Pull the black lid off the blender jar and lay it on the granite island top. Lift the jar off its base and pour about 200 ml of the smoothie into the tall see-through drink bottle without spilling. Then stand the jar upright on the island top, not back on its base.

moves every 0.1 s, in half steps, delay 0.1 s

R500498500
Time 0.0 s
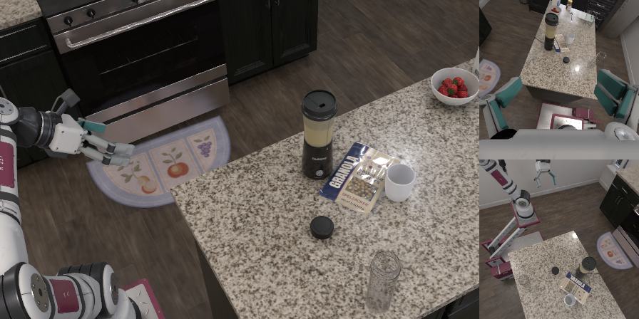C549 R420713454569564534558480421120e403683350

R506500504
R516504510
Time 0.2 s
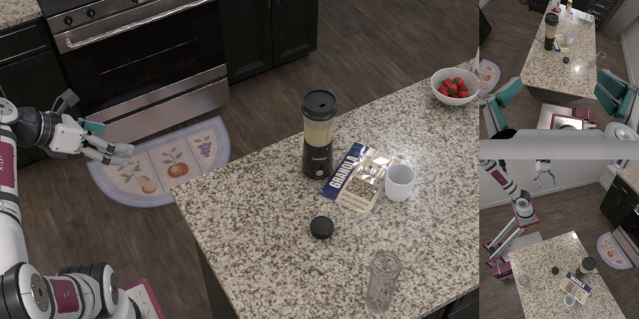C549 R420713454569564534558480421120e403682350

R533508520501498502500
R551514530502498504500
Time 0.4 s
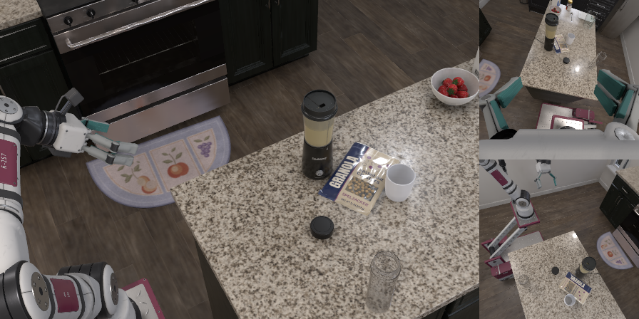C549 R424714456568564534558480421120e403682351

R566520540502498504500
R579526548503498503500
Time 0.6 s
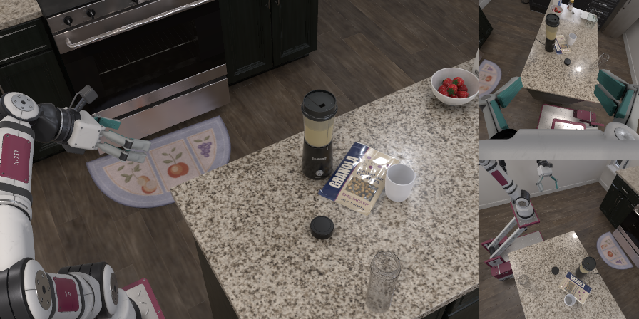C549 R431716461567565535559481422120e404681353

R585528552503496503500
R586526553503496503500
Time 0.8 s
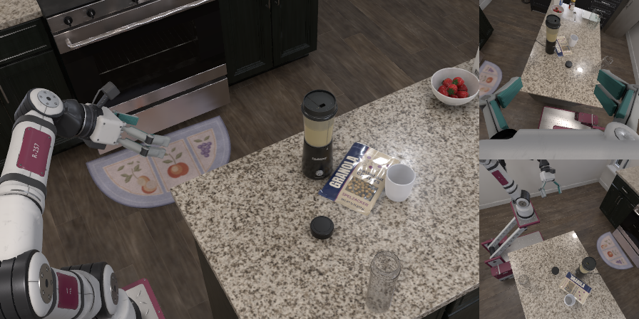C549 R440720466566566536560483422120e405679357

R586526553503496503500
R586526553503496503500
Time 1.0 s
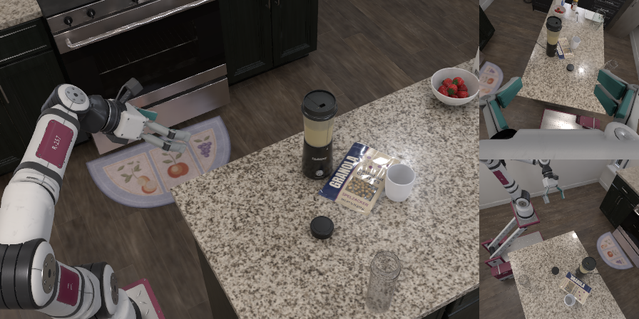C549 R449723472564567538561485423120e405677362

R587526553504498505500
R587528553504498505500
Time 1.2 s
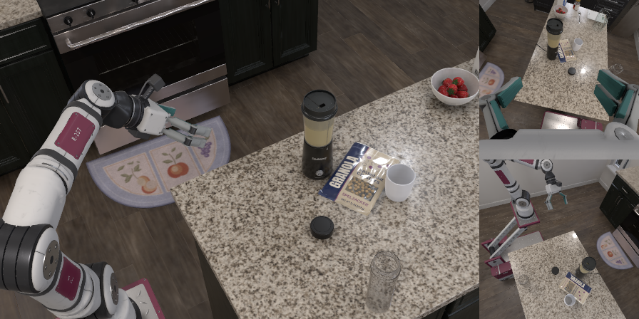C549 R459726478562568539562487423120e406674369

R586526553503496503500
R586526553505496502500
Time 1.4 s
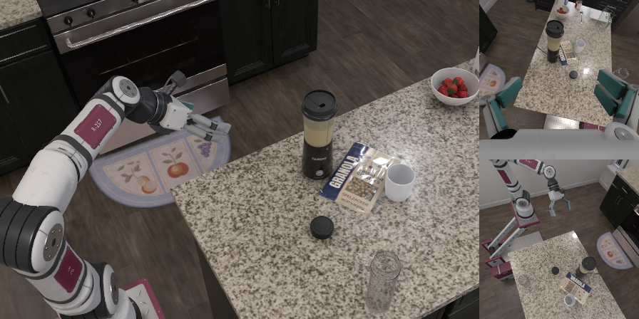C549 R468730484561569540563489424120e406672377

R586526553505496502500
R586528553503496503500
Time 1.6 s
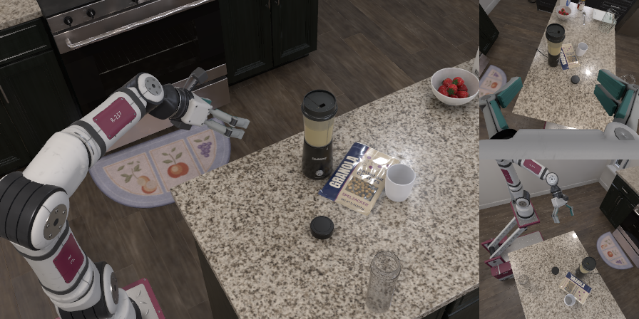C549 R478733490559569542565491424120e406670387

R582526551503496503500
R576522547503498503500
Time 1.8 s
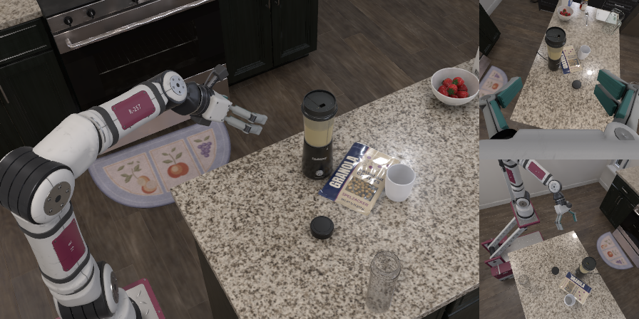C549 R487736496557570543566493425120e406669399

R567516542503498501500
R549510531
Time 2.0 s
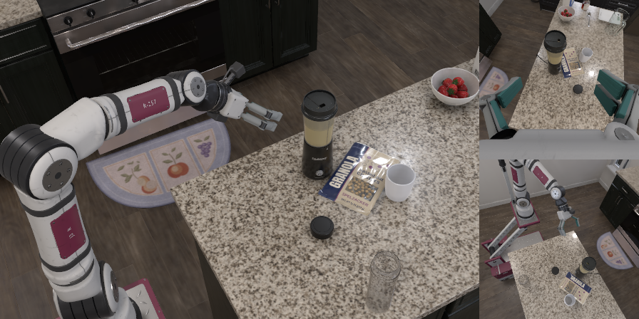C549 R494739501556570544566494426120e404670411

R534506517503500501500e507506541
R526504514
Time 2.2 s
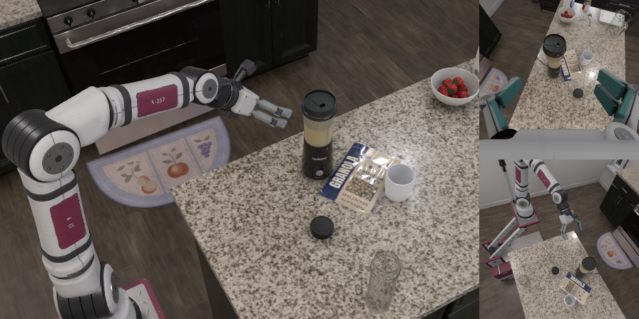C549 R498740503556570545566495426120e405670416

R525506513
R523506516502498499500
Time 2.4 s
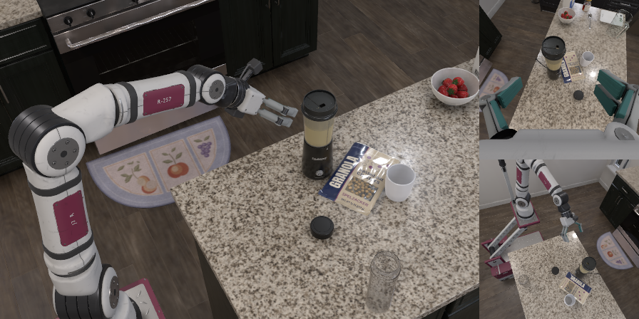C549 R501741505556570545566495425120e406671419

R524506513
R528506514501498502500
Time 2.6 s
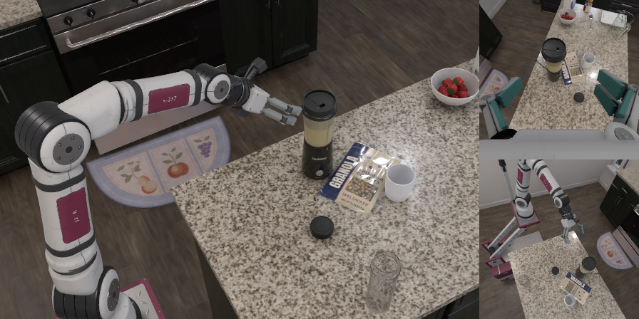C549 R503741506556570545567495426120e409672421

R534510522
R544512524503498503500
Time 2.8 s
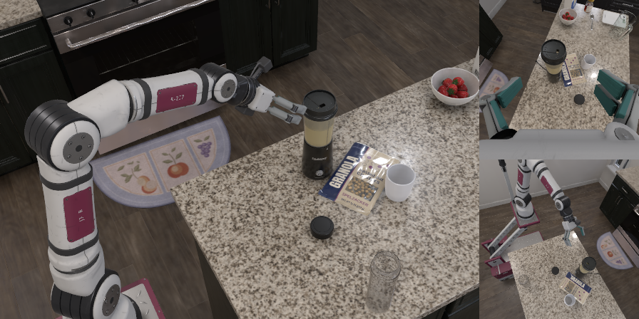C549 R507743509555570546567496426120e414673423

R543514527
R552516527503500503500
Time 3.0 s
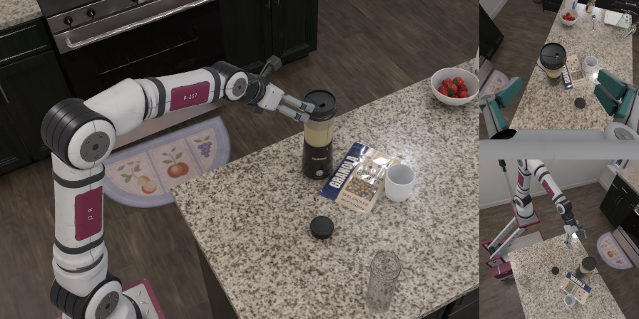C549 R512744512554570547568497427120e420674425

R558526540503498503500
R564534539e583534524
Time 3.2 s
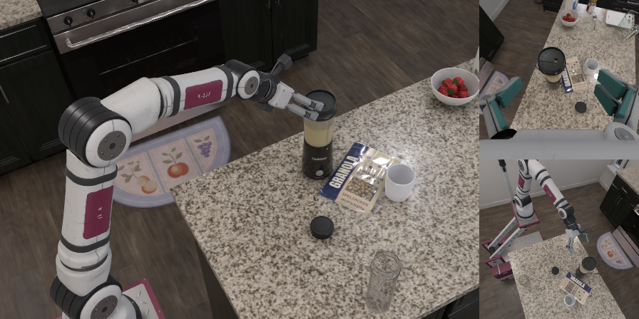C549 R519747516552571548568499427120e428678428

R552536533501498502500e575534515
R534530522e553526511
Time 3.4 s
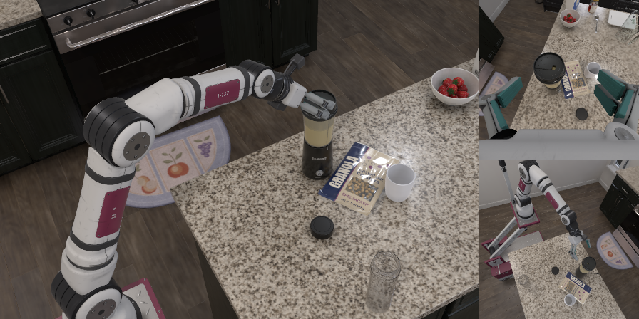C549 R525752520551571548569499427120e436681430

R517522512e529516507
R507512506
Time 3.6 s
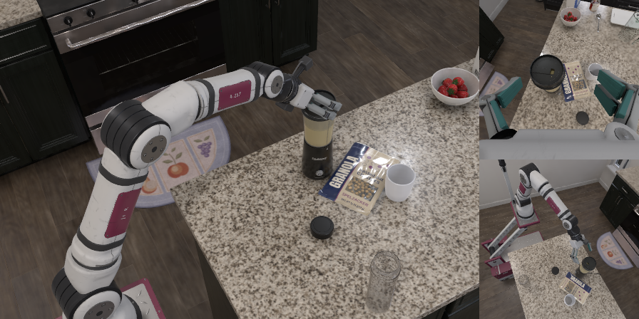C549 R527755522551571548569500428120e440683431

R501504502502500499500
R497498499
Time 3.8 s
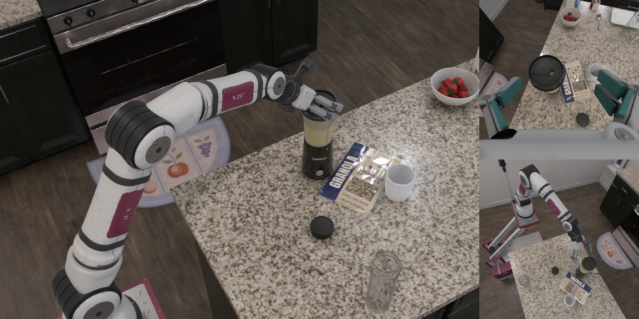C549 R527756523551571548569500428120e441684431

hold
hold
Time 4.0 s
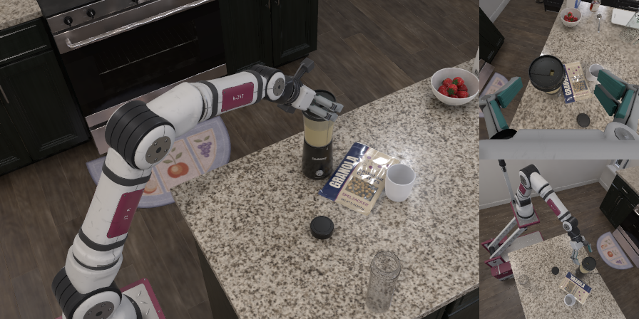C549 R527756522551571549569500427120e440684431

hold
hold
R497494497
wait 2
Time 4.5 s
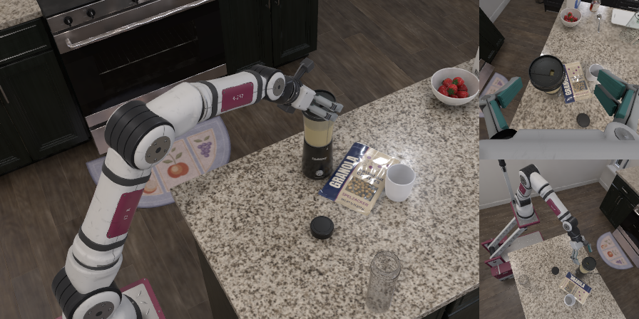C549 R527755522551571549569500428120e440683431

hold
R496500506
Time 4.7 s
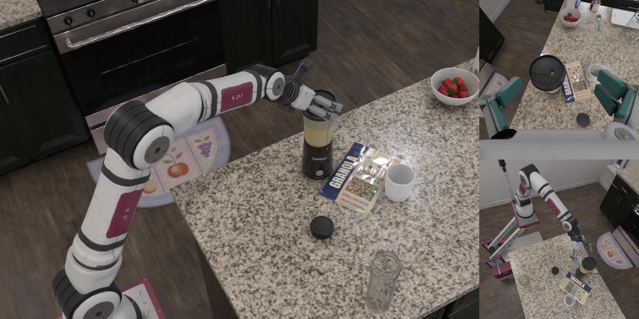C549 R527755522551571549569500428120e440683431

R491506515500502500500
R488516527e502510523
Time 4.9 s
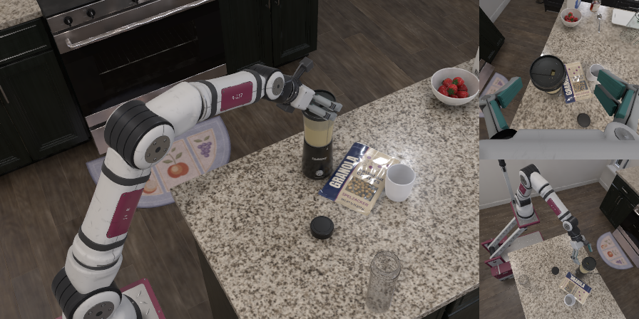C549 R526756524551571548568500427120e440684432

R489524538500504500500e506516532
R499532538e509522540
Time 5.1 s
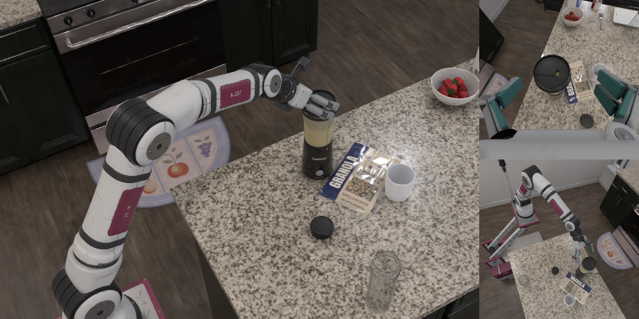C549 R525759528552571548568500426120e441686436

R509534535e513526538
R516530526e518526529
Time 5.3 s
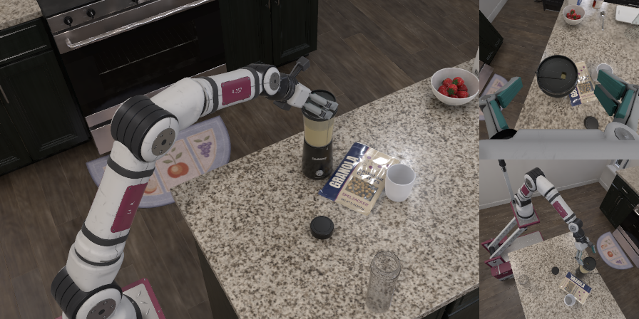C549 R527763532552571547567500426120e442689440

R516524517e518522520
R513514509e513514514
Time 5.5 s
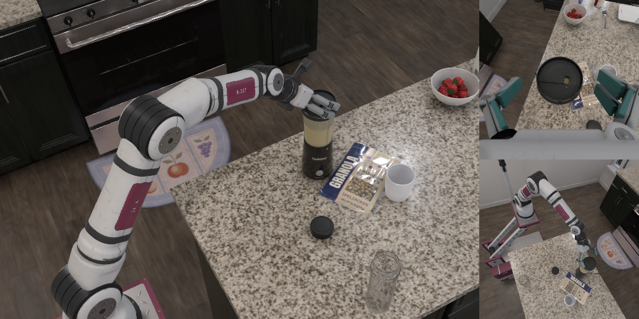C549 R528767534552571547567500426120e444691442

R507506506e508508507
R501500502
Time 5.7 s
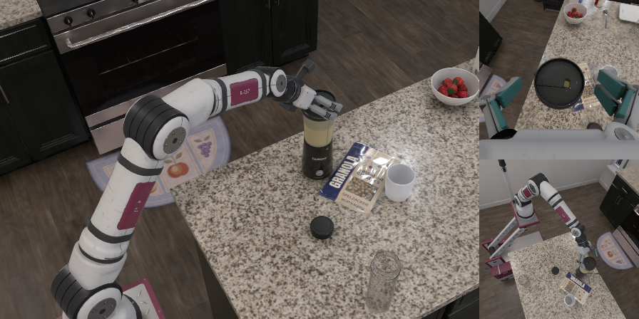C549 R530768535552571547567500426120e445692443

hold
hold
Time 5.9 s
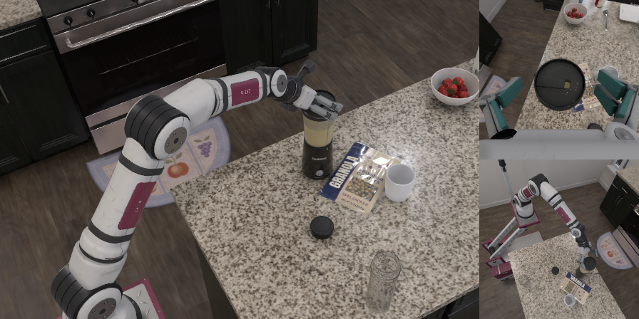C549 R530768535552571547567500426120e445692443

R499496498500500500460
R499496498500500500460
R498498496500500500460
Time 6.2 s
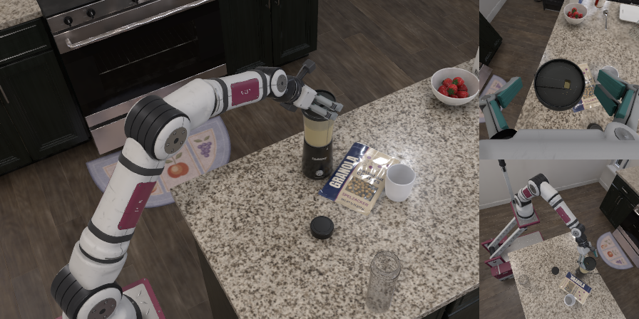C549 R530768535552571547567500426111e446692443

R497498497502500499460
R497498499500500500460
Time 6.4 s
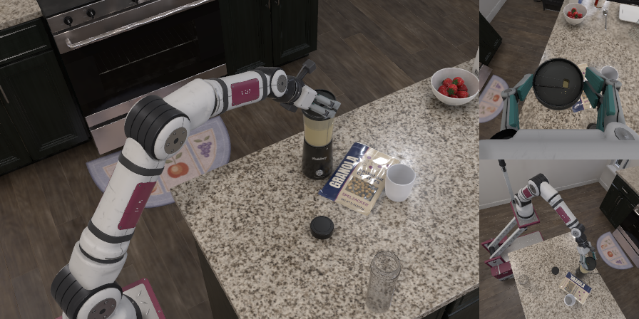C549 R530768535553571547567500426088e445692443

R498498501500500500490
R498498501500500500490
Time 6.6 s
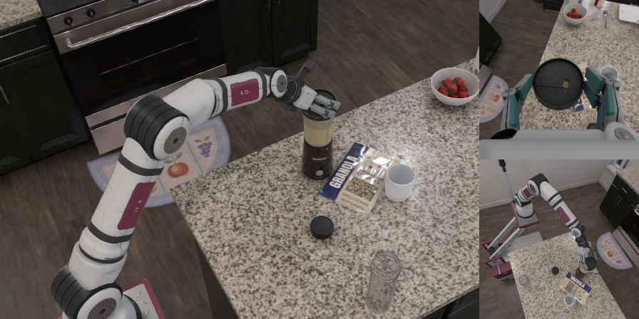C549 R530768535553571547567500426088e445692443

R494498501500500500490
R492498501
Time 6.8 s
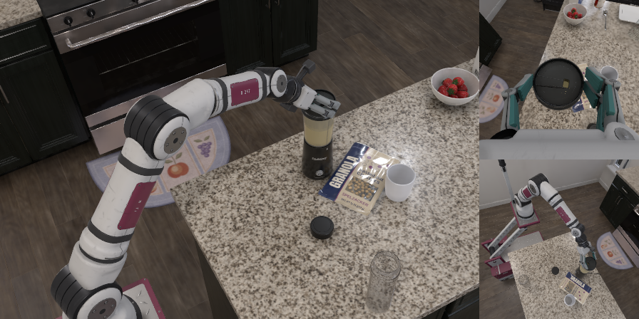C549 R530768535553571547567499426088e445692444

R492498501
hold
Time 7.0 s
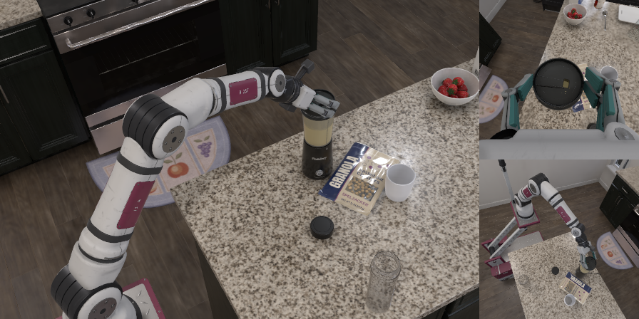C549 R529768535553571547567499426088e444692444

hold
hold
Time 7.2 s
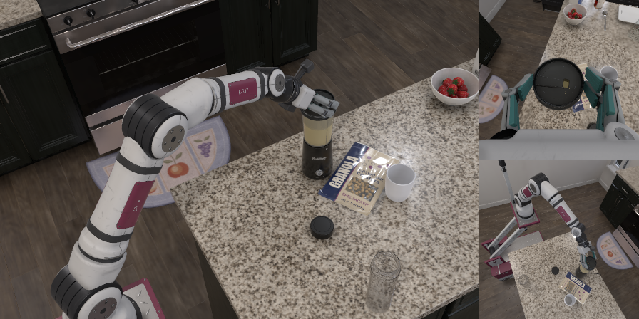C549 R529768535553571547567499426088e444692444

hold
hold
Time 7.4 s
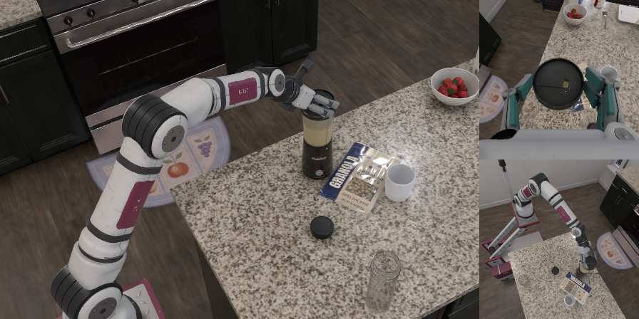C549 R529768535553571547567499426088e444692444

R498496501501500502511
R500494500
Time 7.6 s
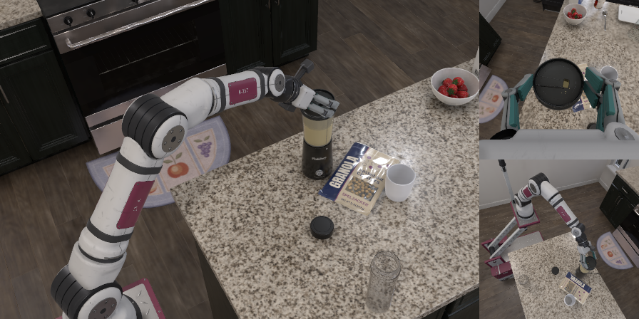C549 R529768536553571547567499426094e444692444

hold
hold
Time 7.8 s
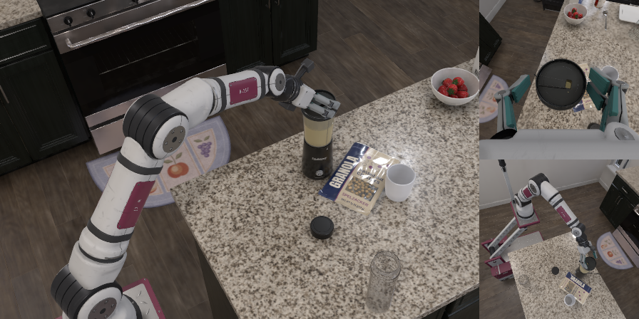C549 R529767536553571547567500426099e445692444

hold
hold
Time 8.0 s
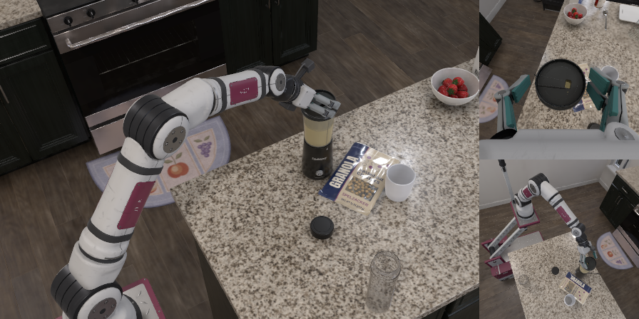C549 R529767536552571547567500426099e445692444

hold
R499496498502500499460
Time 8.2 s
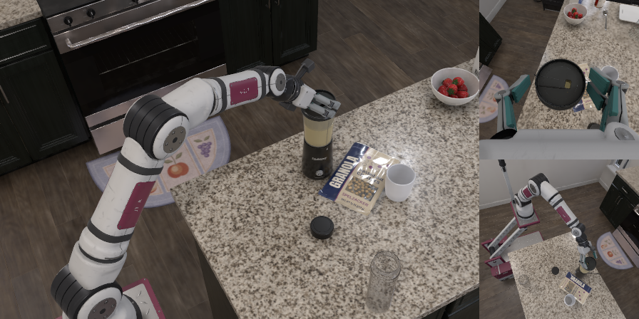C549 R529767536552571547567500426099e445692444

R499496498502500499460
R497496499500500500460
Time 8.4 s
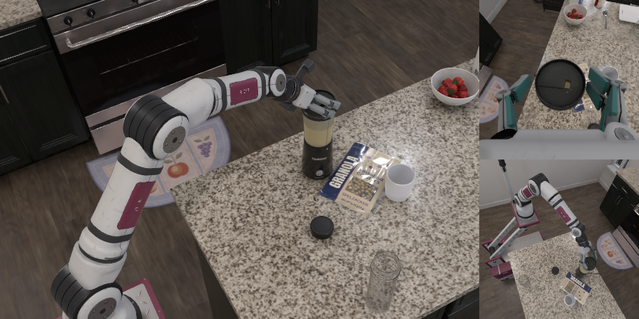C549 R529767535553570547567500426086e445692443

R497496499500500500460
R497496499500500500490
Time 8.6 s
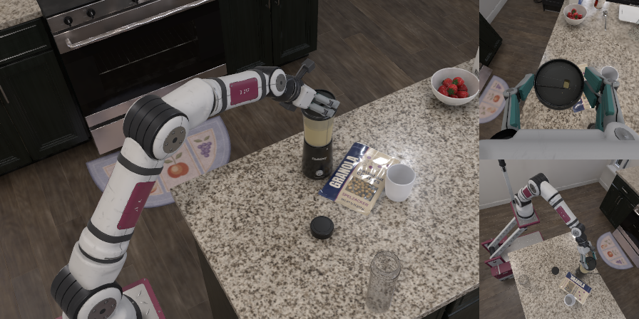C549 R529767535553571547567500426085e445692444

R497498499500500500490
R497496499500500500490
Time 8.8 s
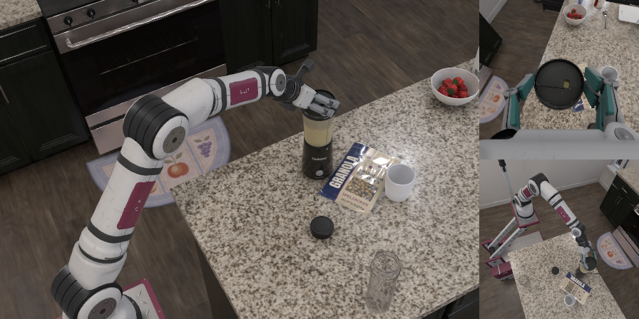C549 R529767535553571547567500426085e445692444

R496496500
R496494502
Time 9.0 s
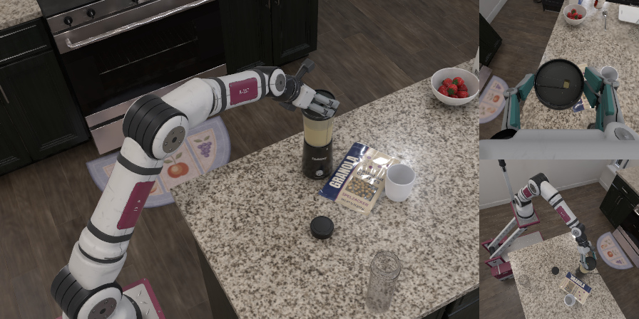C549 R529767536553571547567500426085e445692444

hold
hold
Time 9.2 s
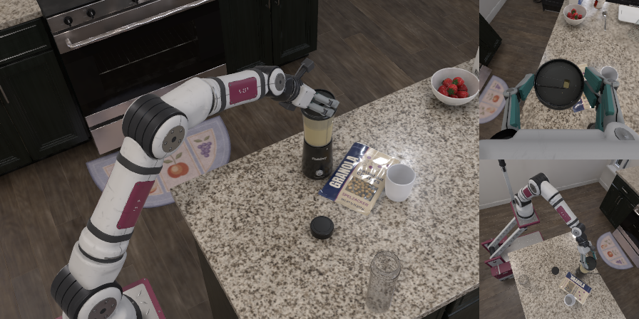C549 R529767536553571547567499426085e444692444

hold
R497388499
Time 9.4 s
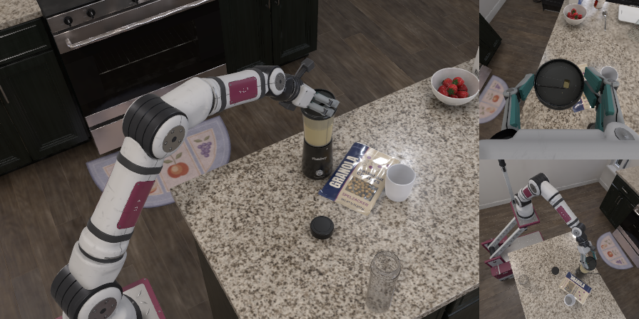C549 R529767536553571547567499426085e444692444

R497280499
R496276491
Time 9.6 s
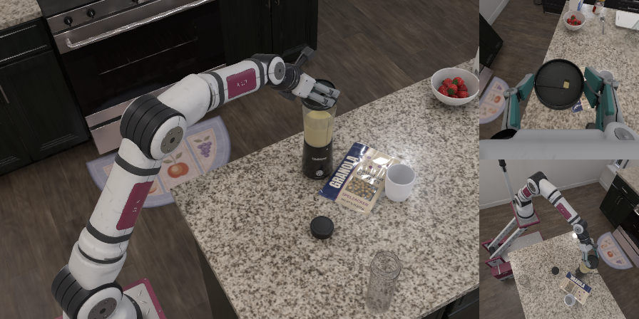C549 R529744536553570547567500426085e443688439

R498386496
R502468499
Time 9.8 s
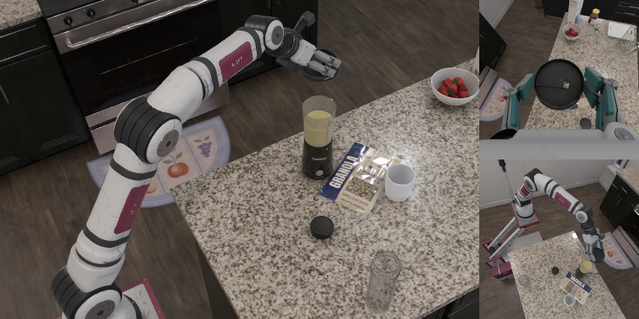C549 R528729536552571547567500426085e443688438

hold
hold
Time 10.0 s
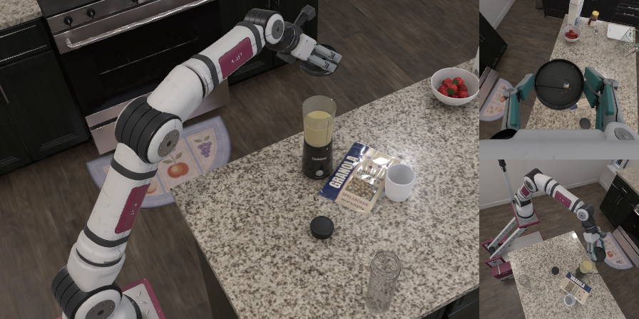C549 R529729536553571547567500426085e443688438

hold
hold
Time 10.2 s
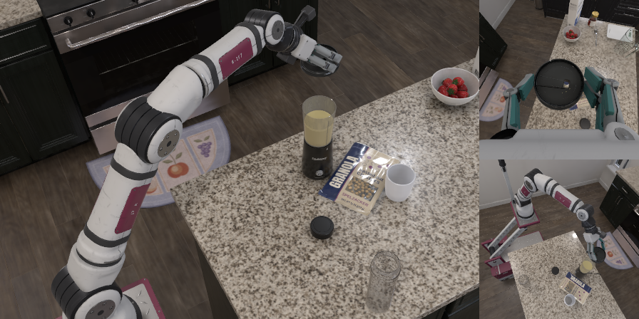C549 R529729536553571547567500426085e443688438

hold
hold
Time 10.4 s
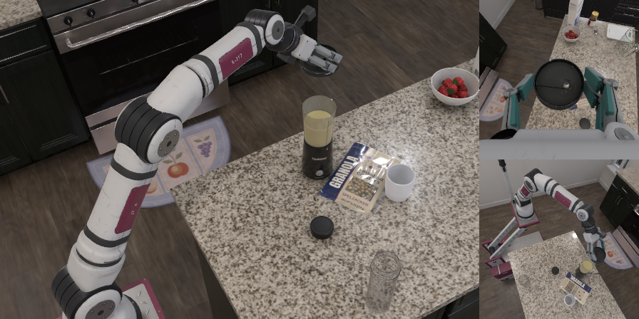C549 R529730536553571547567500426085e443688438

R494506492
R485518487
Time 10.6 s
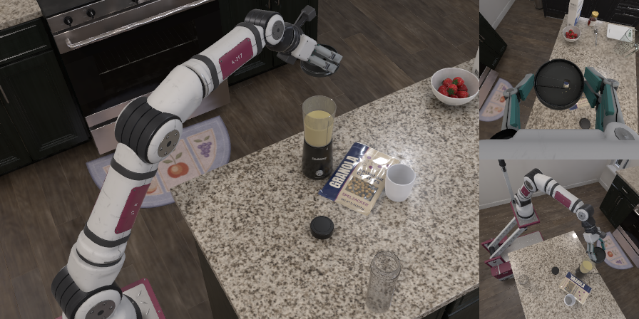C549 R529730535552571547567500426085e442687437

R475532478
R465546472
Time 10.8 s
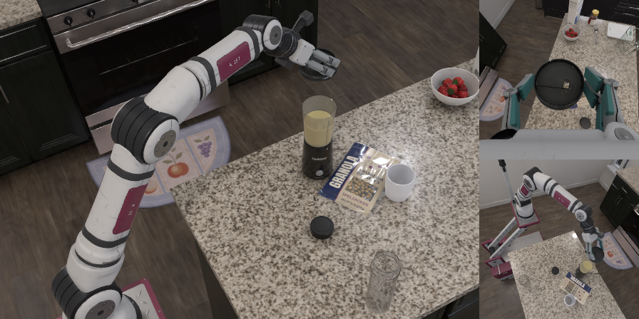C549 R526734533553571547567500426085e440685435

R455560463
R447572460501498502500
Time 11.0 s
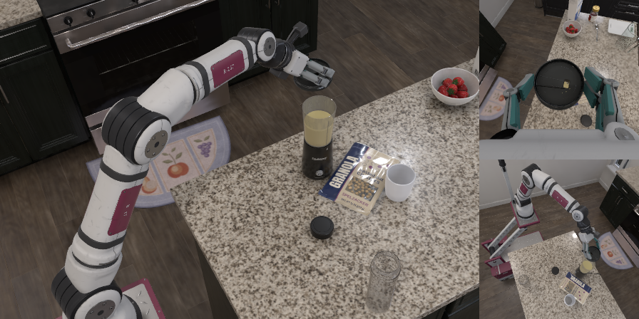C549 R521741530553570548567500426085e436682432

R447576456
R447578456498498501500
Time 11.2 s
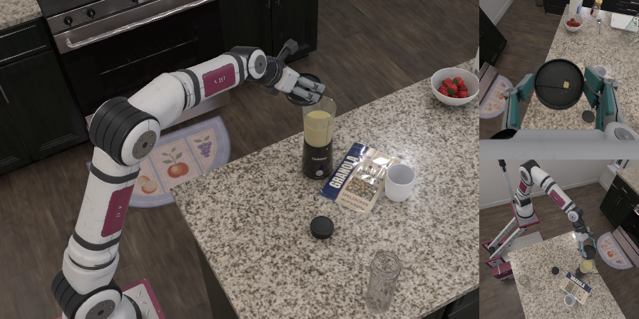C549 R516750525552570548568500426085e432680430

R446580459
R451580461
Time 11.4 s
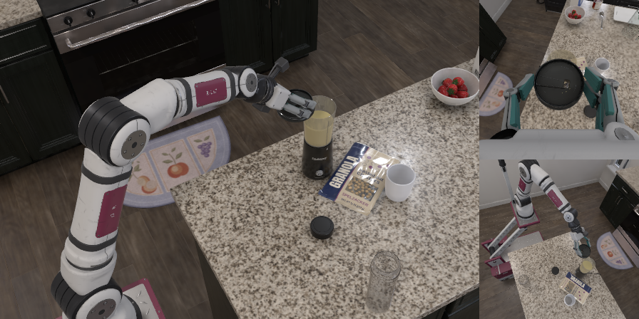C549 R510759520552570548568500427085e429678429

R460584465
R467590471
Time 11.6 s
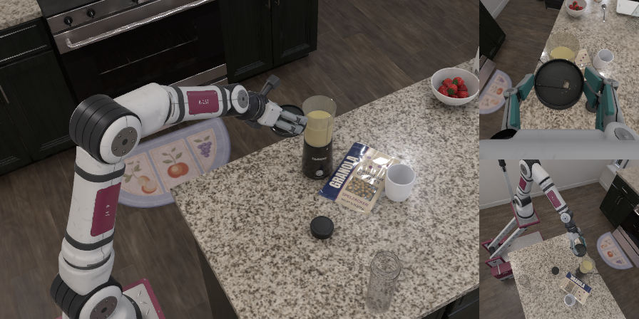C549 R506768516552570548568500427085e425678431

R477596478498498501500
R485596482
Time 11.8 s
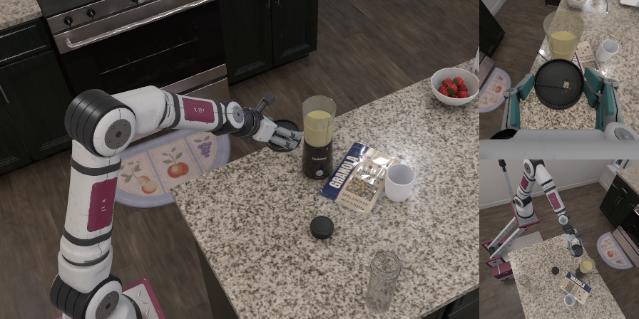C549 R503779514551571548569500427085e422680438

R493598484e493538578
R493600485
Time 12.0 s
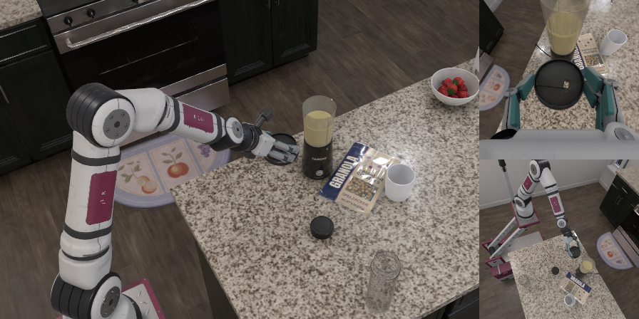C549 R502791512551571548569500427085e422684447

R495600485
R494598487500498500500
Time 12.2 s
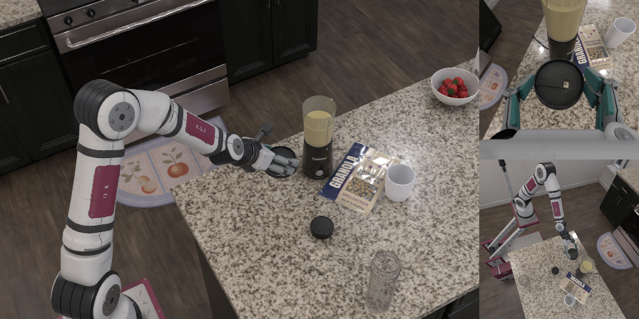C549 R502802511551571548569500427085e422690456

R494594487
R495586489
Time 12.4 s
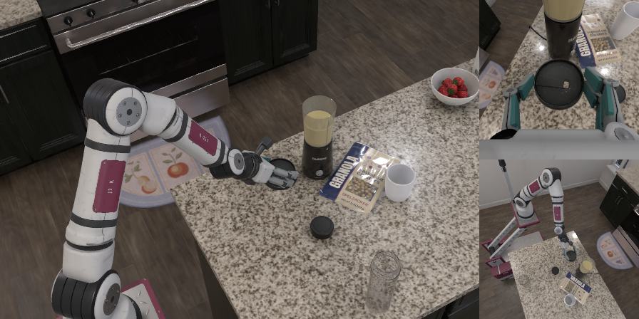C549 R501813510551571549569500428085e424696463

R495576494e515558552
R496564495
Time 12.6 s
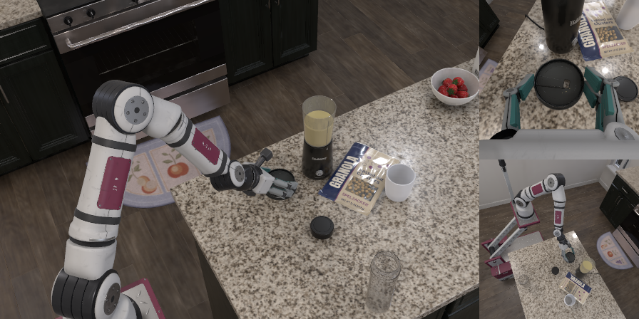C549 R501822509551571549569500428085e425703470

R498548496
R499534498
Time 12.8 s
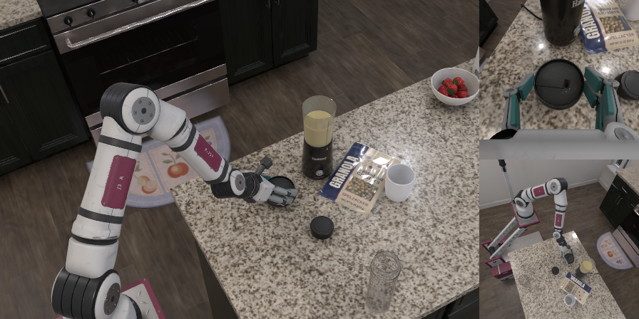C549 R501828509551571549569500428085e426708473

R499518498
R497508499
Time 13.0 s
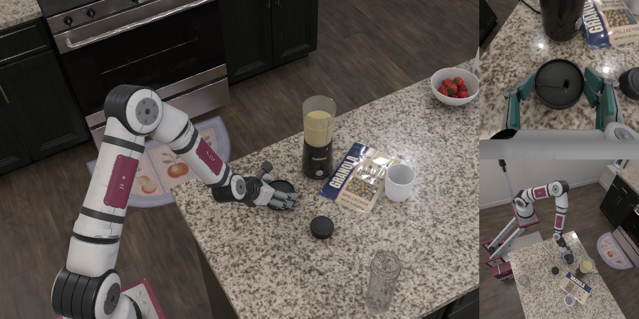C549 R501830509551571549569500428085e427710475

hold
hold
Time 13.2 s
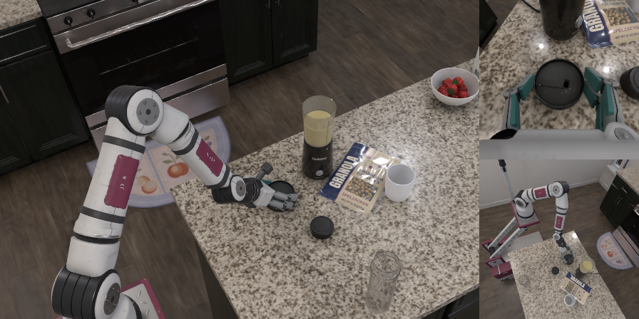C549 R501831509551571549569500428085e427711475

R497500499500498500535
hold
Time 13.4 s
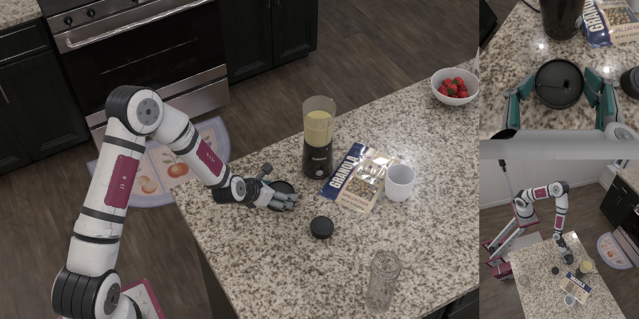C549 R501831509551571549569500428087e427711475

hold
hold
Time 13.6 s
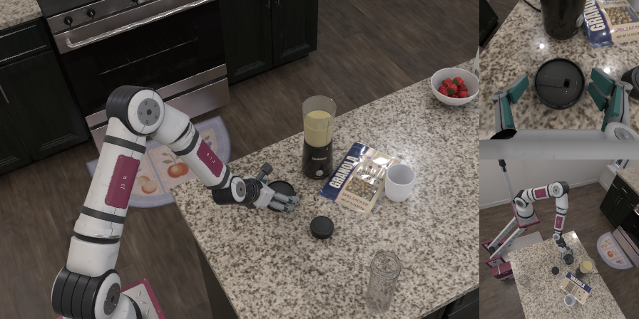C549 R501831509551571549570500428120e427711475

hold
hold
R499492498
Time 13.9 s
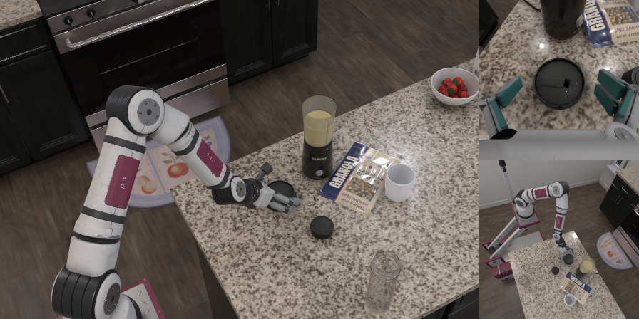C549 R501831509551571549570500428120e427711475

R499484498
R499470498
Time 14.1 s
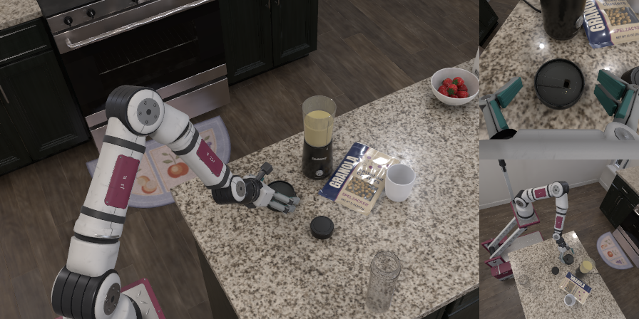C549 R501830509551571549570500428120e427710475

R500452500
R506436504503500497500
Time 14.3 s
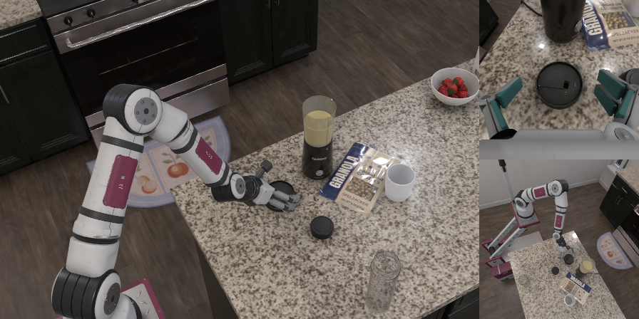C549 R501825509551571549570500428120e426706472

R514422511506500493500e488456464
R522416521509500491500e489460466
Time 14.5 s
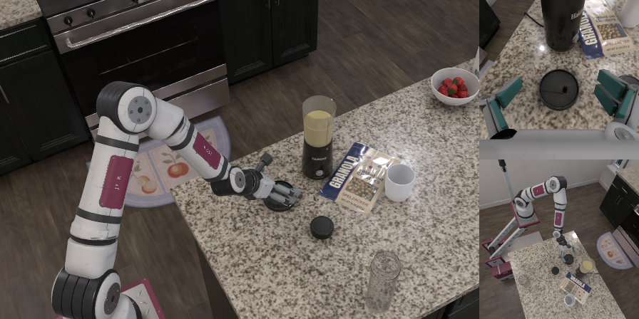C549 R502817510552568551570500428120e424701468

R533412529512502488500e489470472
R538416535511502486500e489478481
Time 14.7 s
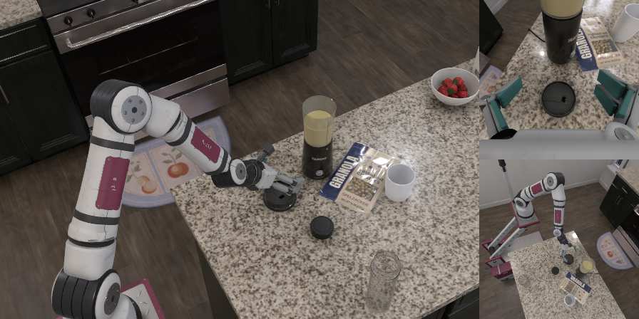C549 R506808513555564553569500428120e423697465

R542414536513500485500e492484486
R544412535515500484500e492486488
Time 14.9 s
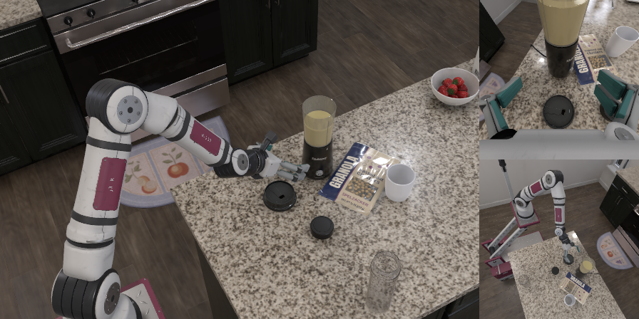C549 R511798518559558556569500428120e422695463

R541416536515500484500
R538420535514500487500
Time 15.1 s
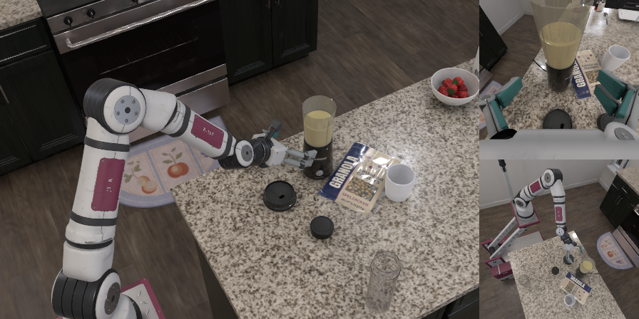C549 R515790522562552559569500428120e422694462

R533428529512500488500
R524446520509500491500
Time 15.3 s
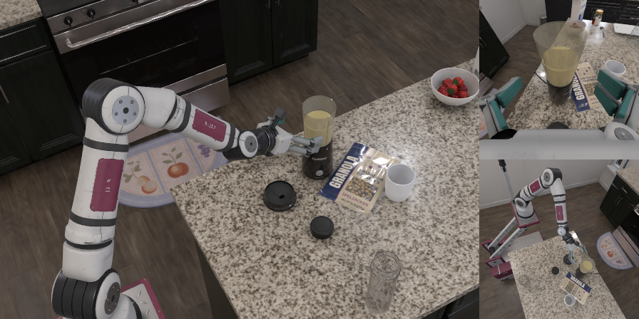C549 R519782525564546561569500428120e421694461

R516464515506500493500
R510478507
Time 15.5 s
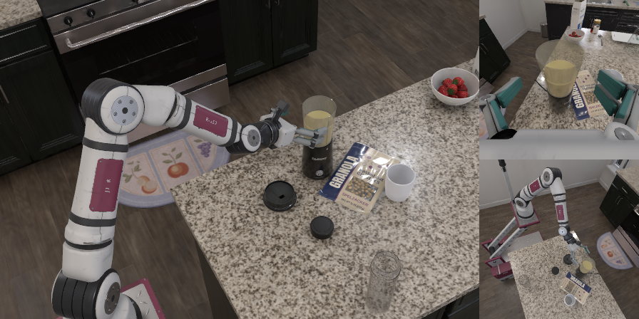C549 R521778527565543562569500428120e421693461

hold
R499496498502500499500
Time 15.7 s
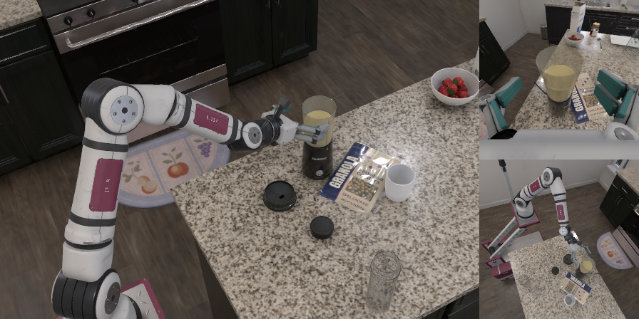C549 R522777528565543562569500428120e421693461

hold
hold
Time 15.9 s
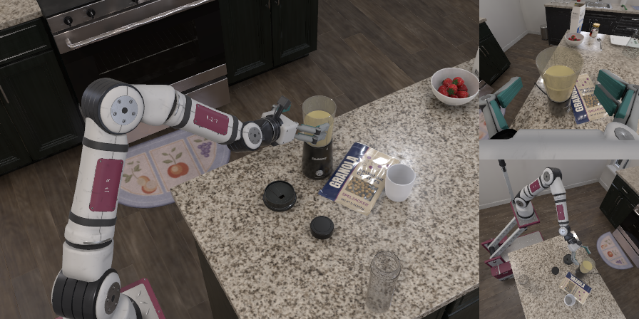C549 R522777528565543563569500428120e421694461

R503504503
R509516509
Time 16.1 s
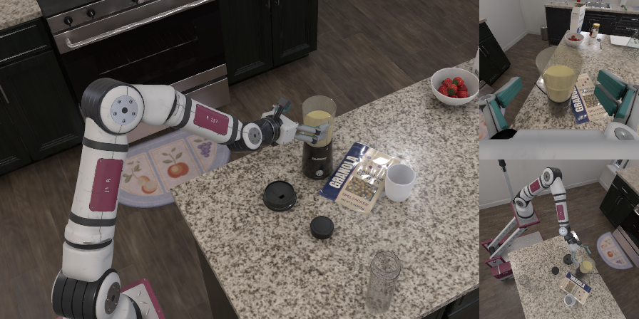C549 R522778528565543563569500428120e422694462

R516530517
R524542520
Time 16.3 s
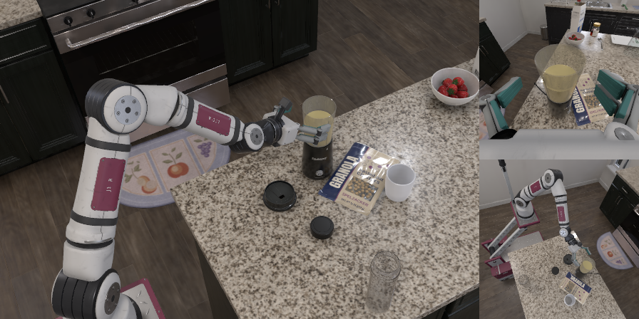C549 R524781530565543563569500428120e423697464

R528546523
R527544525
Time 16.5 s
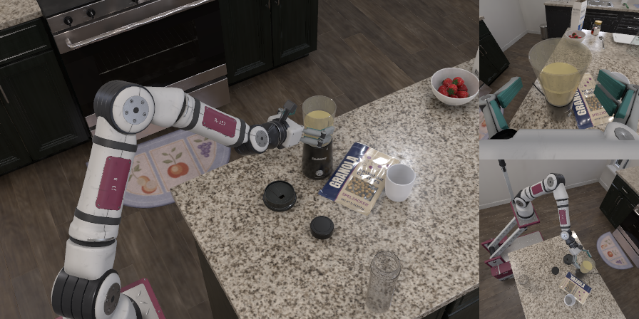C549 R527787533565543563569500428120e426702469

R523536522
R519528518e523530516
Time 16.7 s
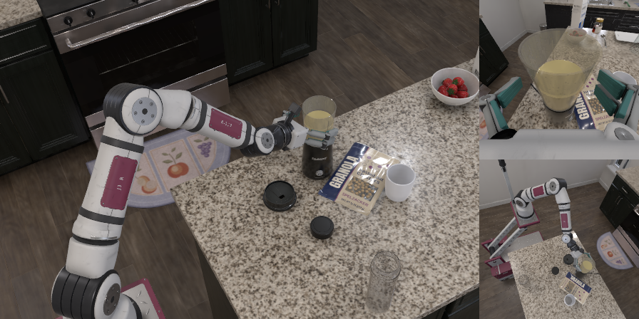C549 R530791535565543562569500428120e429707472

R511516510
R509508505
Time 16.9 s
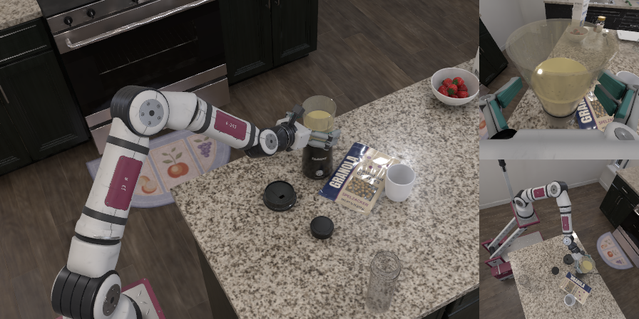C549 R532794537565543562569500428120e431709473

hold
hold
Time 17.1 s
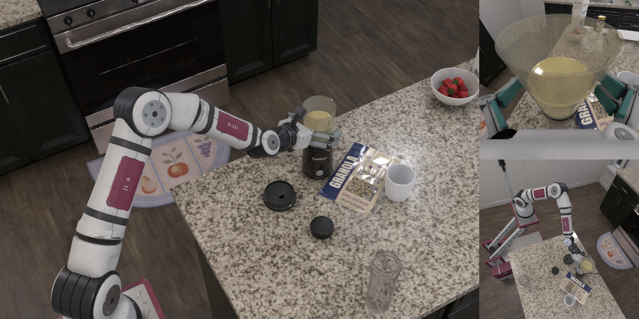C549 R532795538565543563569500428120e431710473

hold
hold
hold
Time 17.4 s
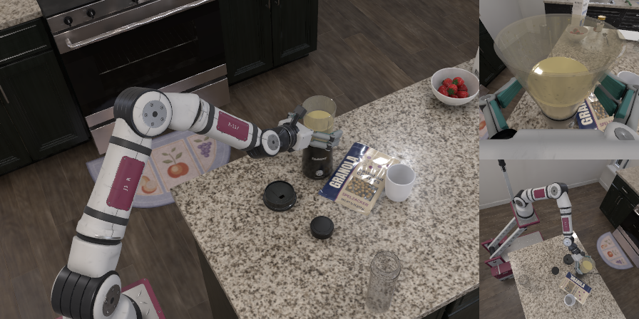C549 R532794537565543563569500428120e431710473

R497494499
hold
R497496499
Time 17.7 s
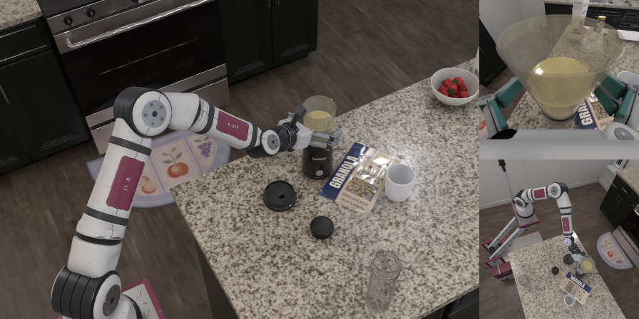C549 R532794538565543563569500428120e431710473

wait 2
R499496498500500500460
R499496498500500500460
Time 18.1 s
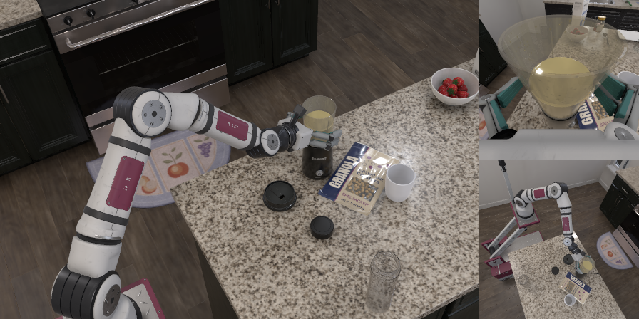C549 R532794538565543563569500428120e431710473

R499496498500500500460
R499496498500500500460
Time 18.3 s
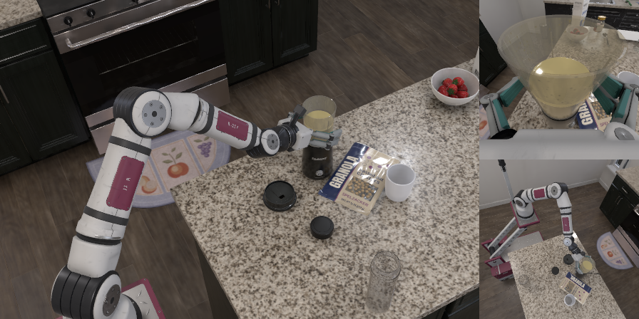C549 R532794538565543563569500428098e431710473

R497498499500500500460
R497498499502500499490
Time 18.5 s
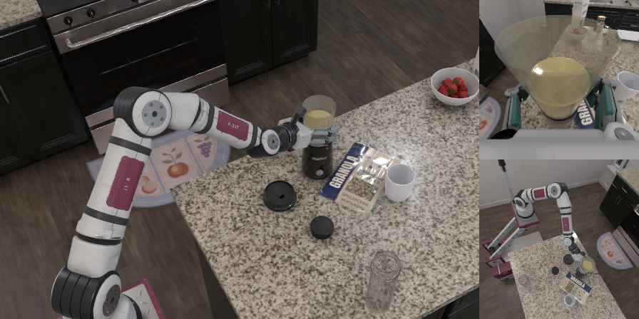C549 R532794537565543563569500428082e431710473

R498498501500500500490
R498494501500500500490
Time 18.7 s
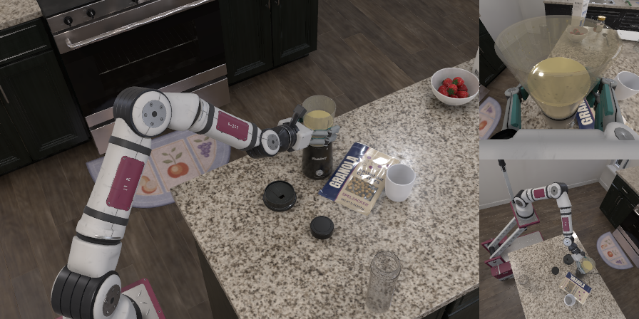C549 R532794537565542563569500428082e431710473

R498490501
R497480499
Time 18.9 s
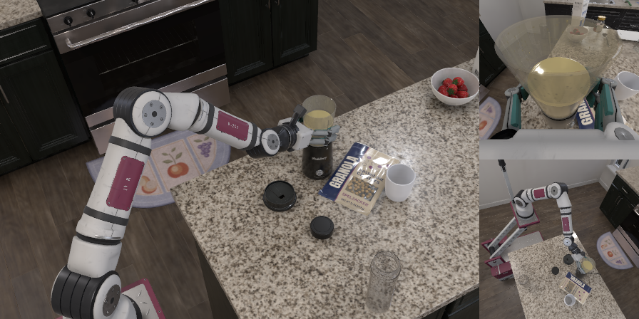C549 R532794537565542563569500428082e431710473

R497470499
R499462494
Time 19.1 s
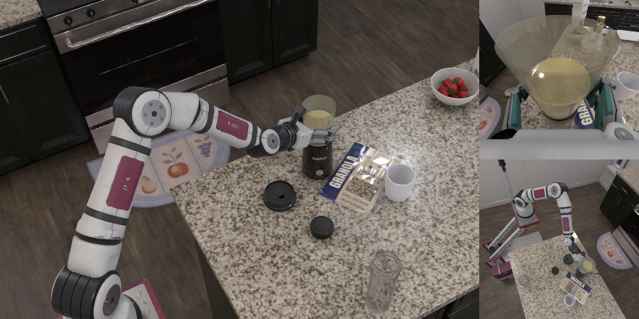C549 R532792538565542563569500428082e431709472

R501456487503502501500
R501458473503502503500
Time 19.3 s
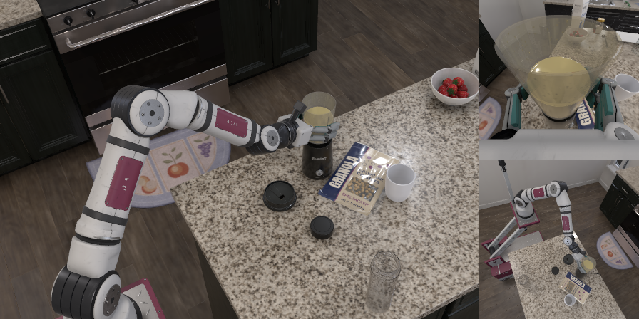C549 R532789537566542563569500428082e430706470

R503466459504504505500
R505476443505506506500
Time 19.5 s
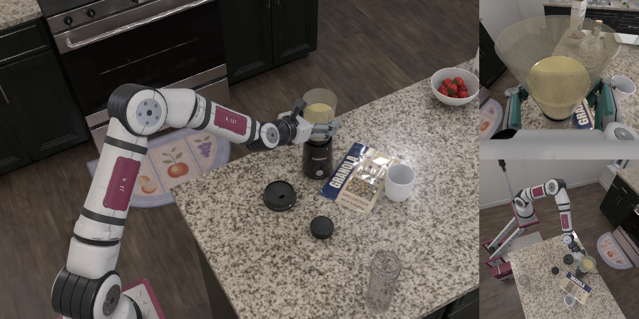C549 R532785534566542562568502427082e430702467

R506484431505506506500
R508488422506506508500e515468456
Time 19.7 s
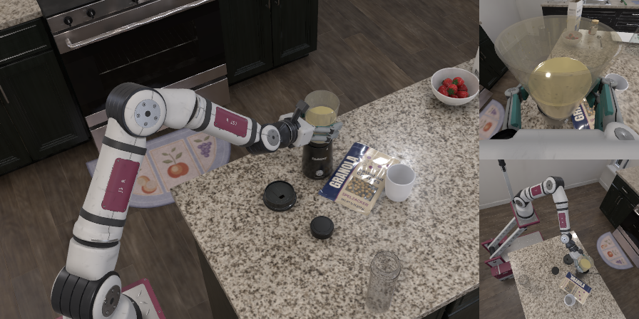C549 R533783527566543562566505425082e431699463

R508492420506506508500e521472453
R509494417506508508500e519474454
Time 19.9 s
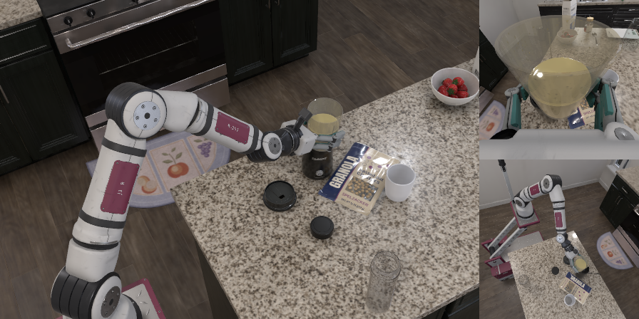C549 R534783519566544561564509424082e433696458

R509494417507508510500
R507492418507506510500
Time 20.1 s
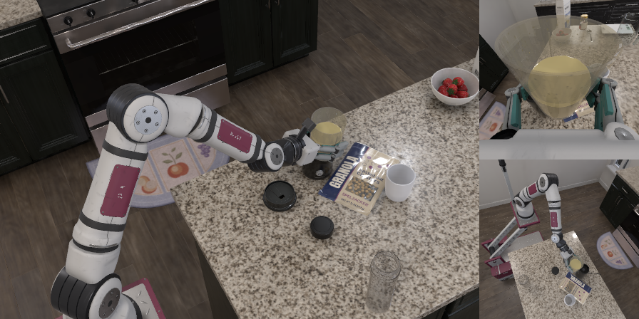C549 R535783510567544560562513422082e435693453

R508494415506506508500
R509494417506508508500
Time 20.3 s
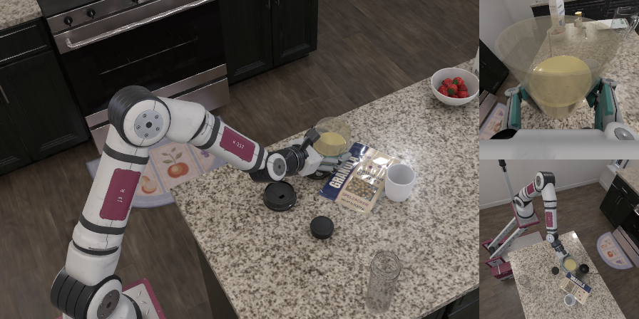C549 R536782501566545560559517421082e437691448

R509494417507508510500
R507494418507508510500
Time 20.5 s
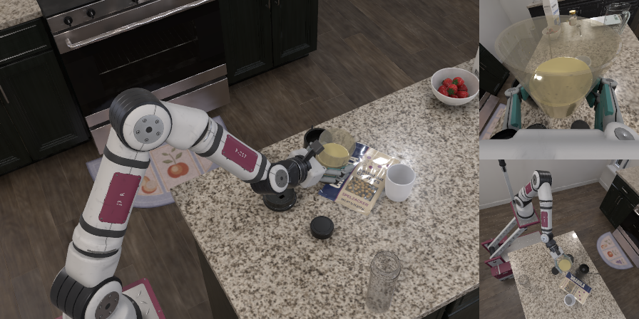C549 R537782492567546559556521420082e438689444

R507494418506508508500
R507494418506508508500
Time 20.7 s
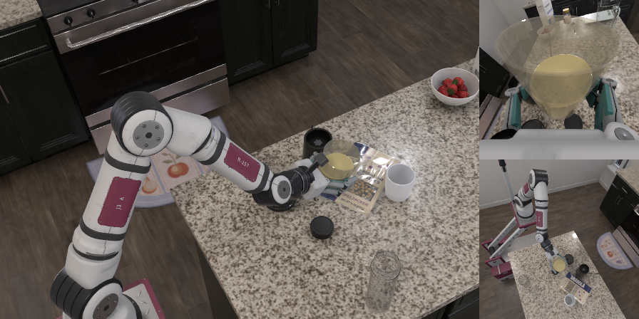C549 R538782483567547558553525419082e440687439

R509492417506508508500e516488453
R509494417507506510500
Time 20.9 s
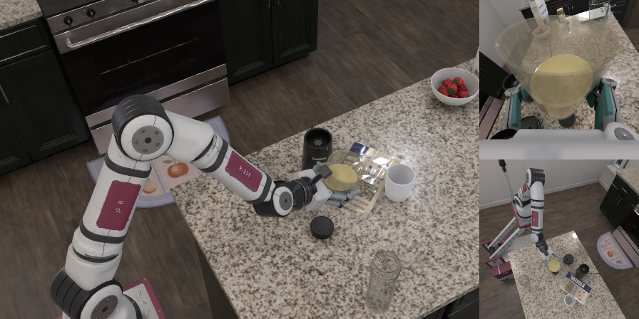C549 R539782474567548557549529418082e441686434

R509494417507506510500
R506494421506508508500
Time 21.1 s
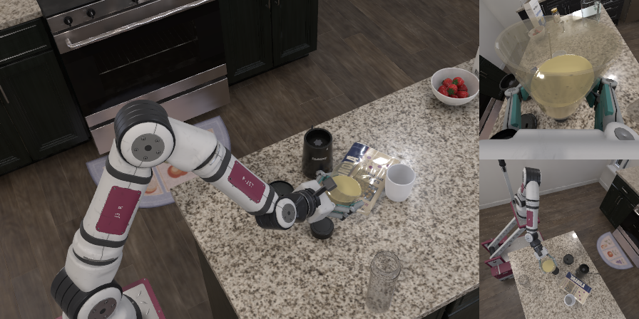C549 R540782465566549557546533418082e443685430

R506496425506508508500
R506494436505506506500
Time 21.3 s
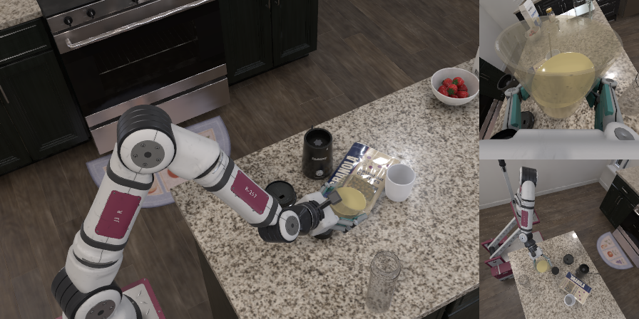C549 R541782456567550556543536417082e444684426

R506494449504504505500
R502494466503504503500
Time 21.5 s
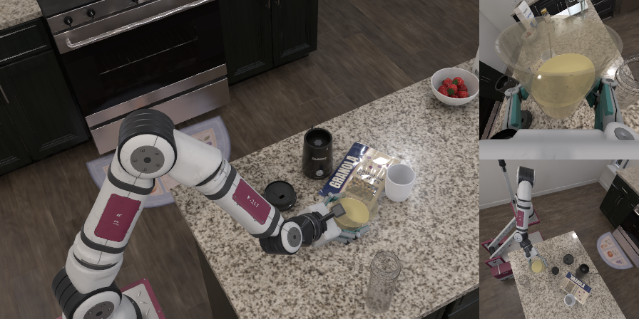C549 R542781450566550556540539417082e445684424

R501496478
hold
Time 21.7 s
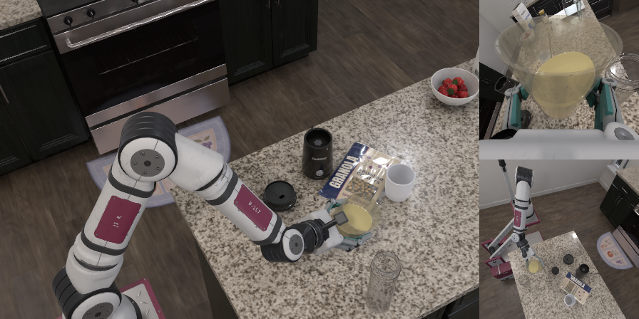C549 R542781447567550555539540417082e445684423

R498494496
hold
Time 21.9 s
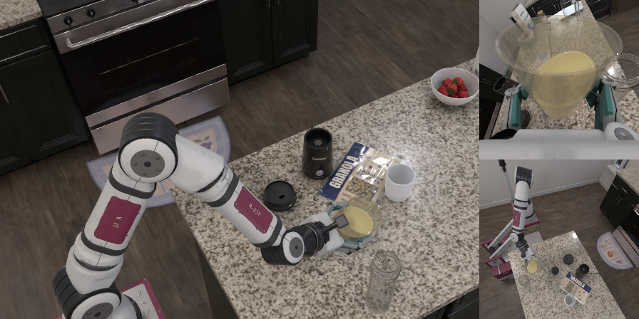C549 R542781446567550555539540417082e445684423

hold
R499498498503500503500
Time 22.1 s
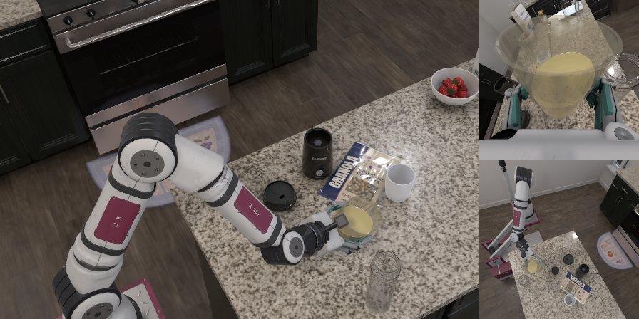C549 R542781446567550555539540417082e445684423

R502498495508500507500
R505500491512500512500
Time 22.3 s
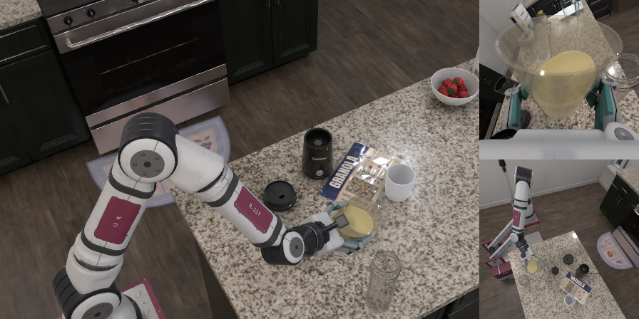C549 R542782446566550556538542418082e446684422

R506502489516500515500
R506504489517500519500
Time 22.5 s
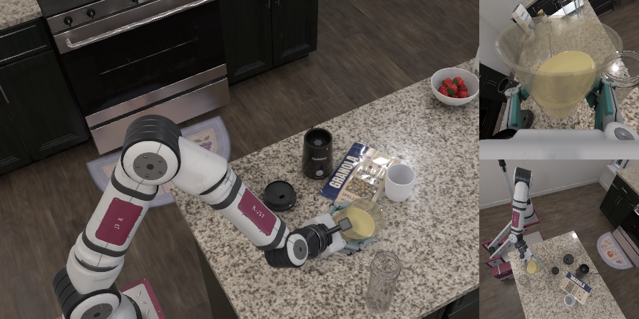C549 R543782445563551559536548420082e449685421

R507504490518500520500
R505502491516500517500
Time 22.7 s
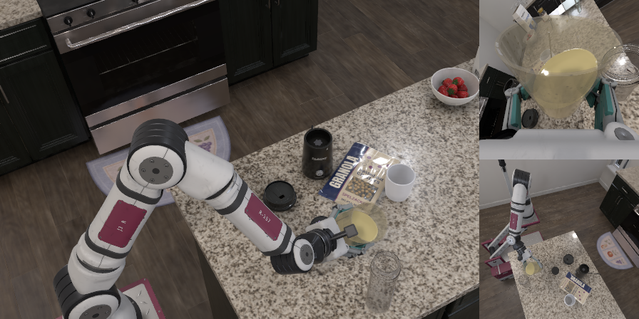C549 R544783444559551562532556424082e452687420

R503502492515500513500
R502500495514500511500
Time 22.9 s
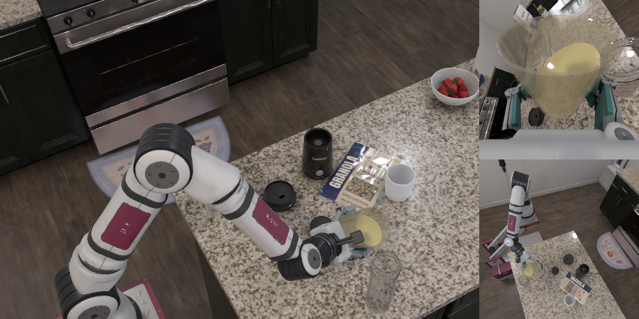C549 R545784444556551565528563427082e454688418

R500500496511500510500
R500498496509500509500
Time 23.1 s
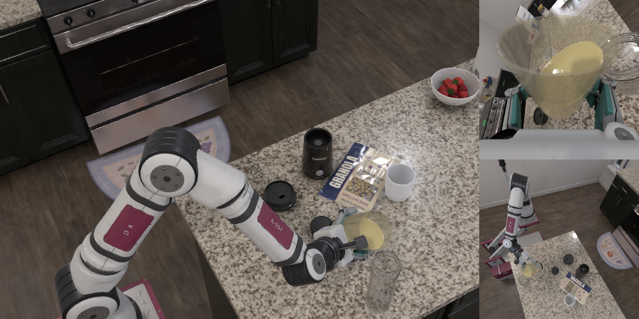C549 R545784443554550568525567430082e456689418

R501496497509500509500
R499496498508500507500
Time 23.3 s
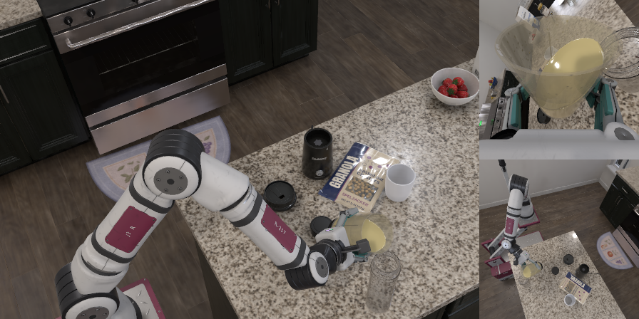C549 R546784443552550569523570433082e457690417

R497494497508500507500
R497494497508500507500
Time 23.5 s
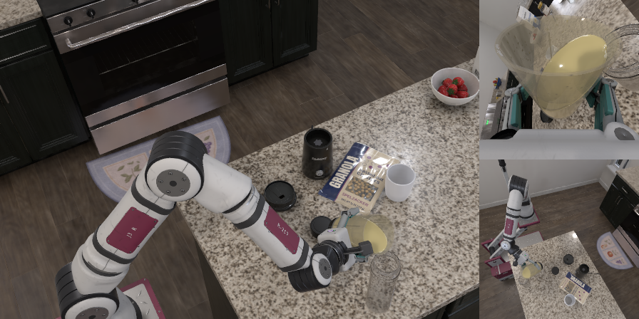C549 R546785443551549571521573435082e457690417

R499494498508500507500
R500494500507500506500
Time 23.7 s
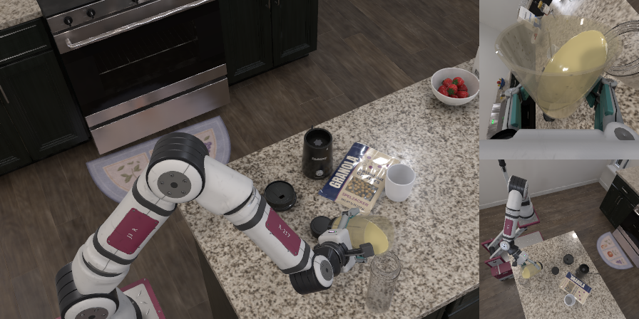C549 R545784443549548572518575437082e458691416

R497494499506500504500
R497494497506500504500
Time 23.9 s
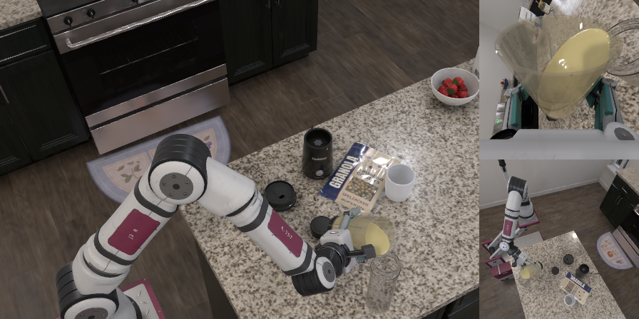C549 R546784443548548573517577439082e459691416

R497494497503500503500
R499494498502500504500
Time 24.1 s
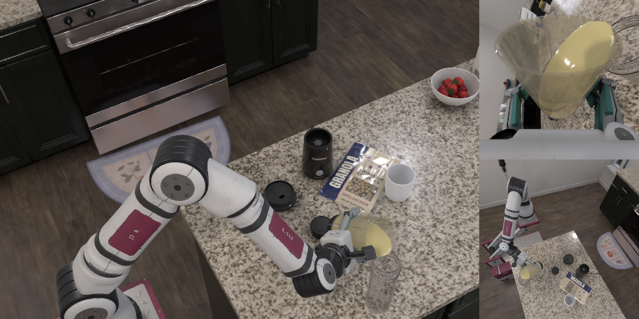C549 R545784443548547574516579440082e459691415

R498494501503500503500
R497494499503500503500
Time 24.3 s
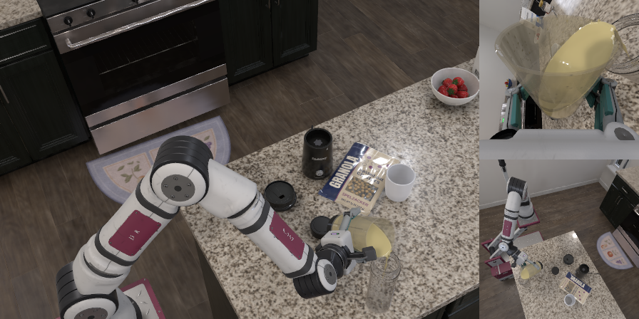C549 R546784443547547575514579441082e459691415

hold
R499492498503500501500
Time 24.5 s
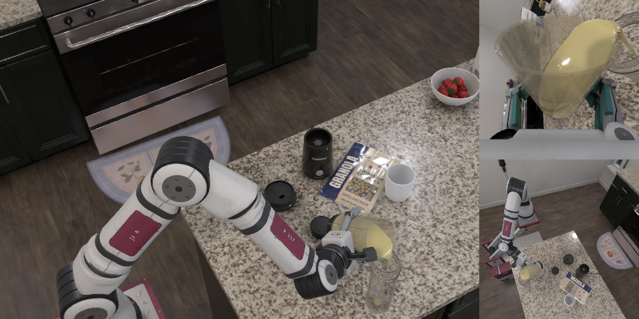C549 R545784443547547575514580442082e460691415

R499492498503500503500
hold
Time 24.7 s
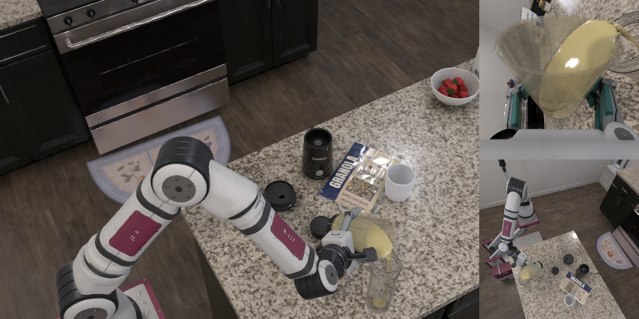C549 R546784443547546576513581443082e460692415

R497494499503500501500
R497494499503500503500
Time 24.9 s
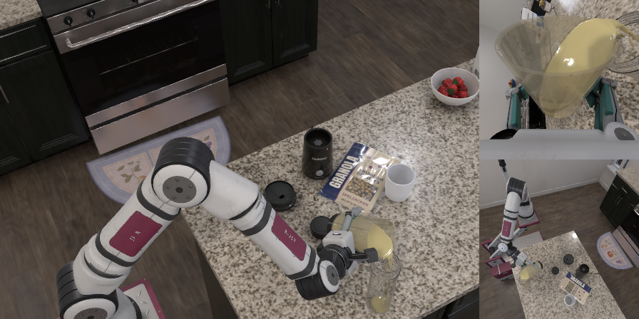C549 R546784443546546576513581443082e460692415

hold
R497494499501500502500
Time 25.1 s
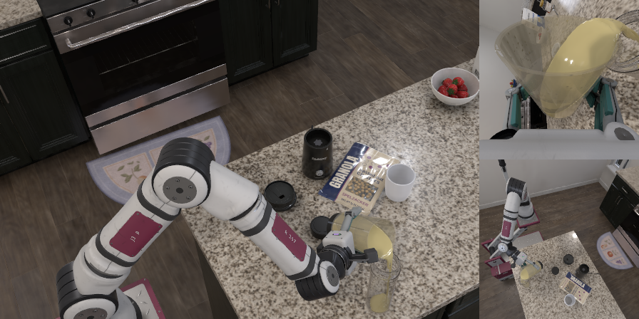C549 R545783443546546577512582444082e460692415

R497494499503500503500
hold
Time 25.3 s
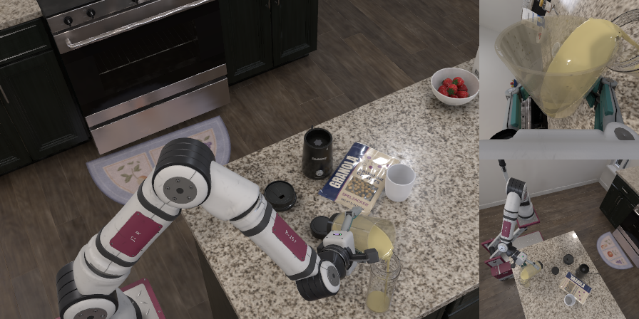C549 R545783443545545577511583445082e460692414

R498494496503500503500
hold
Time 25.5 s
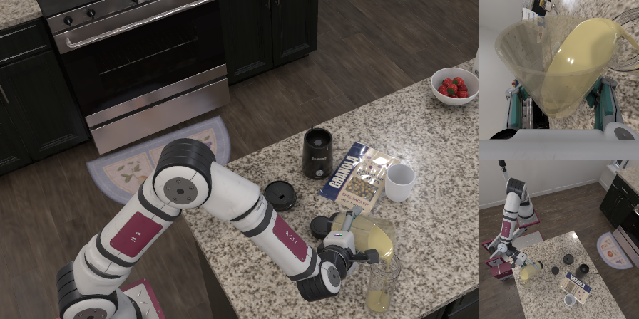C549 R545783443545545577510583446082e461692414

R499494498503500501500
R497494499503500501500
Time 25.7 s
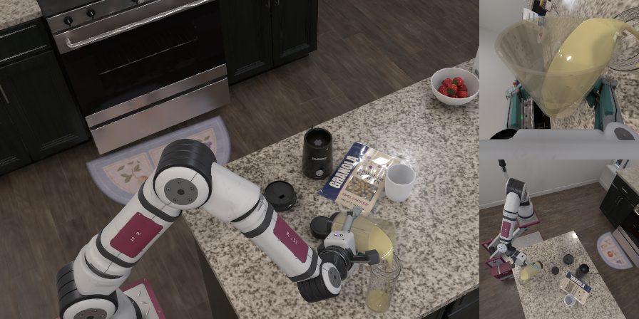C549 R545783443544545578510584446082e461692414

R497494499502500504500
R497494499502500504500
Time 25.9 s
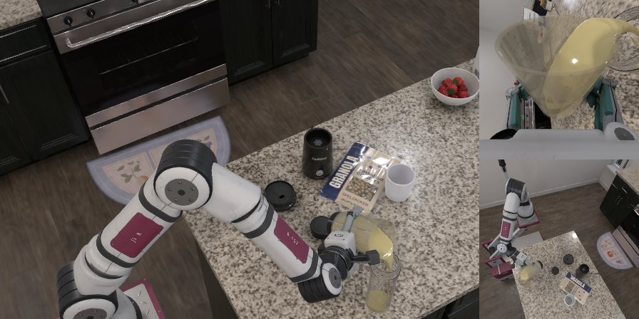C549 R545783443544544578509584447082e461692414

hold
R499496498503500501500
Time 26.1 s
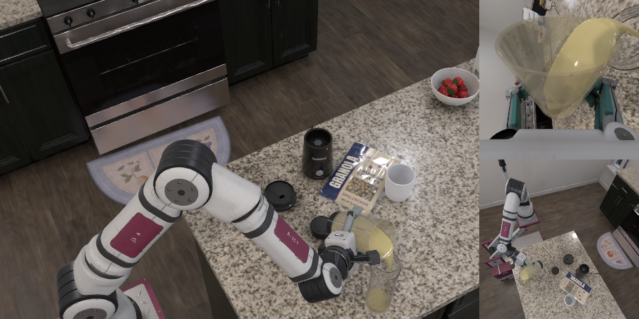C549 R545783443544544578508585448082e461692414

R499494498503500503500
R499494498503500503500
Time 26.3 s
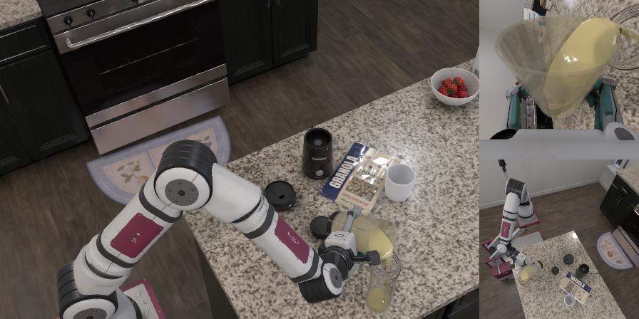C549 R546783443543544579507585449082e461693413

R497494499
R497494499503500501500
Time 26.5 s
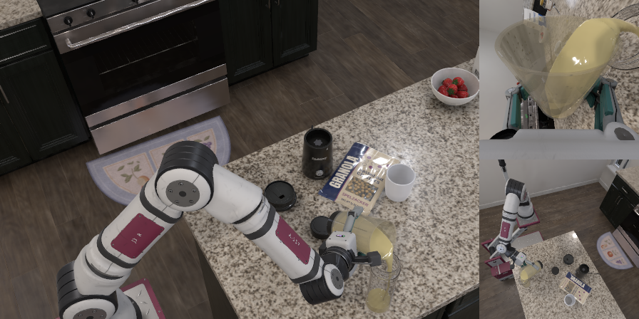C549 R546783443543543579506586449082e462693413

R497492497503500503500
R498494496
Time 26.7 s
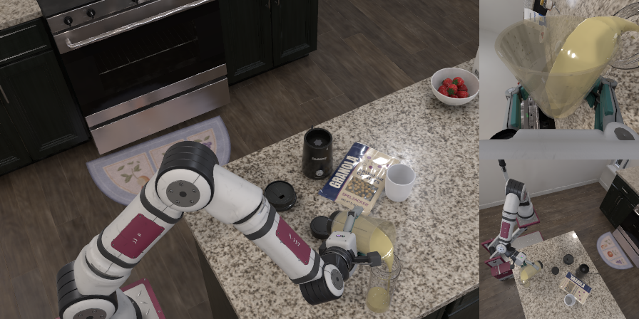C549 R545782443543543580506587450082e462693413

R499494498501500502500
R499494498503500503500
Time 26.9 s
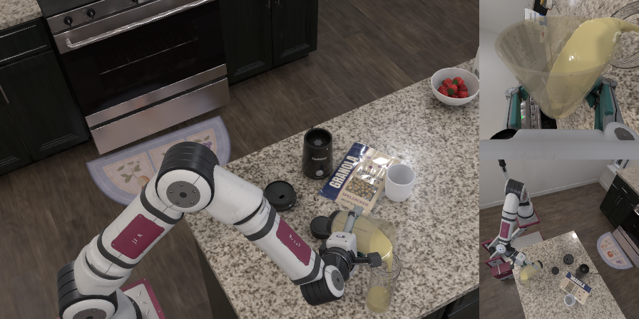C549 R545782443542543580505587451082e462693413

R499494498503500503500
R497494499503500503500
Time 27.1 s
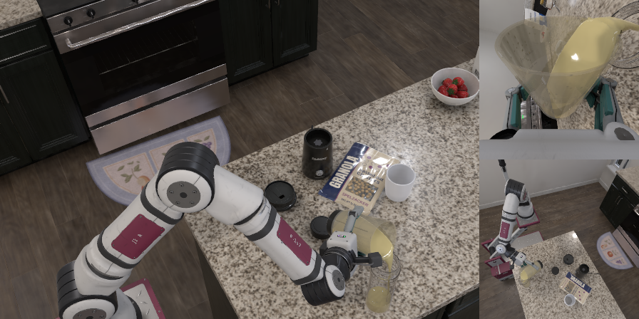C549 R546782443542542580504588452082e462693413

R497494499
R498494496503500501500
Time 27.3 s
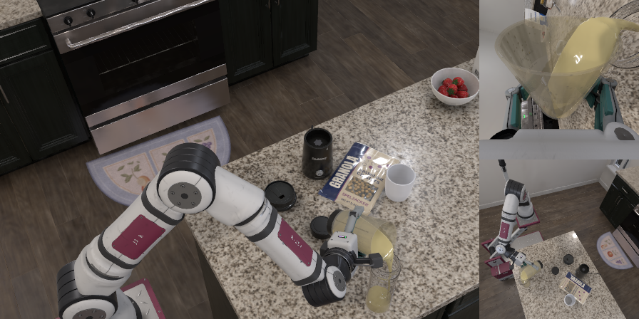C549 R546782443541542581503588453082e462693413

R499494498503500503500
hold
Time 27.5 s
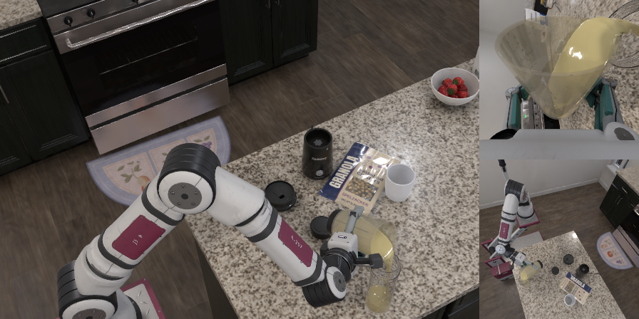C549 R546782442541541581503589454082e463693412

R497494499502500504500
R499494498503500503500
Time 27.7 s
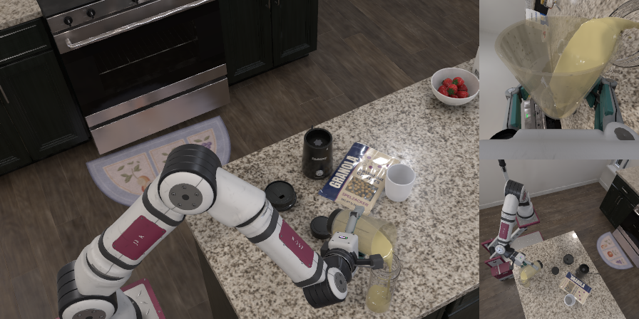C549 R546781443540541582502589454082e463693412

R499494498
R497494499503500503500
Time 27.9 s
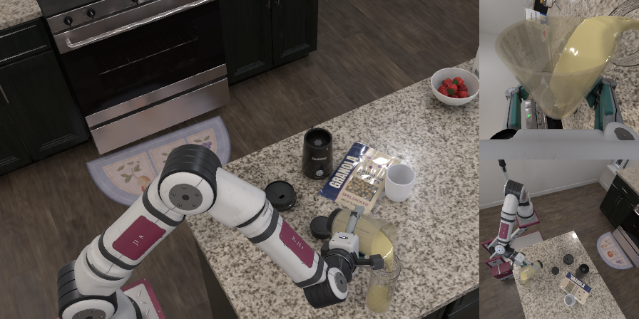C549 R546781442540541582501589455082e463694412

hold
R499494498503500501500
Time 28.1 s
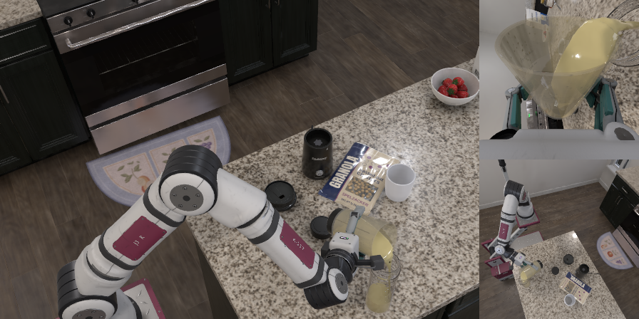C549 R546781442540540583499590456082e463694412

R499494498503500503500
hold
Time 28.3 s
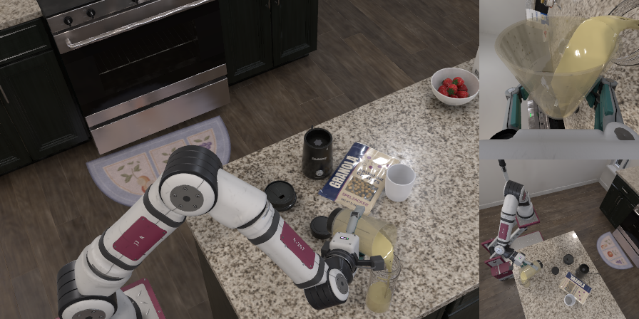C549 R546781442539540583499590457082e463694412

R499494498502500504500
R499494498503500503500
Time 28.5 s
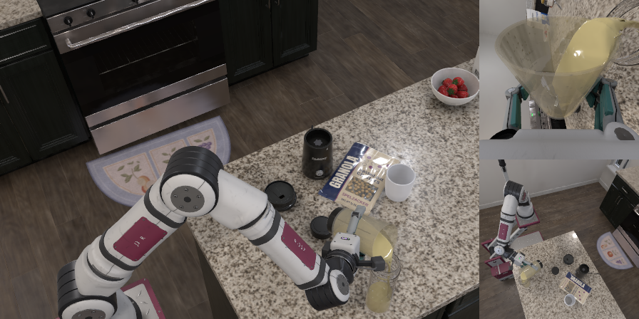C549 R546781442539539583498591458082e464694411

R498494496503500503500
hold
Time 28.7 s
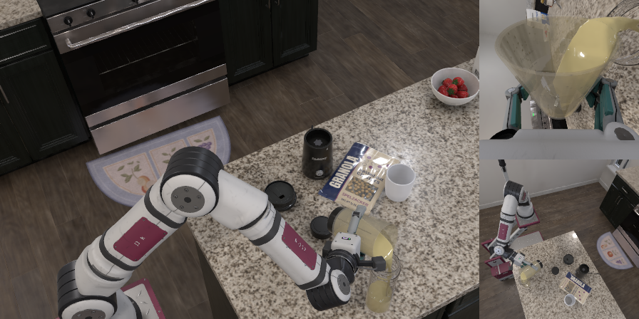C549 R546780442539539584497591459082e464694411

R497494499503500501500
R497494499503500501500
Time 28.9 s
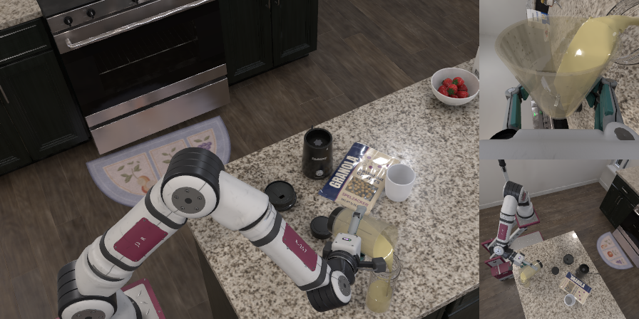C549 R546780442538539584496591460082e464694411

R497496499501500502500
hold
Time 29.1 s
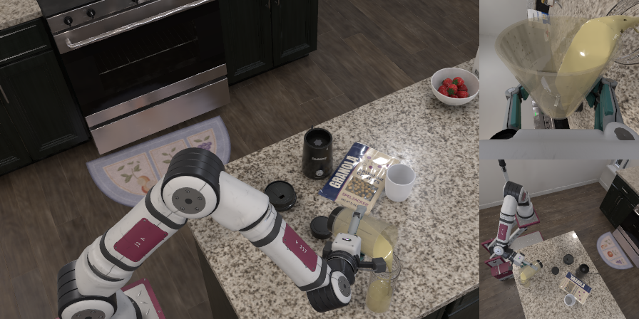C549 R546780442538538584496592460082e464694411

hold
hold
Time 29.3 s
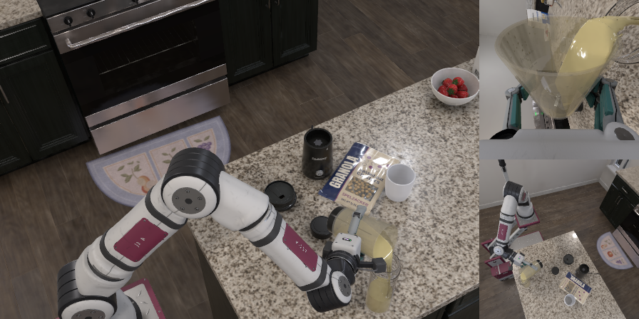C549 R546780442538538584495592460082e464694411

hold
hold
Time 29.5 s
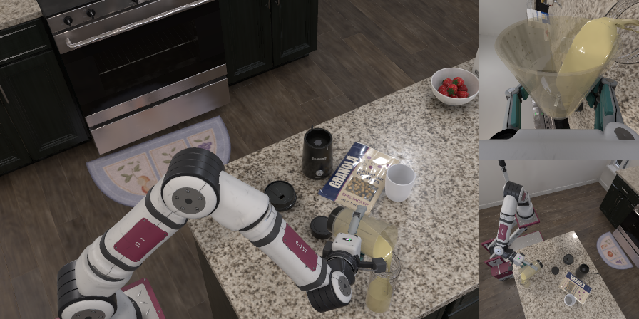C549 R546780442538538584495592460082e464694411

hold
hold
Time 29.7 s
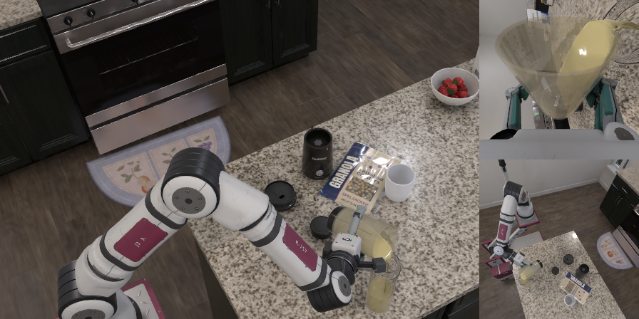C549 R546780442538538584495592460082e464694411

hold
hold
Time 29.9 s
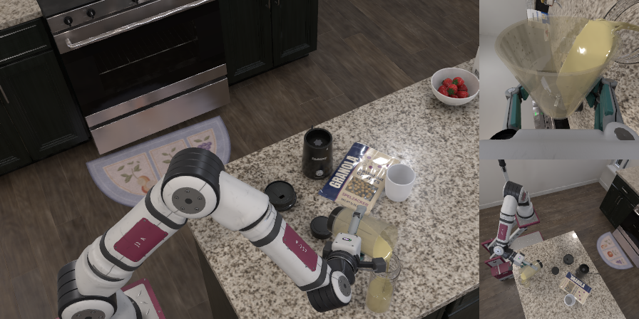C549 R546780442538538584495592460082e464694411

hold
hold
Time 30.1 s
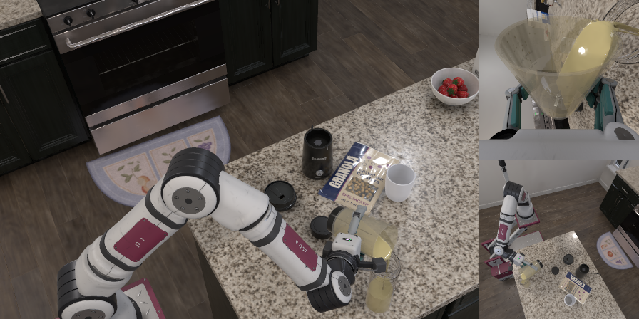C549 R546780442538538584496592460082e464694411

hold
hold
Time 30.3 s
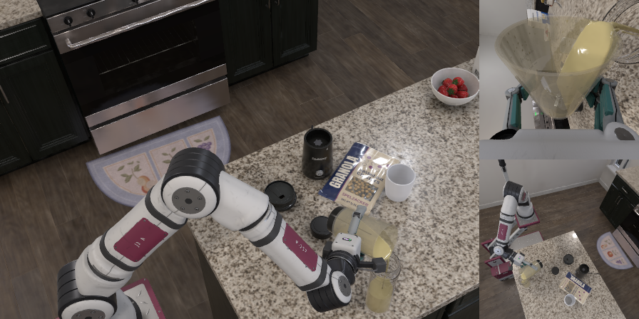C549 R546780442538538584496592460082e464694411

hold
hold
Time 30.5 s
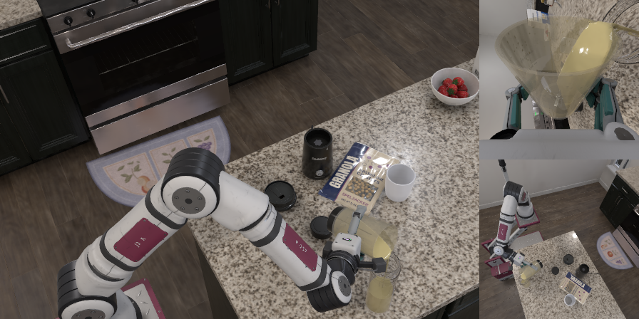C549 R546780442538538584495592460082e464694411

hold
hold
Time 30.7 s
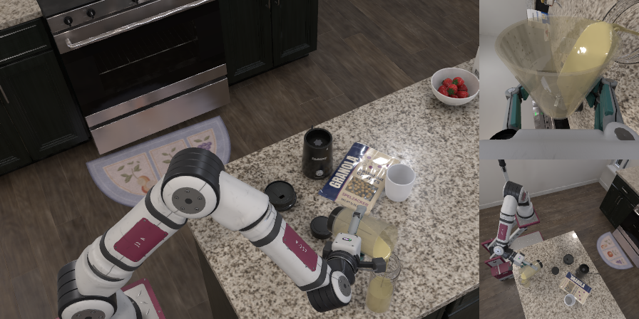C549 R546780442538538584496592460082e464694411

hold
hold
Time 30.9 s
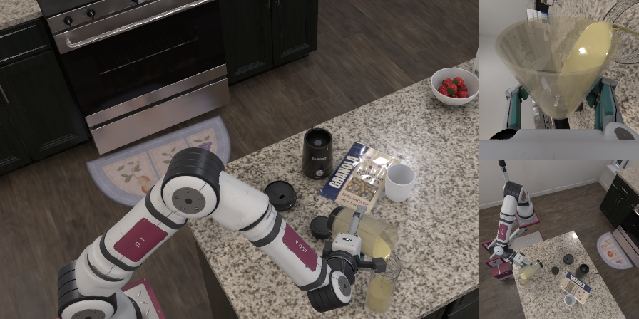C549 R546780442538538584496592460082e464694411

hold
hold
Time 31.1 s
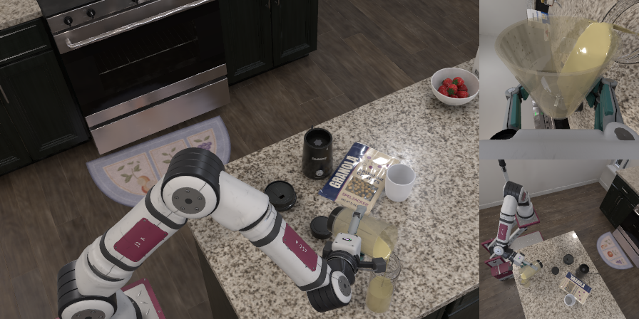C549 R546780442538538584496592460082e464694411

hold
hold
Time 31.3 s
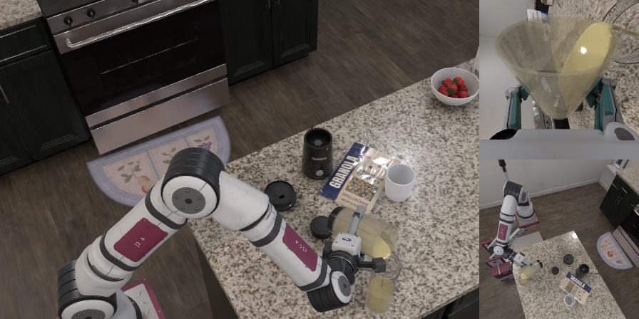C549 R546780442538538584496592460082e464694411

hold
hold
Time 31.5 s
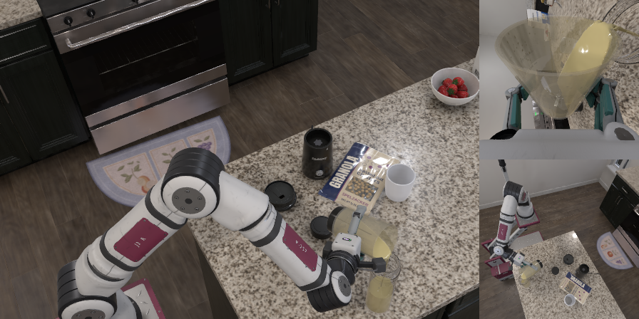C549 R546780442538538584496592460082e464694411

R499496498499500498500
hold
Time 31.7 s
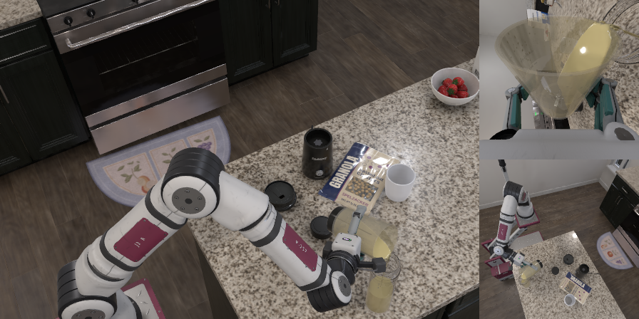C549 R546780442538538584496592460082e464694411

R499498498496500495500
R499498498492500493500
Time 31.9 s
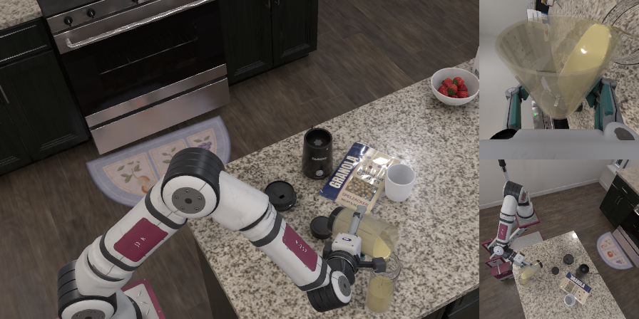C549 R546780442538539584497591459082e464694411

R499498498491500491500
R500496496489500490500
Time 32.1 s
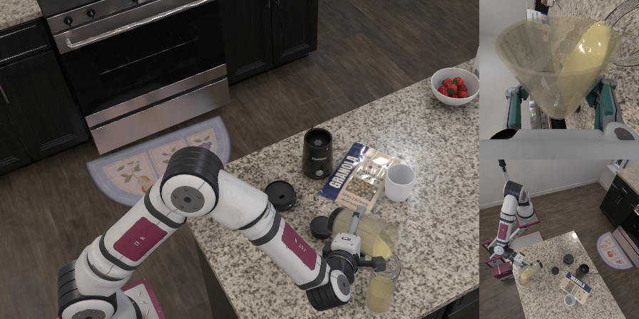C549 R546781442540540583500590456082e463694412

R500492496488500488500
R500488496488500488500e486488498
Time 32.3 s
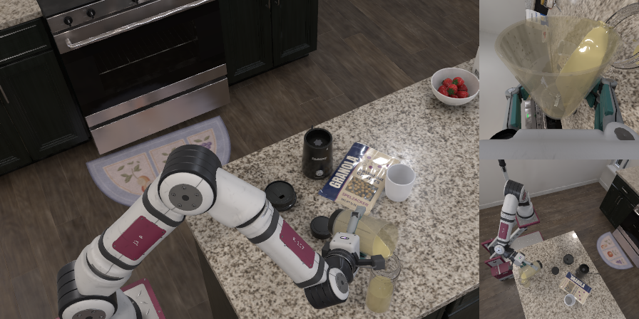C549 R546781442541542581503588452082e462693413

R501488497488500488500
R502490495488500488500
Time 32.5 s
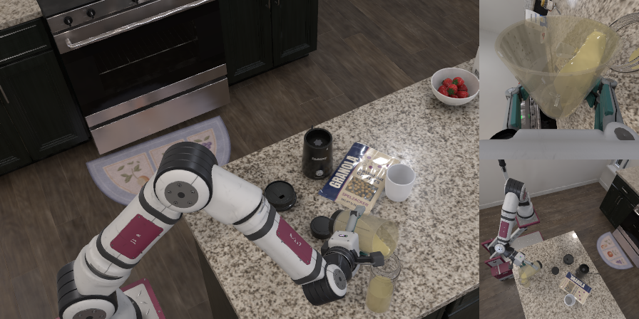C549 R547780441543544579508585448082e460691412

R500490496489500490500
R500492496489500490500
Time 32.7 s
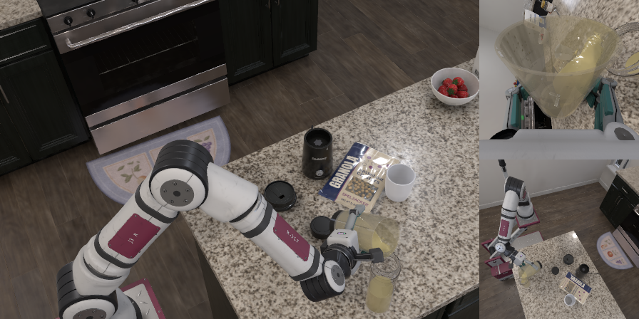C549 R547779441545545577512582444082e458690413

R501494497489500490500
R501494497491500489500
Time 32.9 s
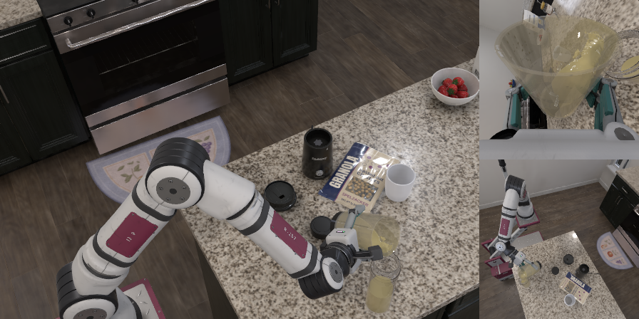C549 R547779441547547575515579441082e457689414

R501494497491500491500
R501496497492500493500
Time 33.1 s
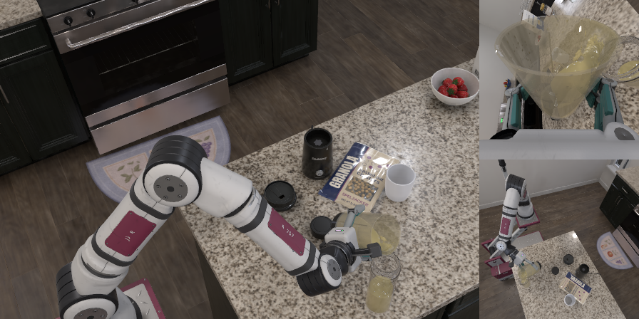C549 R547779441549548573518576438082e456689414

R499496498495500494500
R499496498496500495500
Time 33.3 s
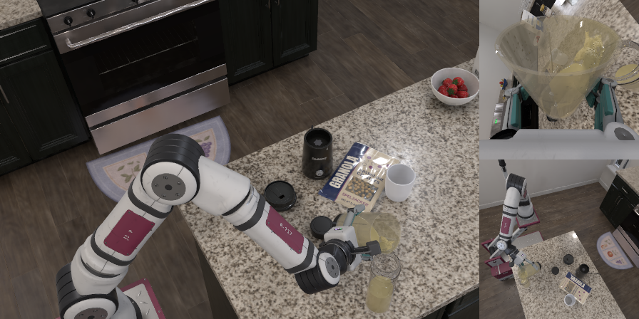C549 R548779440550549572520574436082e456688414

R498496496496500495500
R498496496496500495500
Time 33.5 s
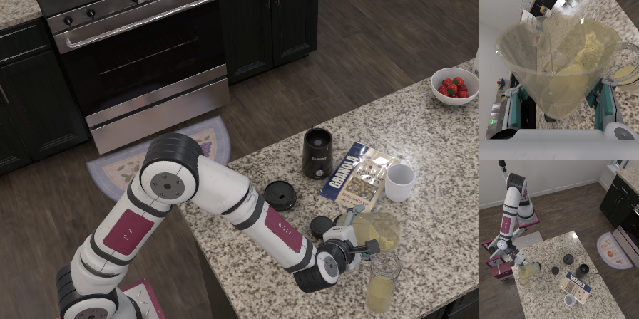C549 R548778440551549571521573435082e455688415

R497496499493500494500
R496496502492500493500
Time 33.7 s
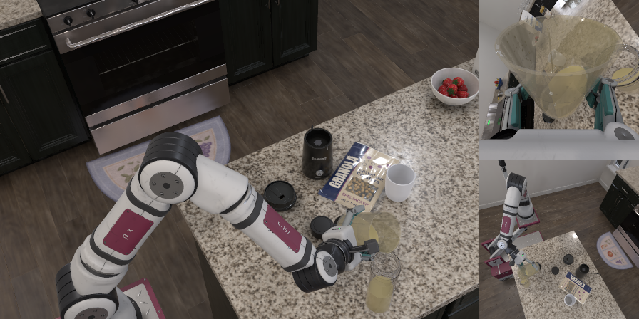C549 R548779440552549570523571433082e455688415

R495494504491500491500
R495494504488500488500
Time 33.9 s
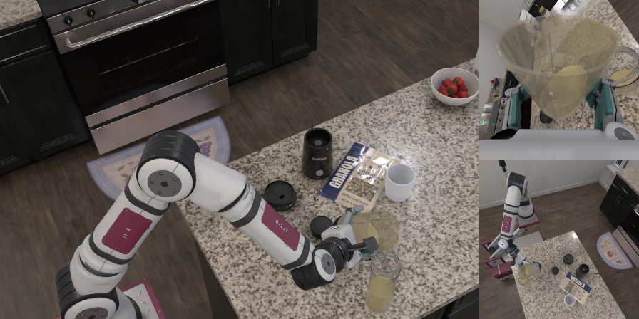C549 R548779441554550568525568431082e453687416

R492496506484500485500
R489498509484500483500
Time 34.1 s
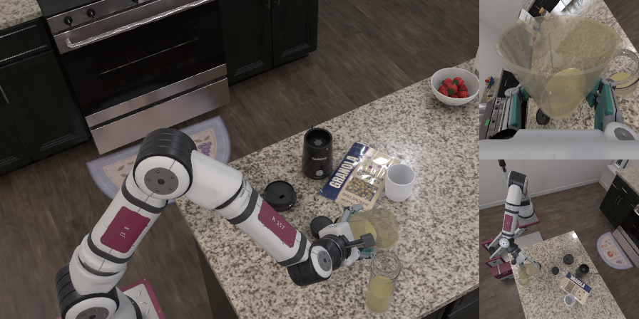C549 R547778441556551565528563427082e451686417

R488506517483500481500
R486516522482500480500
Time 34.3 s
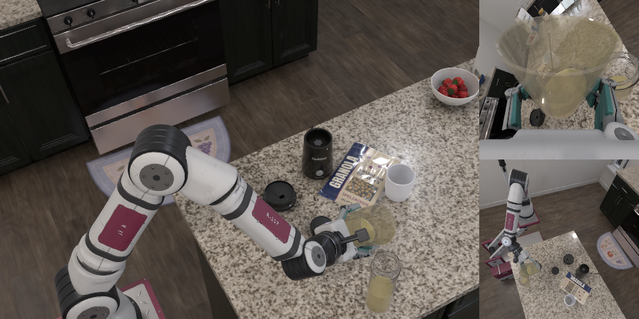C549 R546779443560551562532556424082e449685418

R482532528479500477500
R482546528477500478500
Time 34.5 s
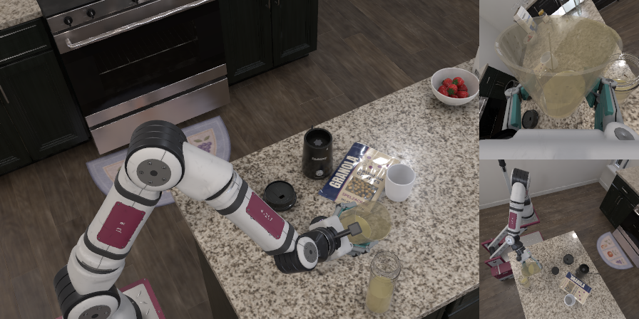C549 R545782445564550558537547420082e449685422

R485558524474500477500
R489564520475500474500
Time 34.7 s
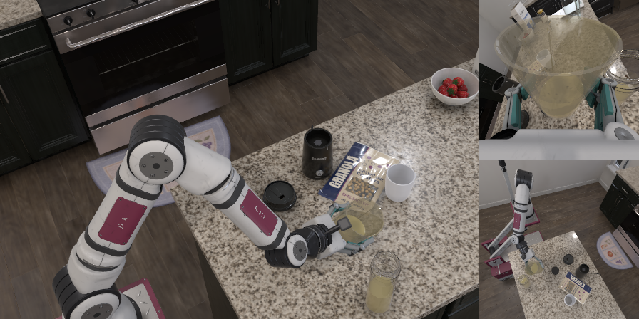C549 R543788449568550554541536416082e450688429

R490568516475500474500
R491570513476500476500
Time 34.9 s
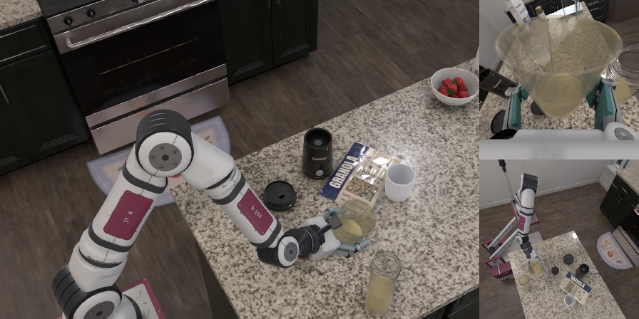C549 R542795451573548549544523413082e453694437

R493566510479500479500
R494564505483500481500e526566563
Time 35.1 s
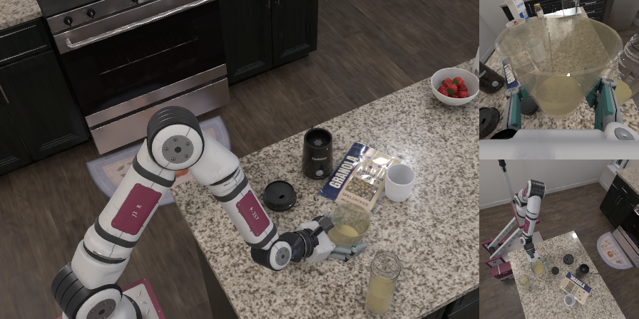C549 R541804452577545545545511411082e456701446

R495560502488500488500e528564547
R496556502493502494500e526558534
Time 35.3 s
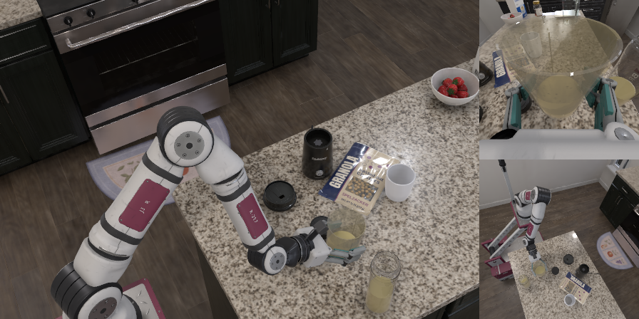C549 R540811453580543542546502411082e459709451

R498546501
R496540500500500500500
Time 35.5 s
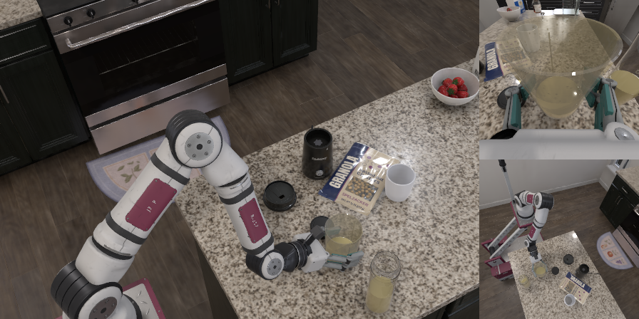C549 R541817453581543541545500411082e461714454

R497530499
R497520499
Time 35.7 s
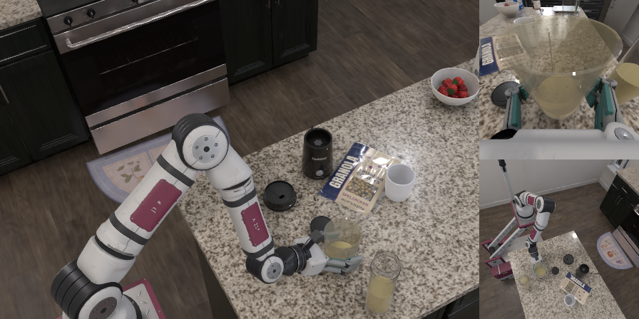C549 R540822453581543541545500411082e463718455

R497508499
R499502498
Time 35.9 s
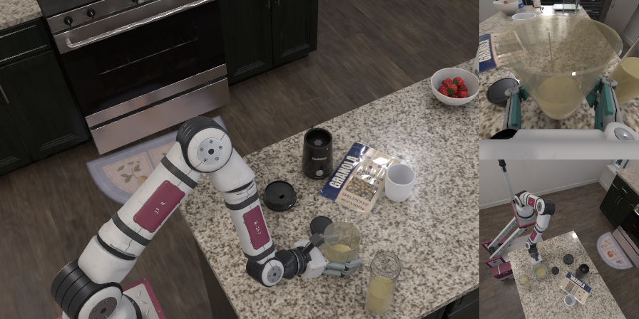C549 R540824453581542541545500411082e464719456

R499502498
hold
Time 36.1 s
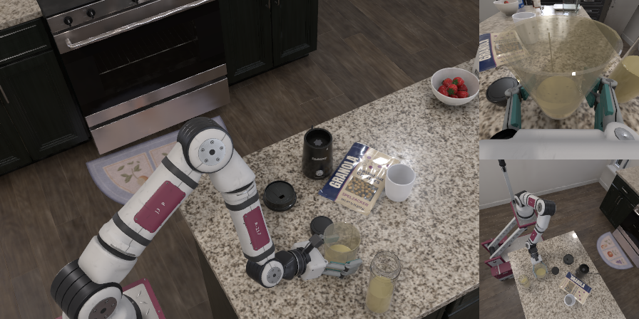C549 R540824453581542541545500411082e464719456

hold
R499502498500500500538
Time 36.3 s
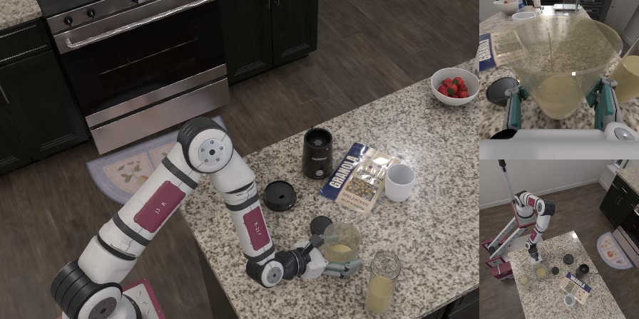C549 R540824453581542541545500411082e464719456

hold
hold
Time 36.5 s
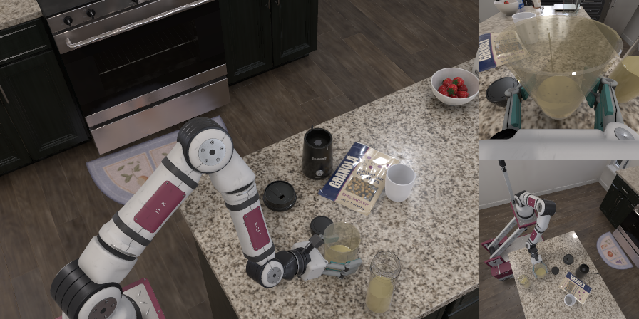C549 R540824453581542541545500411086e464720456

hold
hold
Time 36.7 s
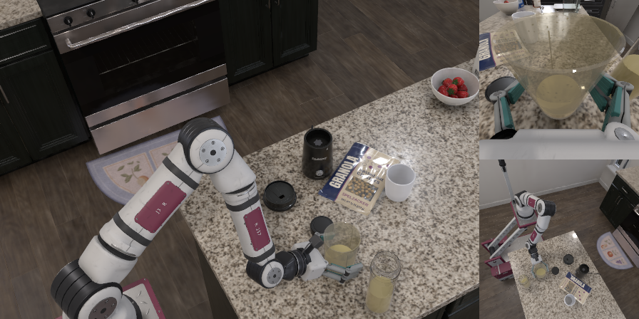C549 R540824453581542541545500411120e464720456

hold
R497494499
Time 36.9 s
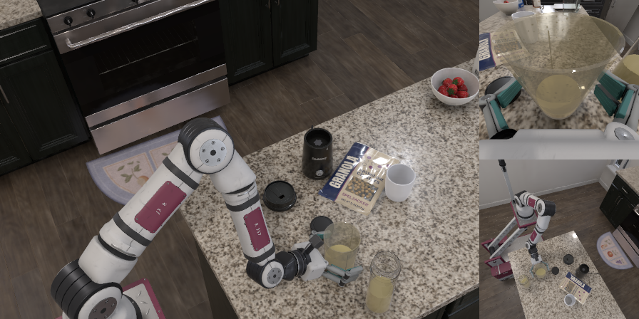C549 R540824453581542541545500411120e464720456

R494490496
R489484494
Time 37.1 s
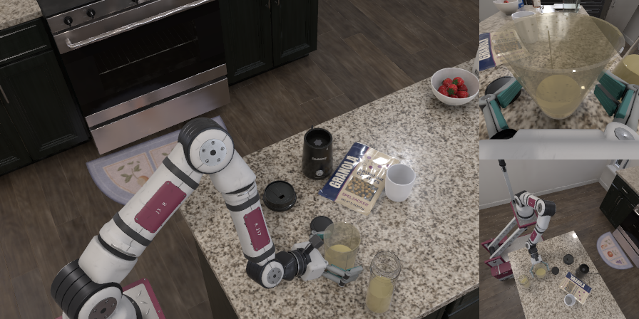C549 R540824453581542541545500411120e464719456

R482474490
R475464487
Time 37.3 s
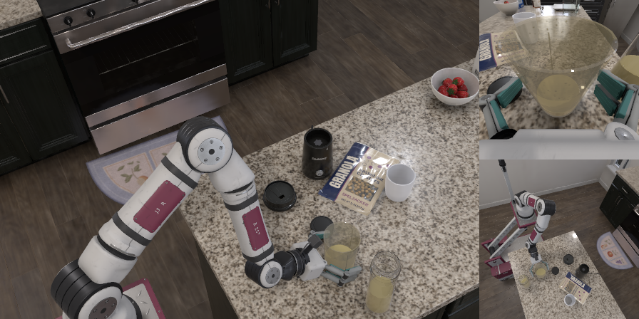C549 R539822452581542541545500411120e463717455

R469456485e477454482
R466448483e471446476
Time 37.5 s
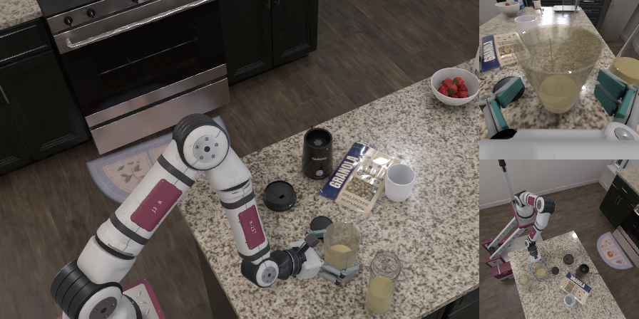C549 R536818451581542541545500411120e460712454

R462440480e464440474
R463442482e462444475
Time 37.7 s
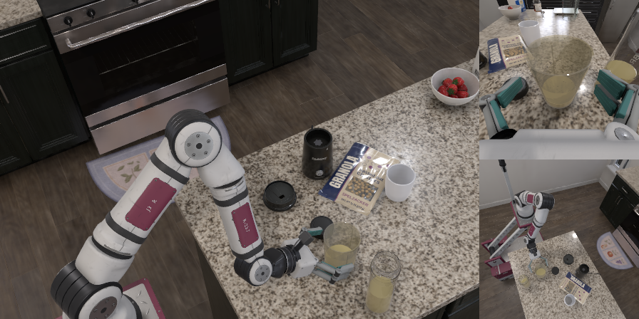C549 R532812449581542541545500411120e456705451

R468448484e464450474
R477460488e471462476
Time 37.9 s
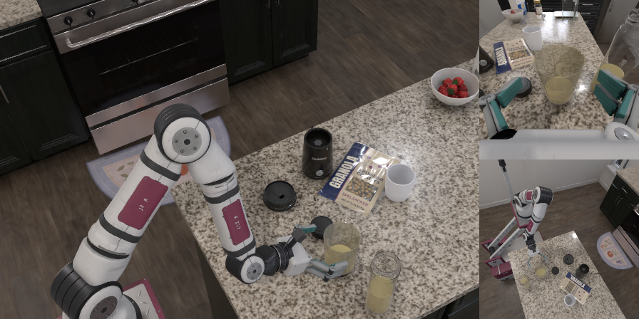C549 R528806447581542541545500411120e452700448

R485472491
R490484493
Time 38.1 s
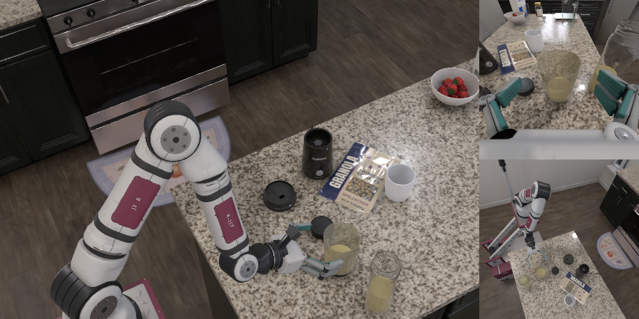C549 R526803446581542541545500411120e449697446

hold
hold
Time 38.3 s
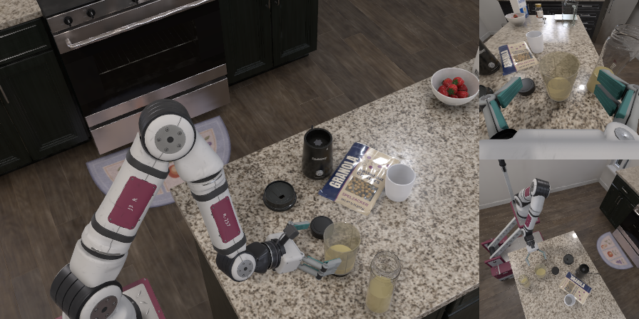C549 R525801445581542541545500411120e449696445

hold
hold
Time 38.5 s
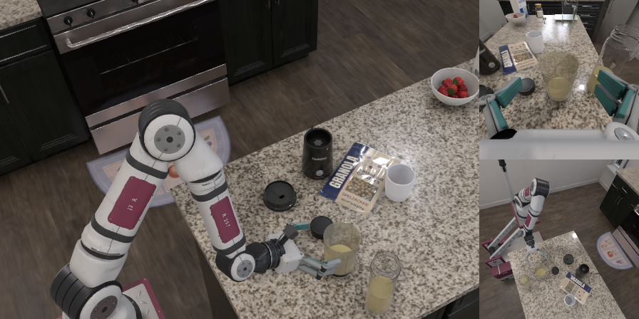C549 R525802445581542541545500411120e449696445

hold
R500498500
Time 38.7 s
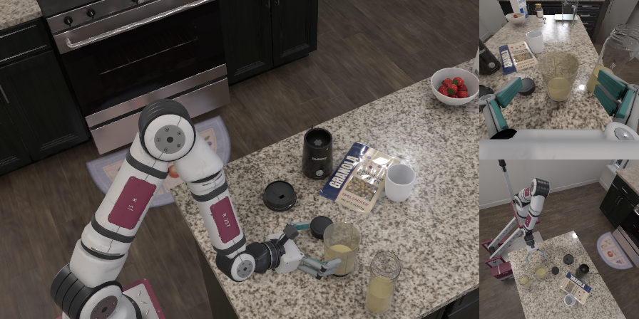C549 R525802445581542541545500411120e449696445

hold
hold
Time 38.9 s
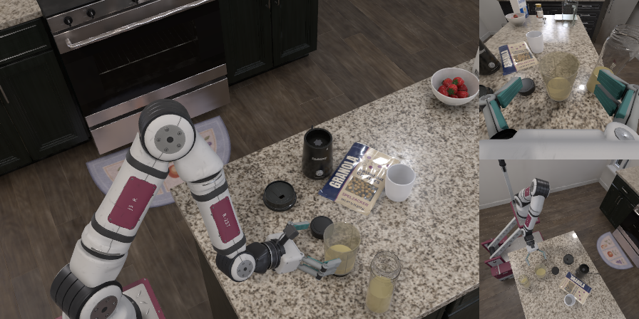C549 R525802445581542541545500411120e449696445

hold
hold
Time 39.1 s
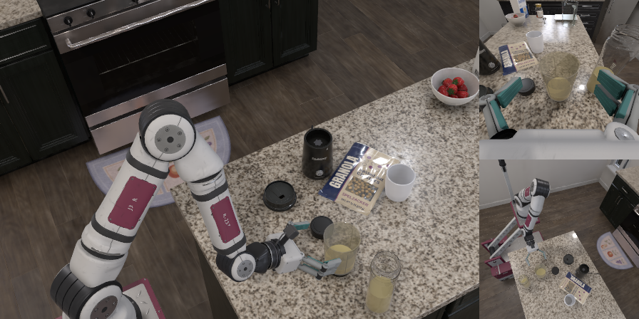C549 R525802445581542541545500411120e449696445

hold
hold
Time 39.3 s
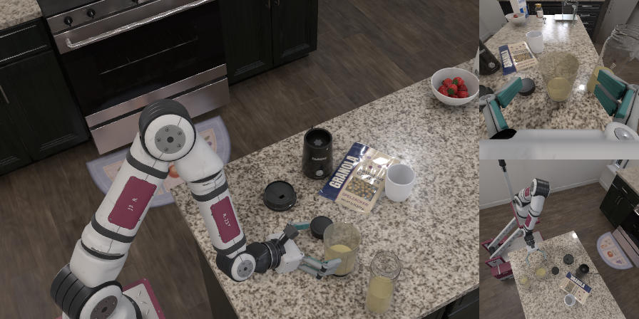C549 R525802445581542541545500411120e449696445

hold
hold
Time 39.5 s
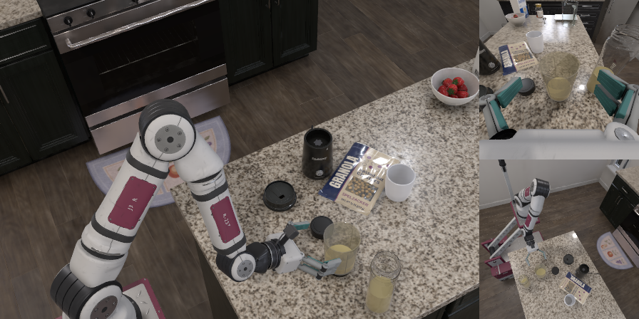C549 R525802445581542541545500411120e449696445

hold
hold
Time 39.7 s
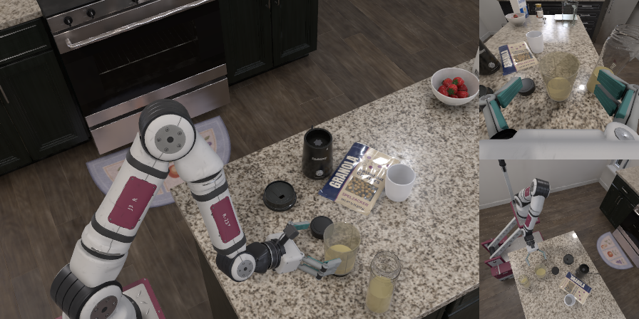C549 R525802445581542541545500411120e449696445

hold
hold
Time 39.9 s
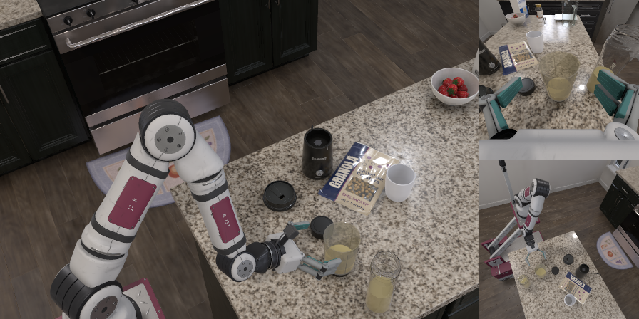C549 R525802445581542541545500411120e449696445

hold
hold
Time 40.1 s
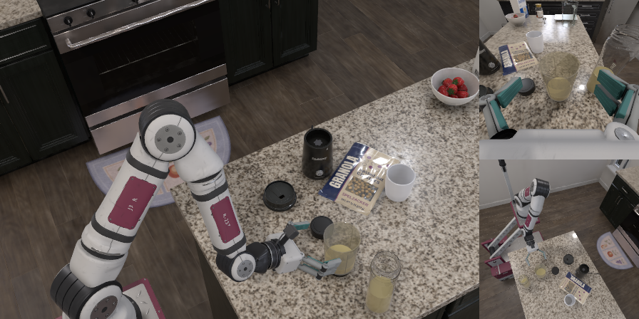C549 R525802445581542541545500411120e449696445

hold
hold
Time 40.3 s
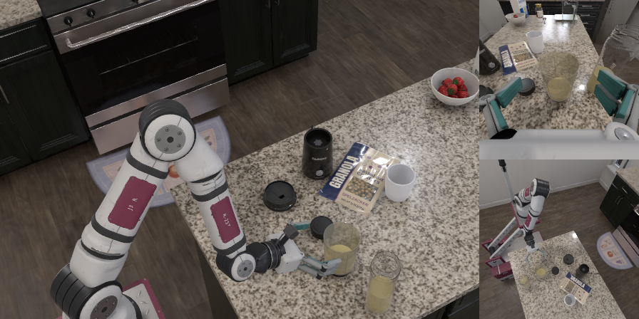C549 R525802445581542541545500411120e449696445

done
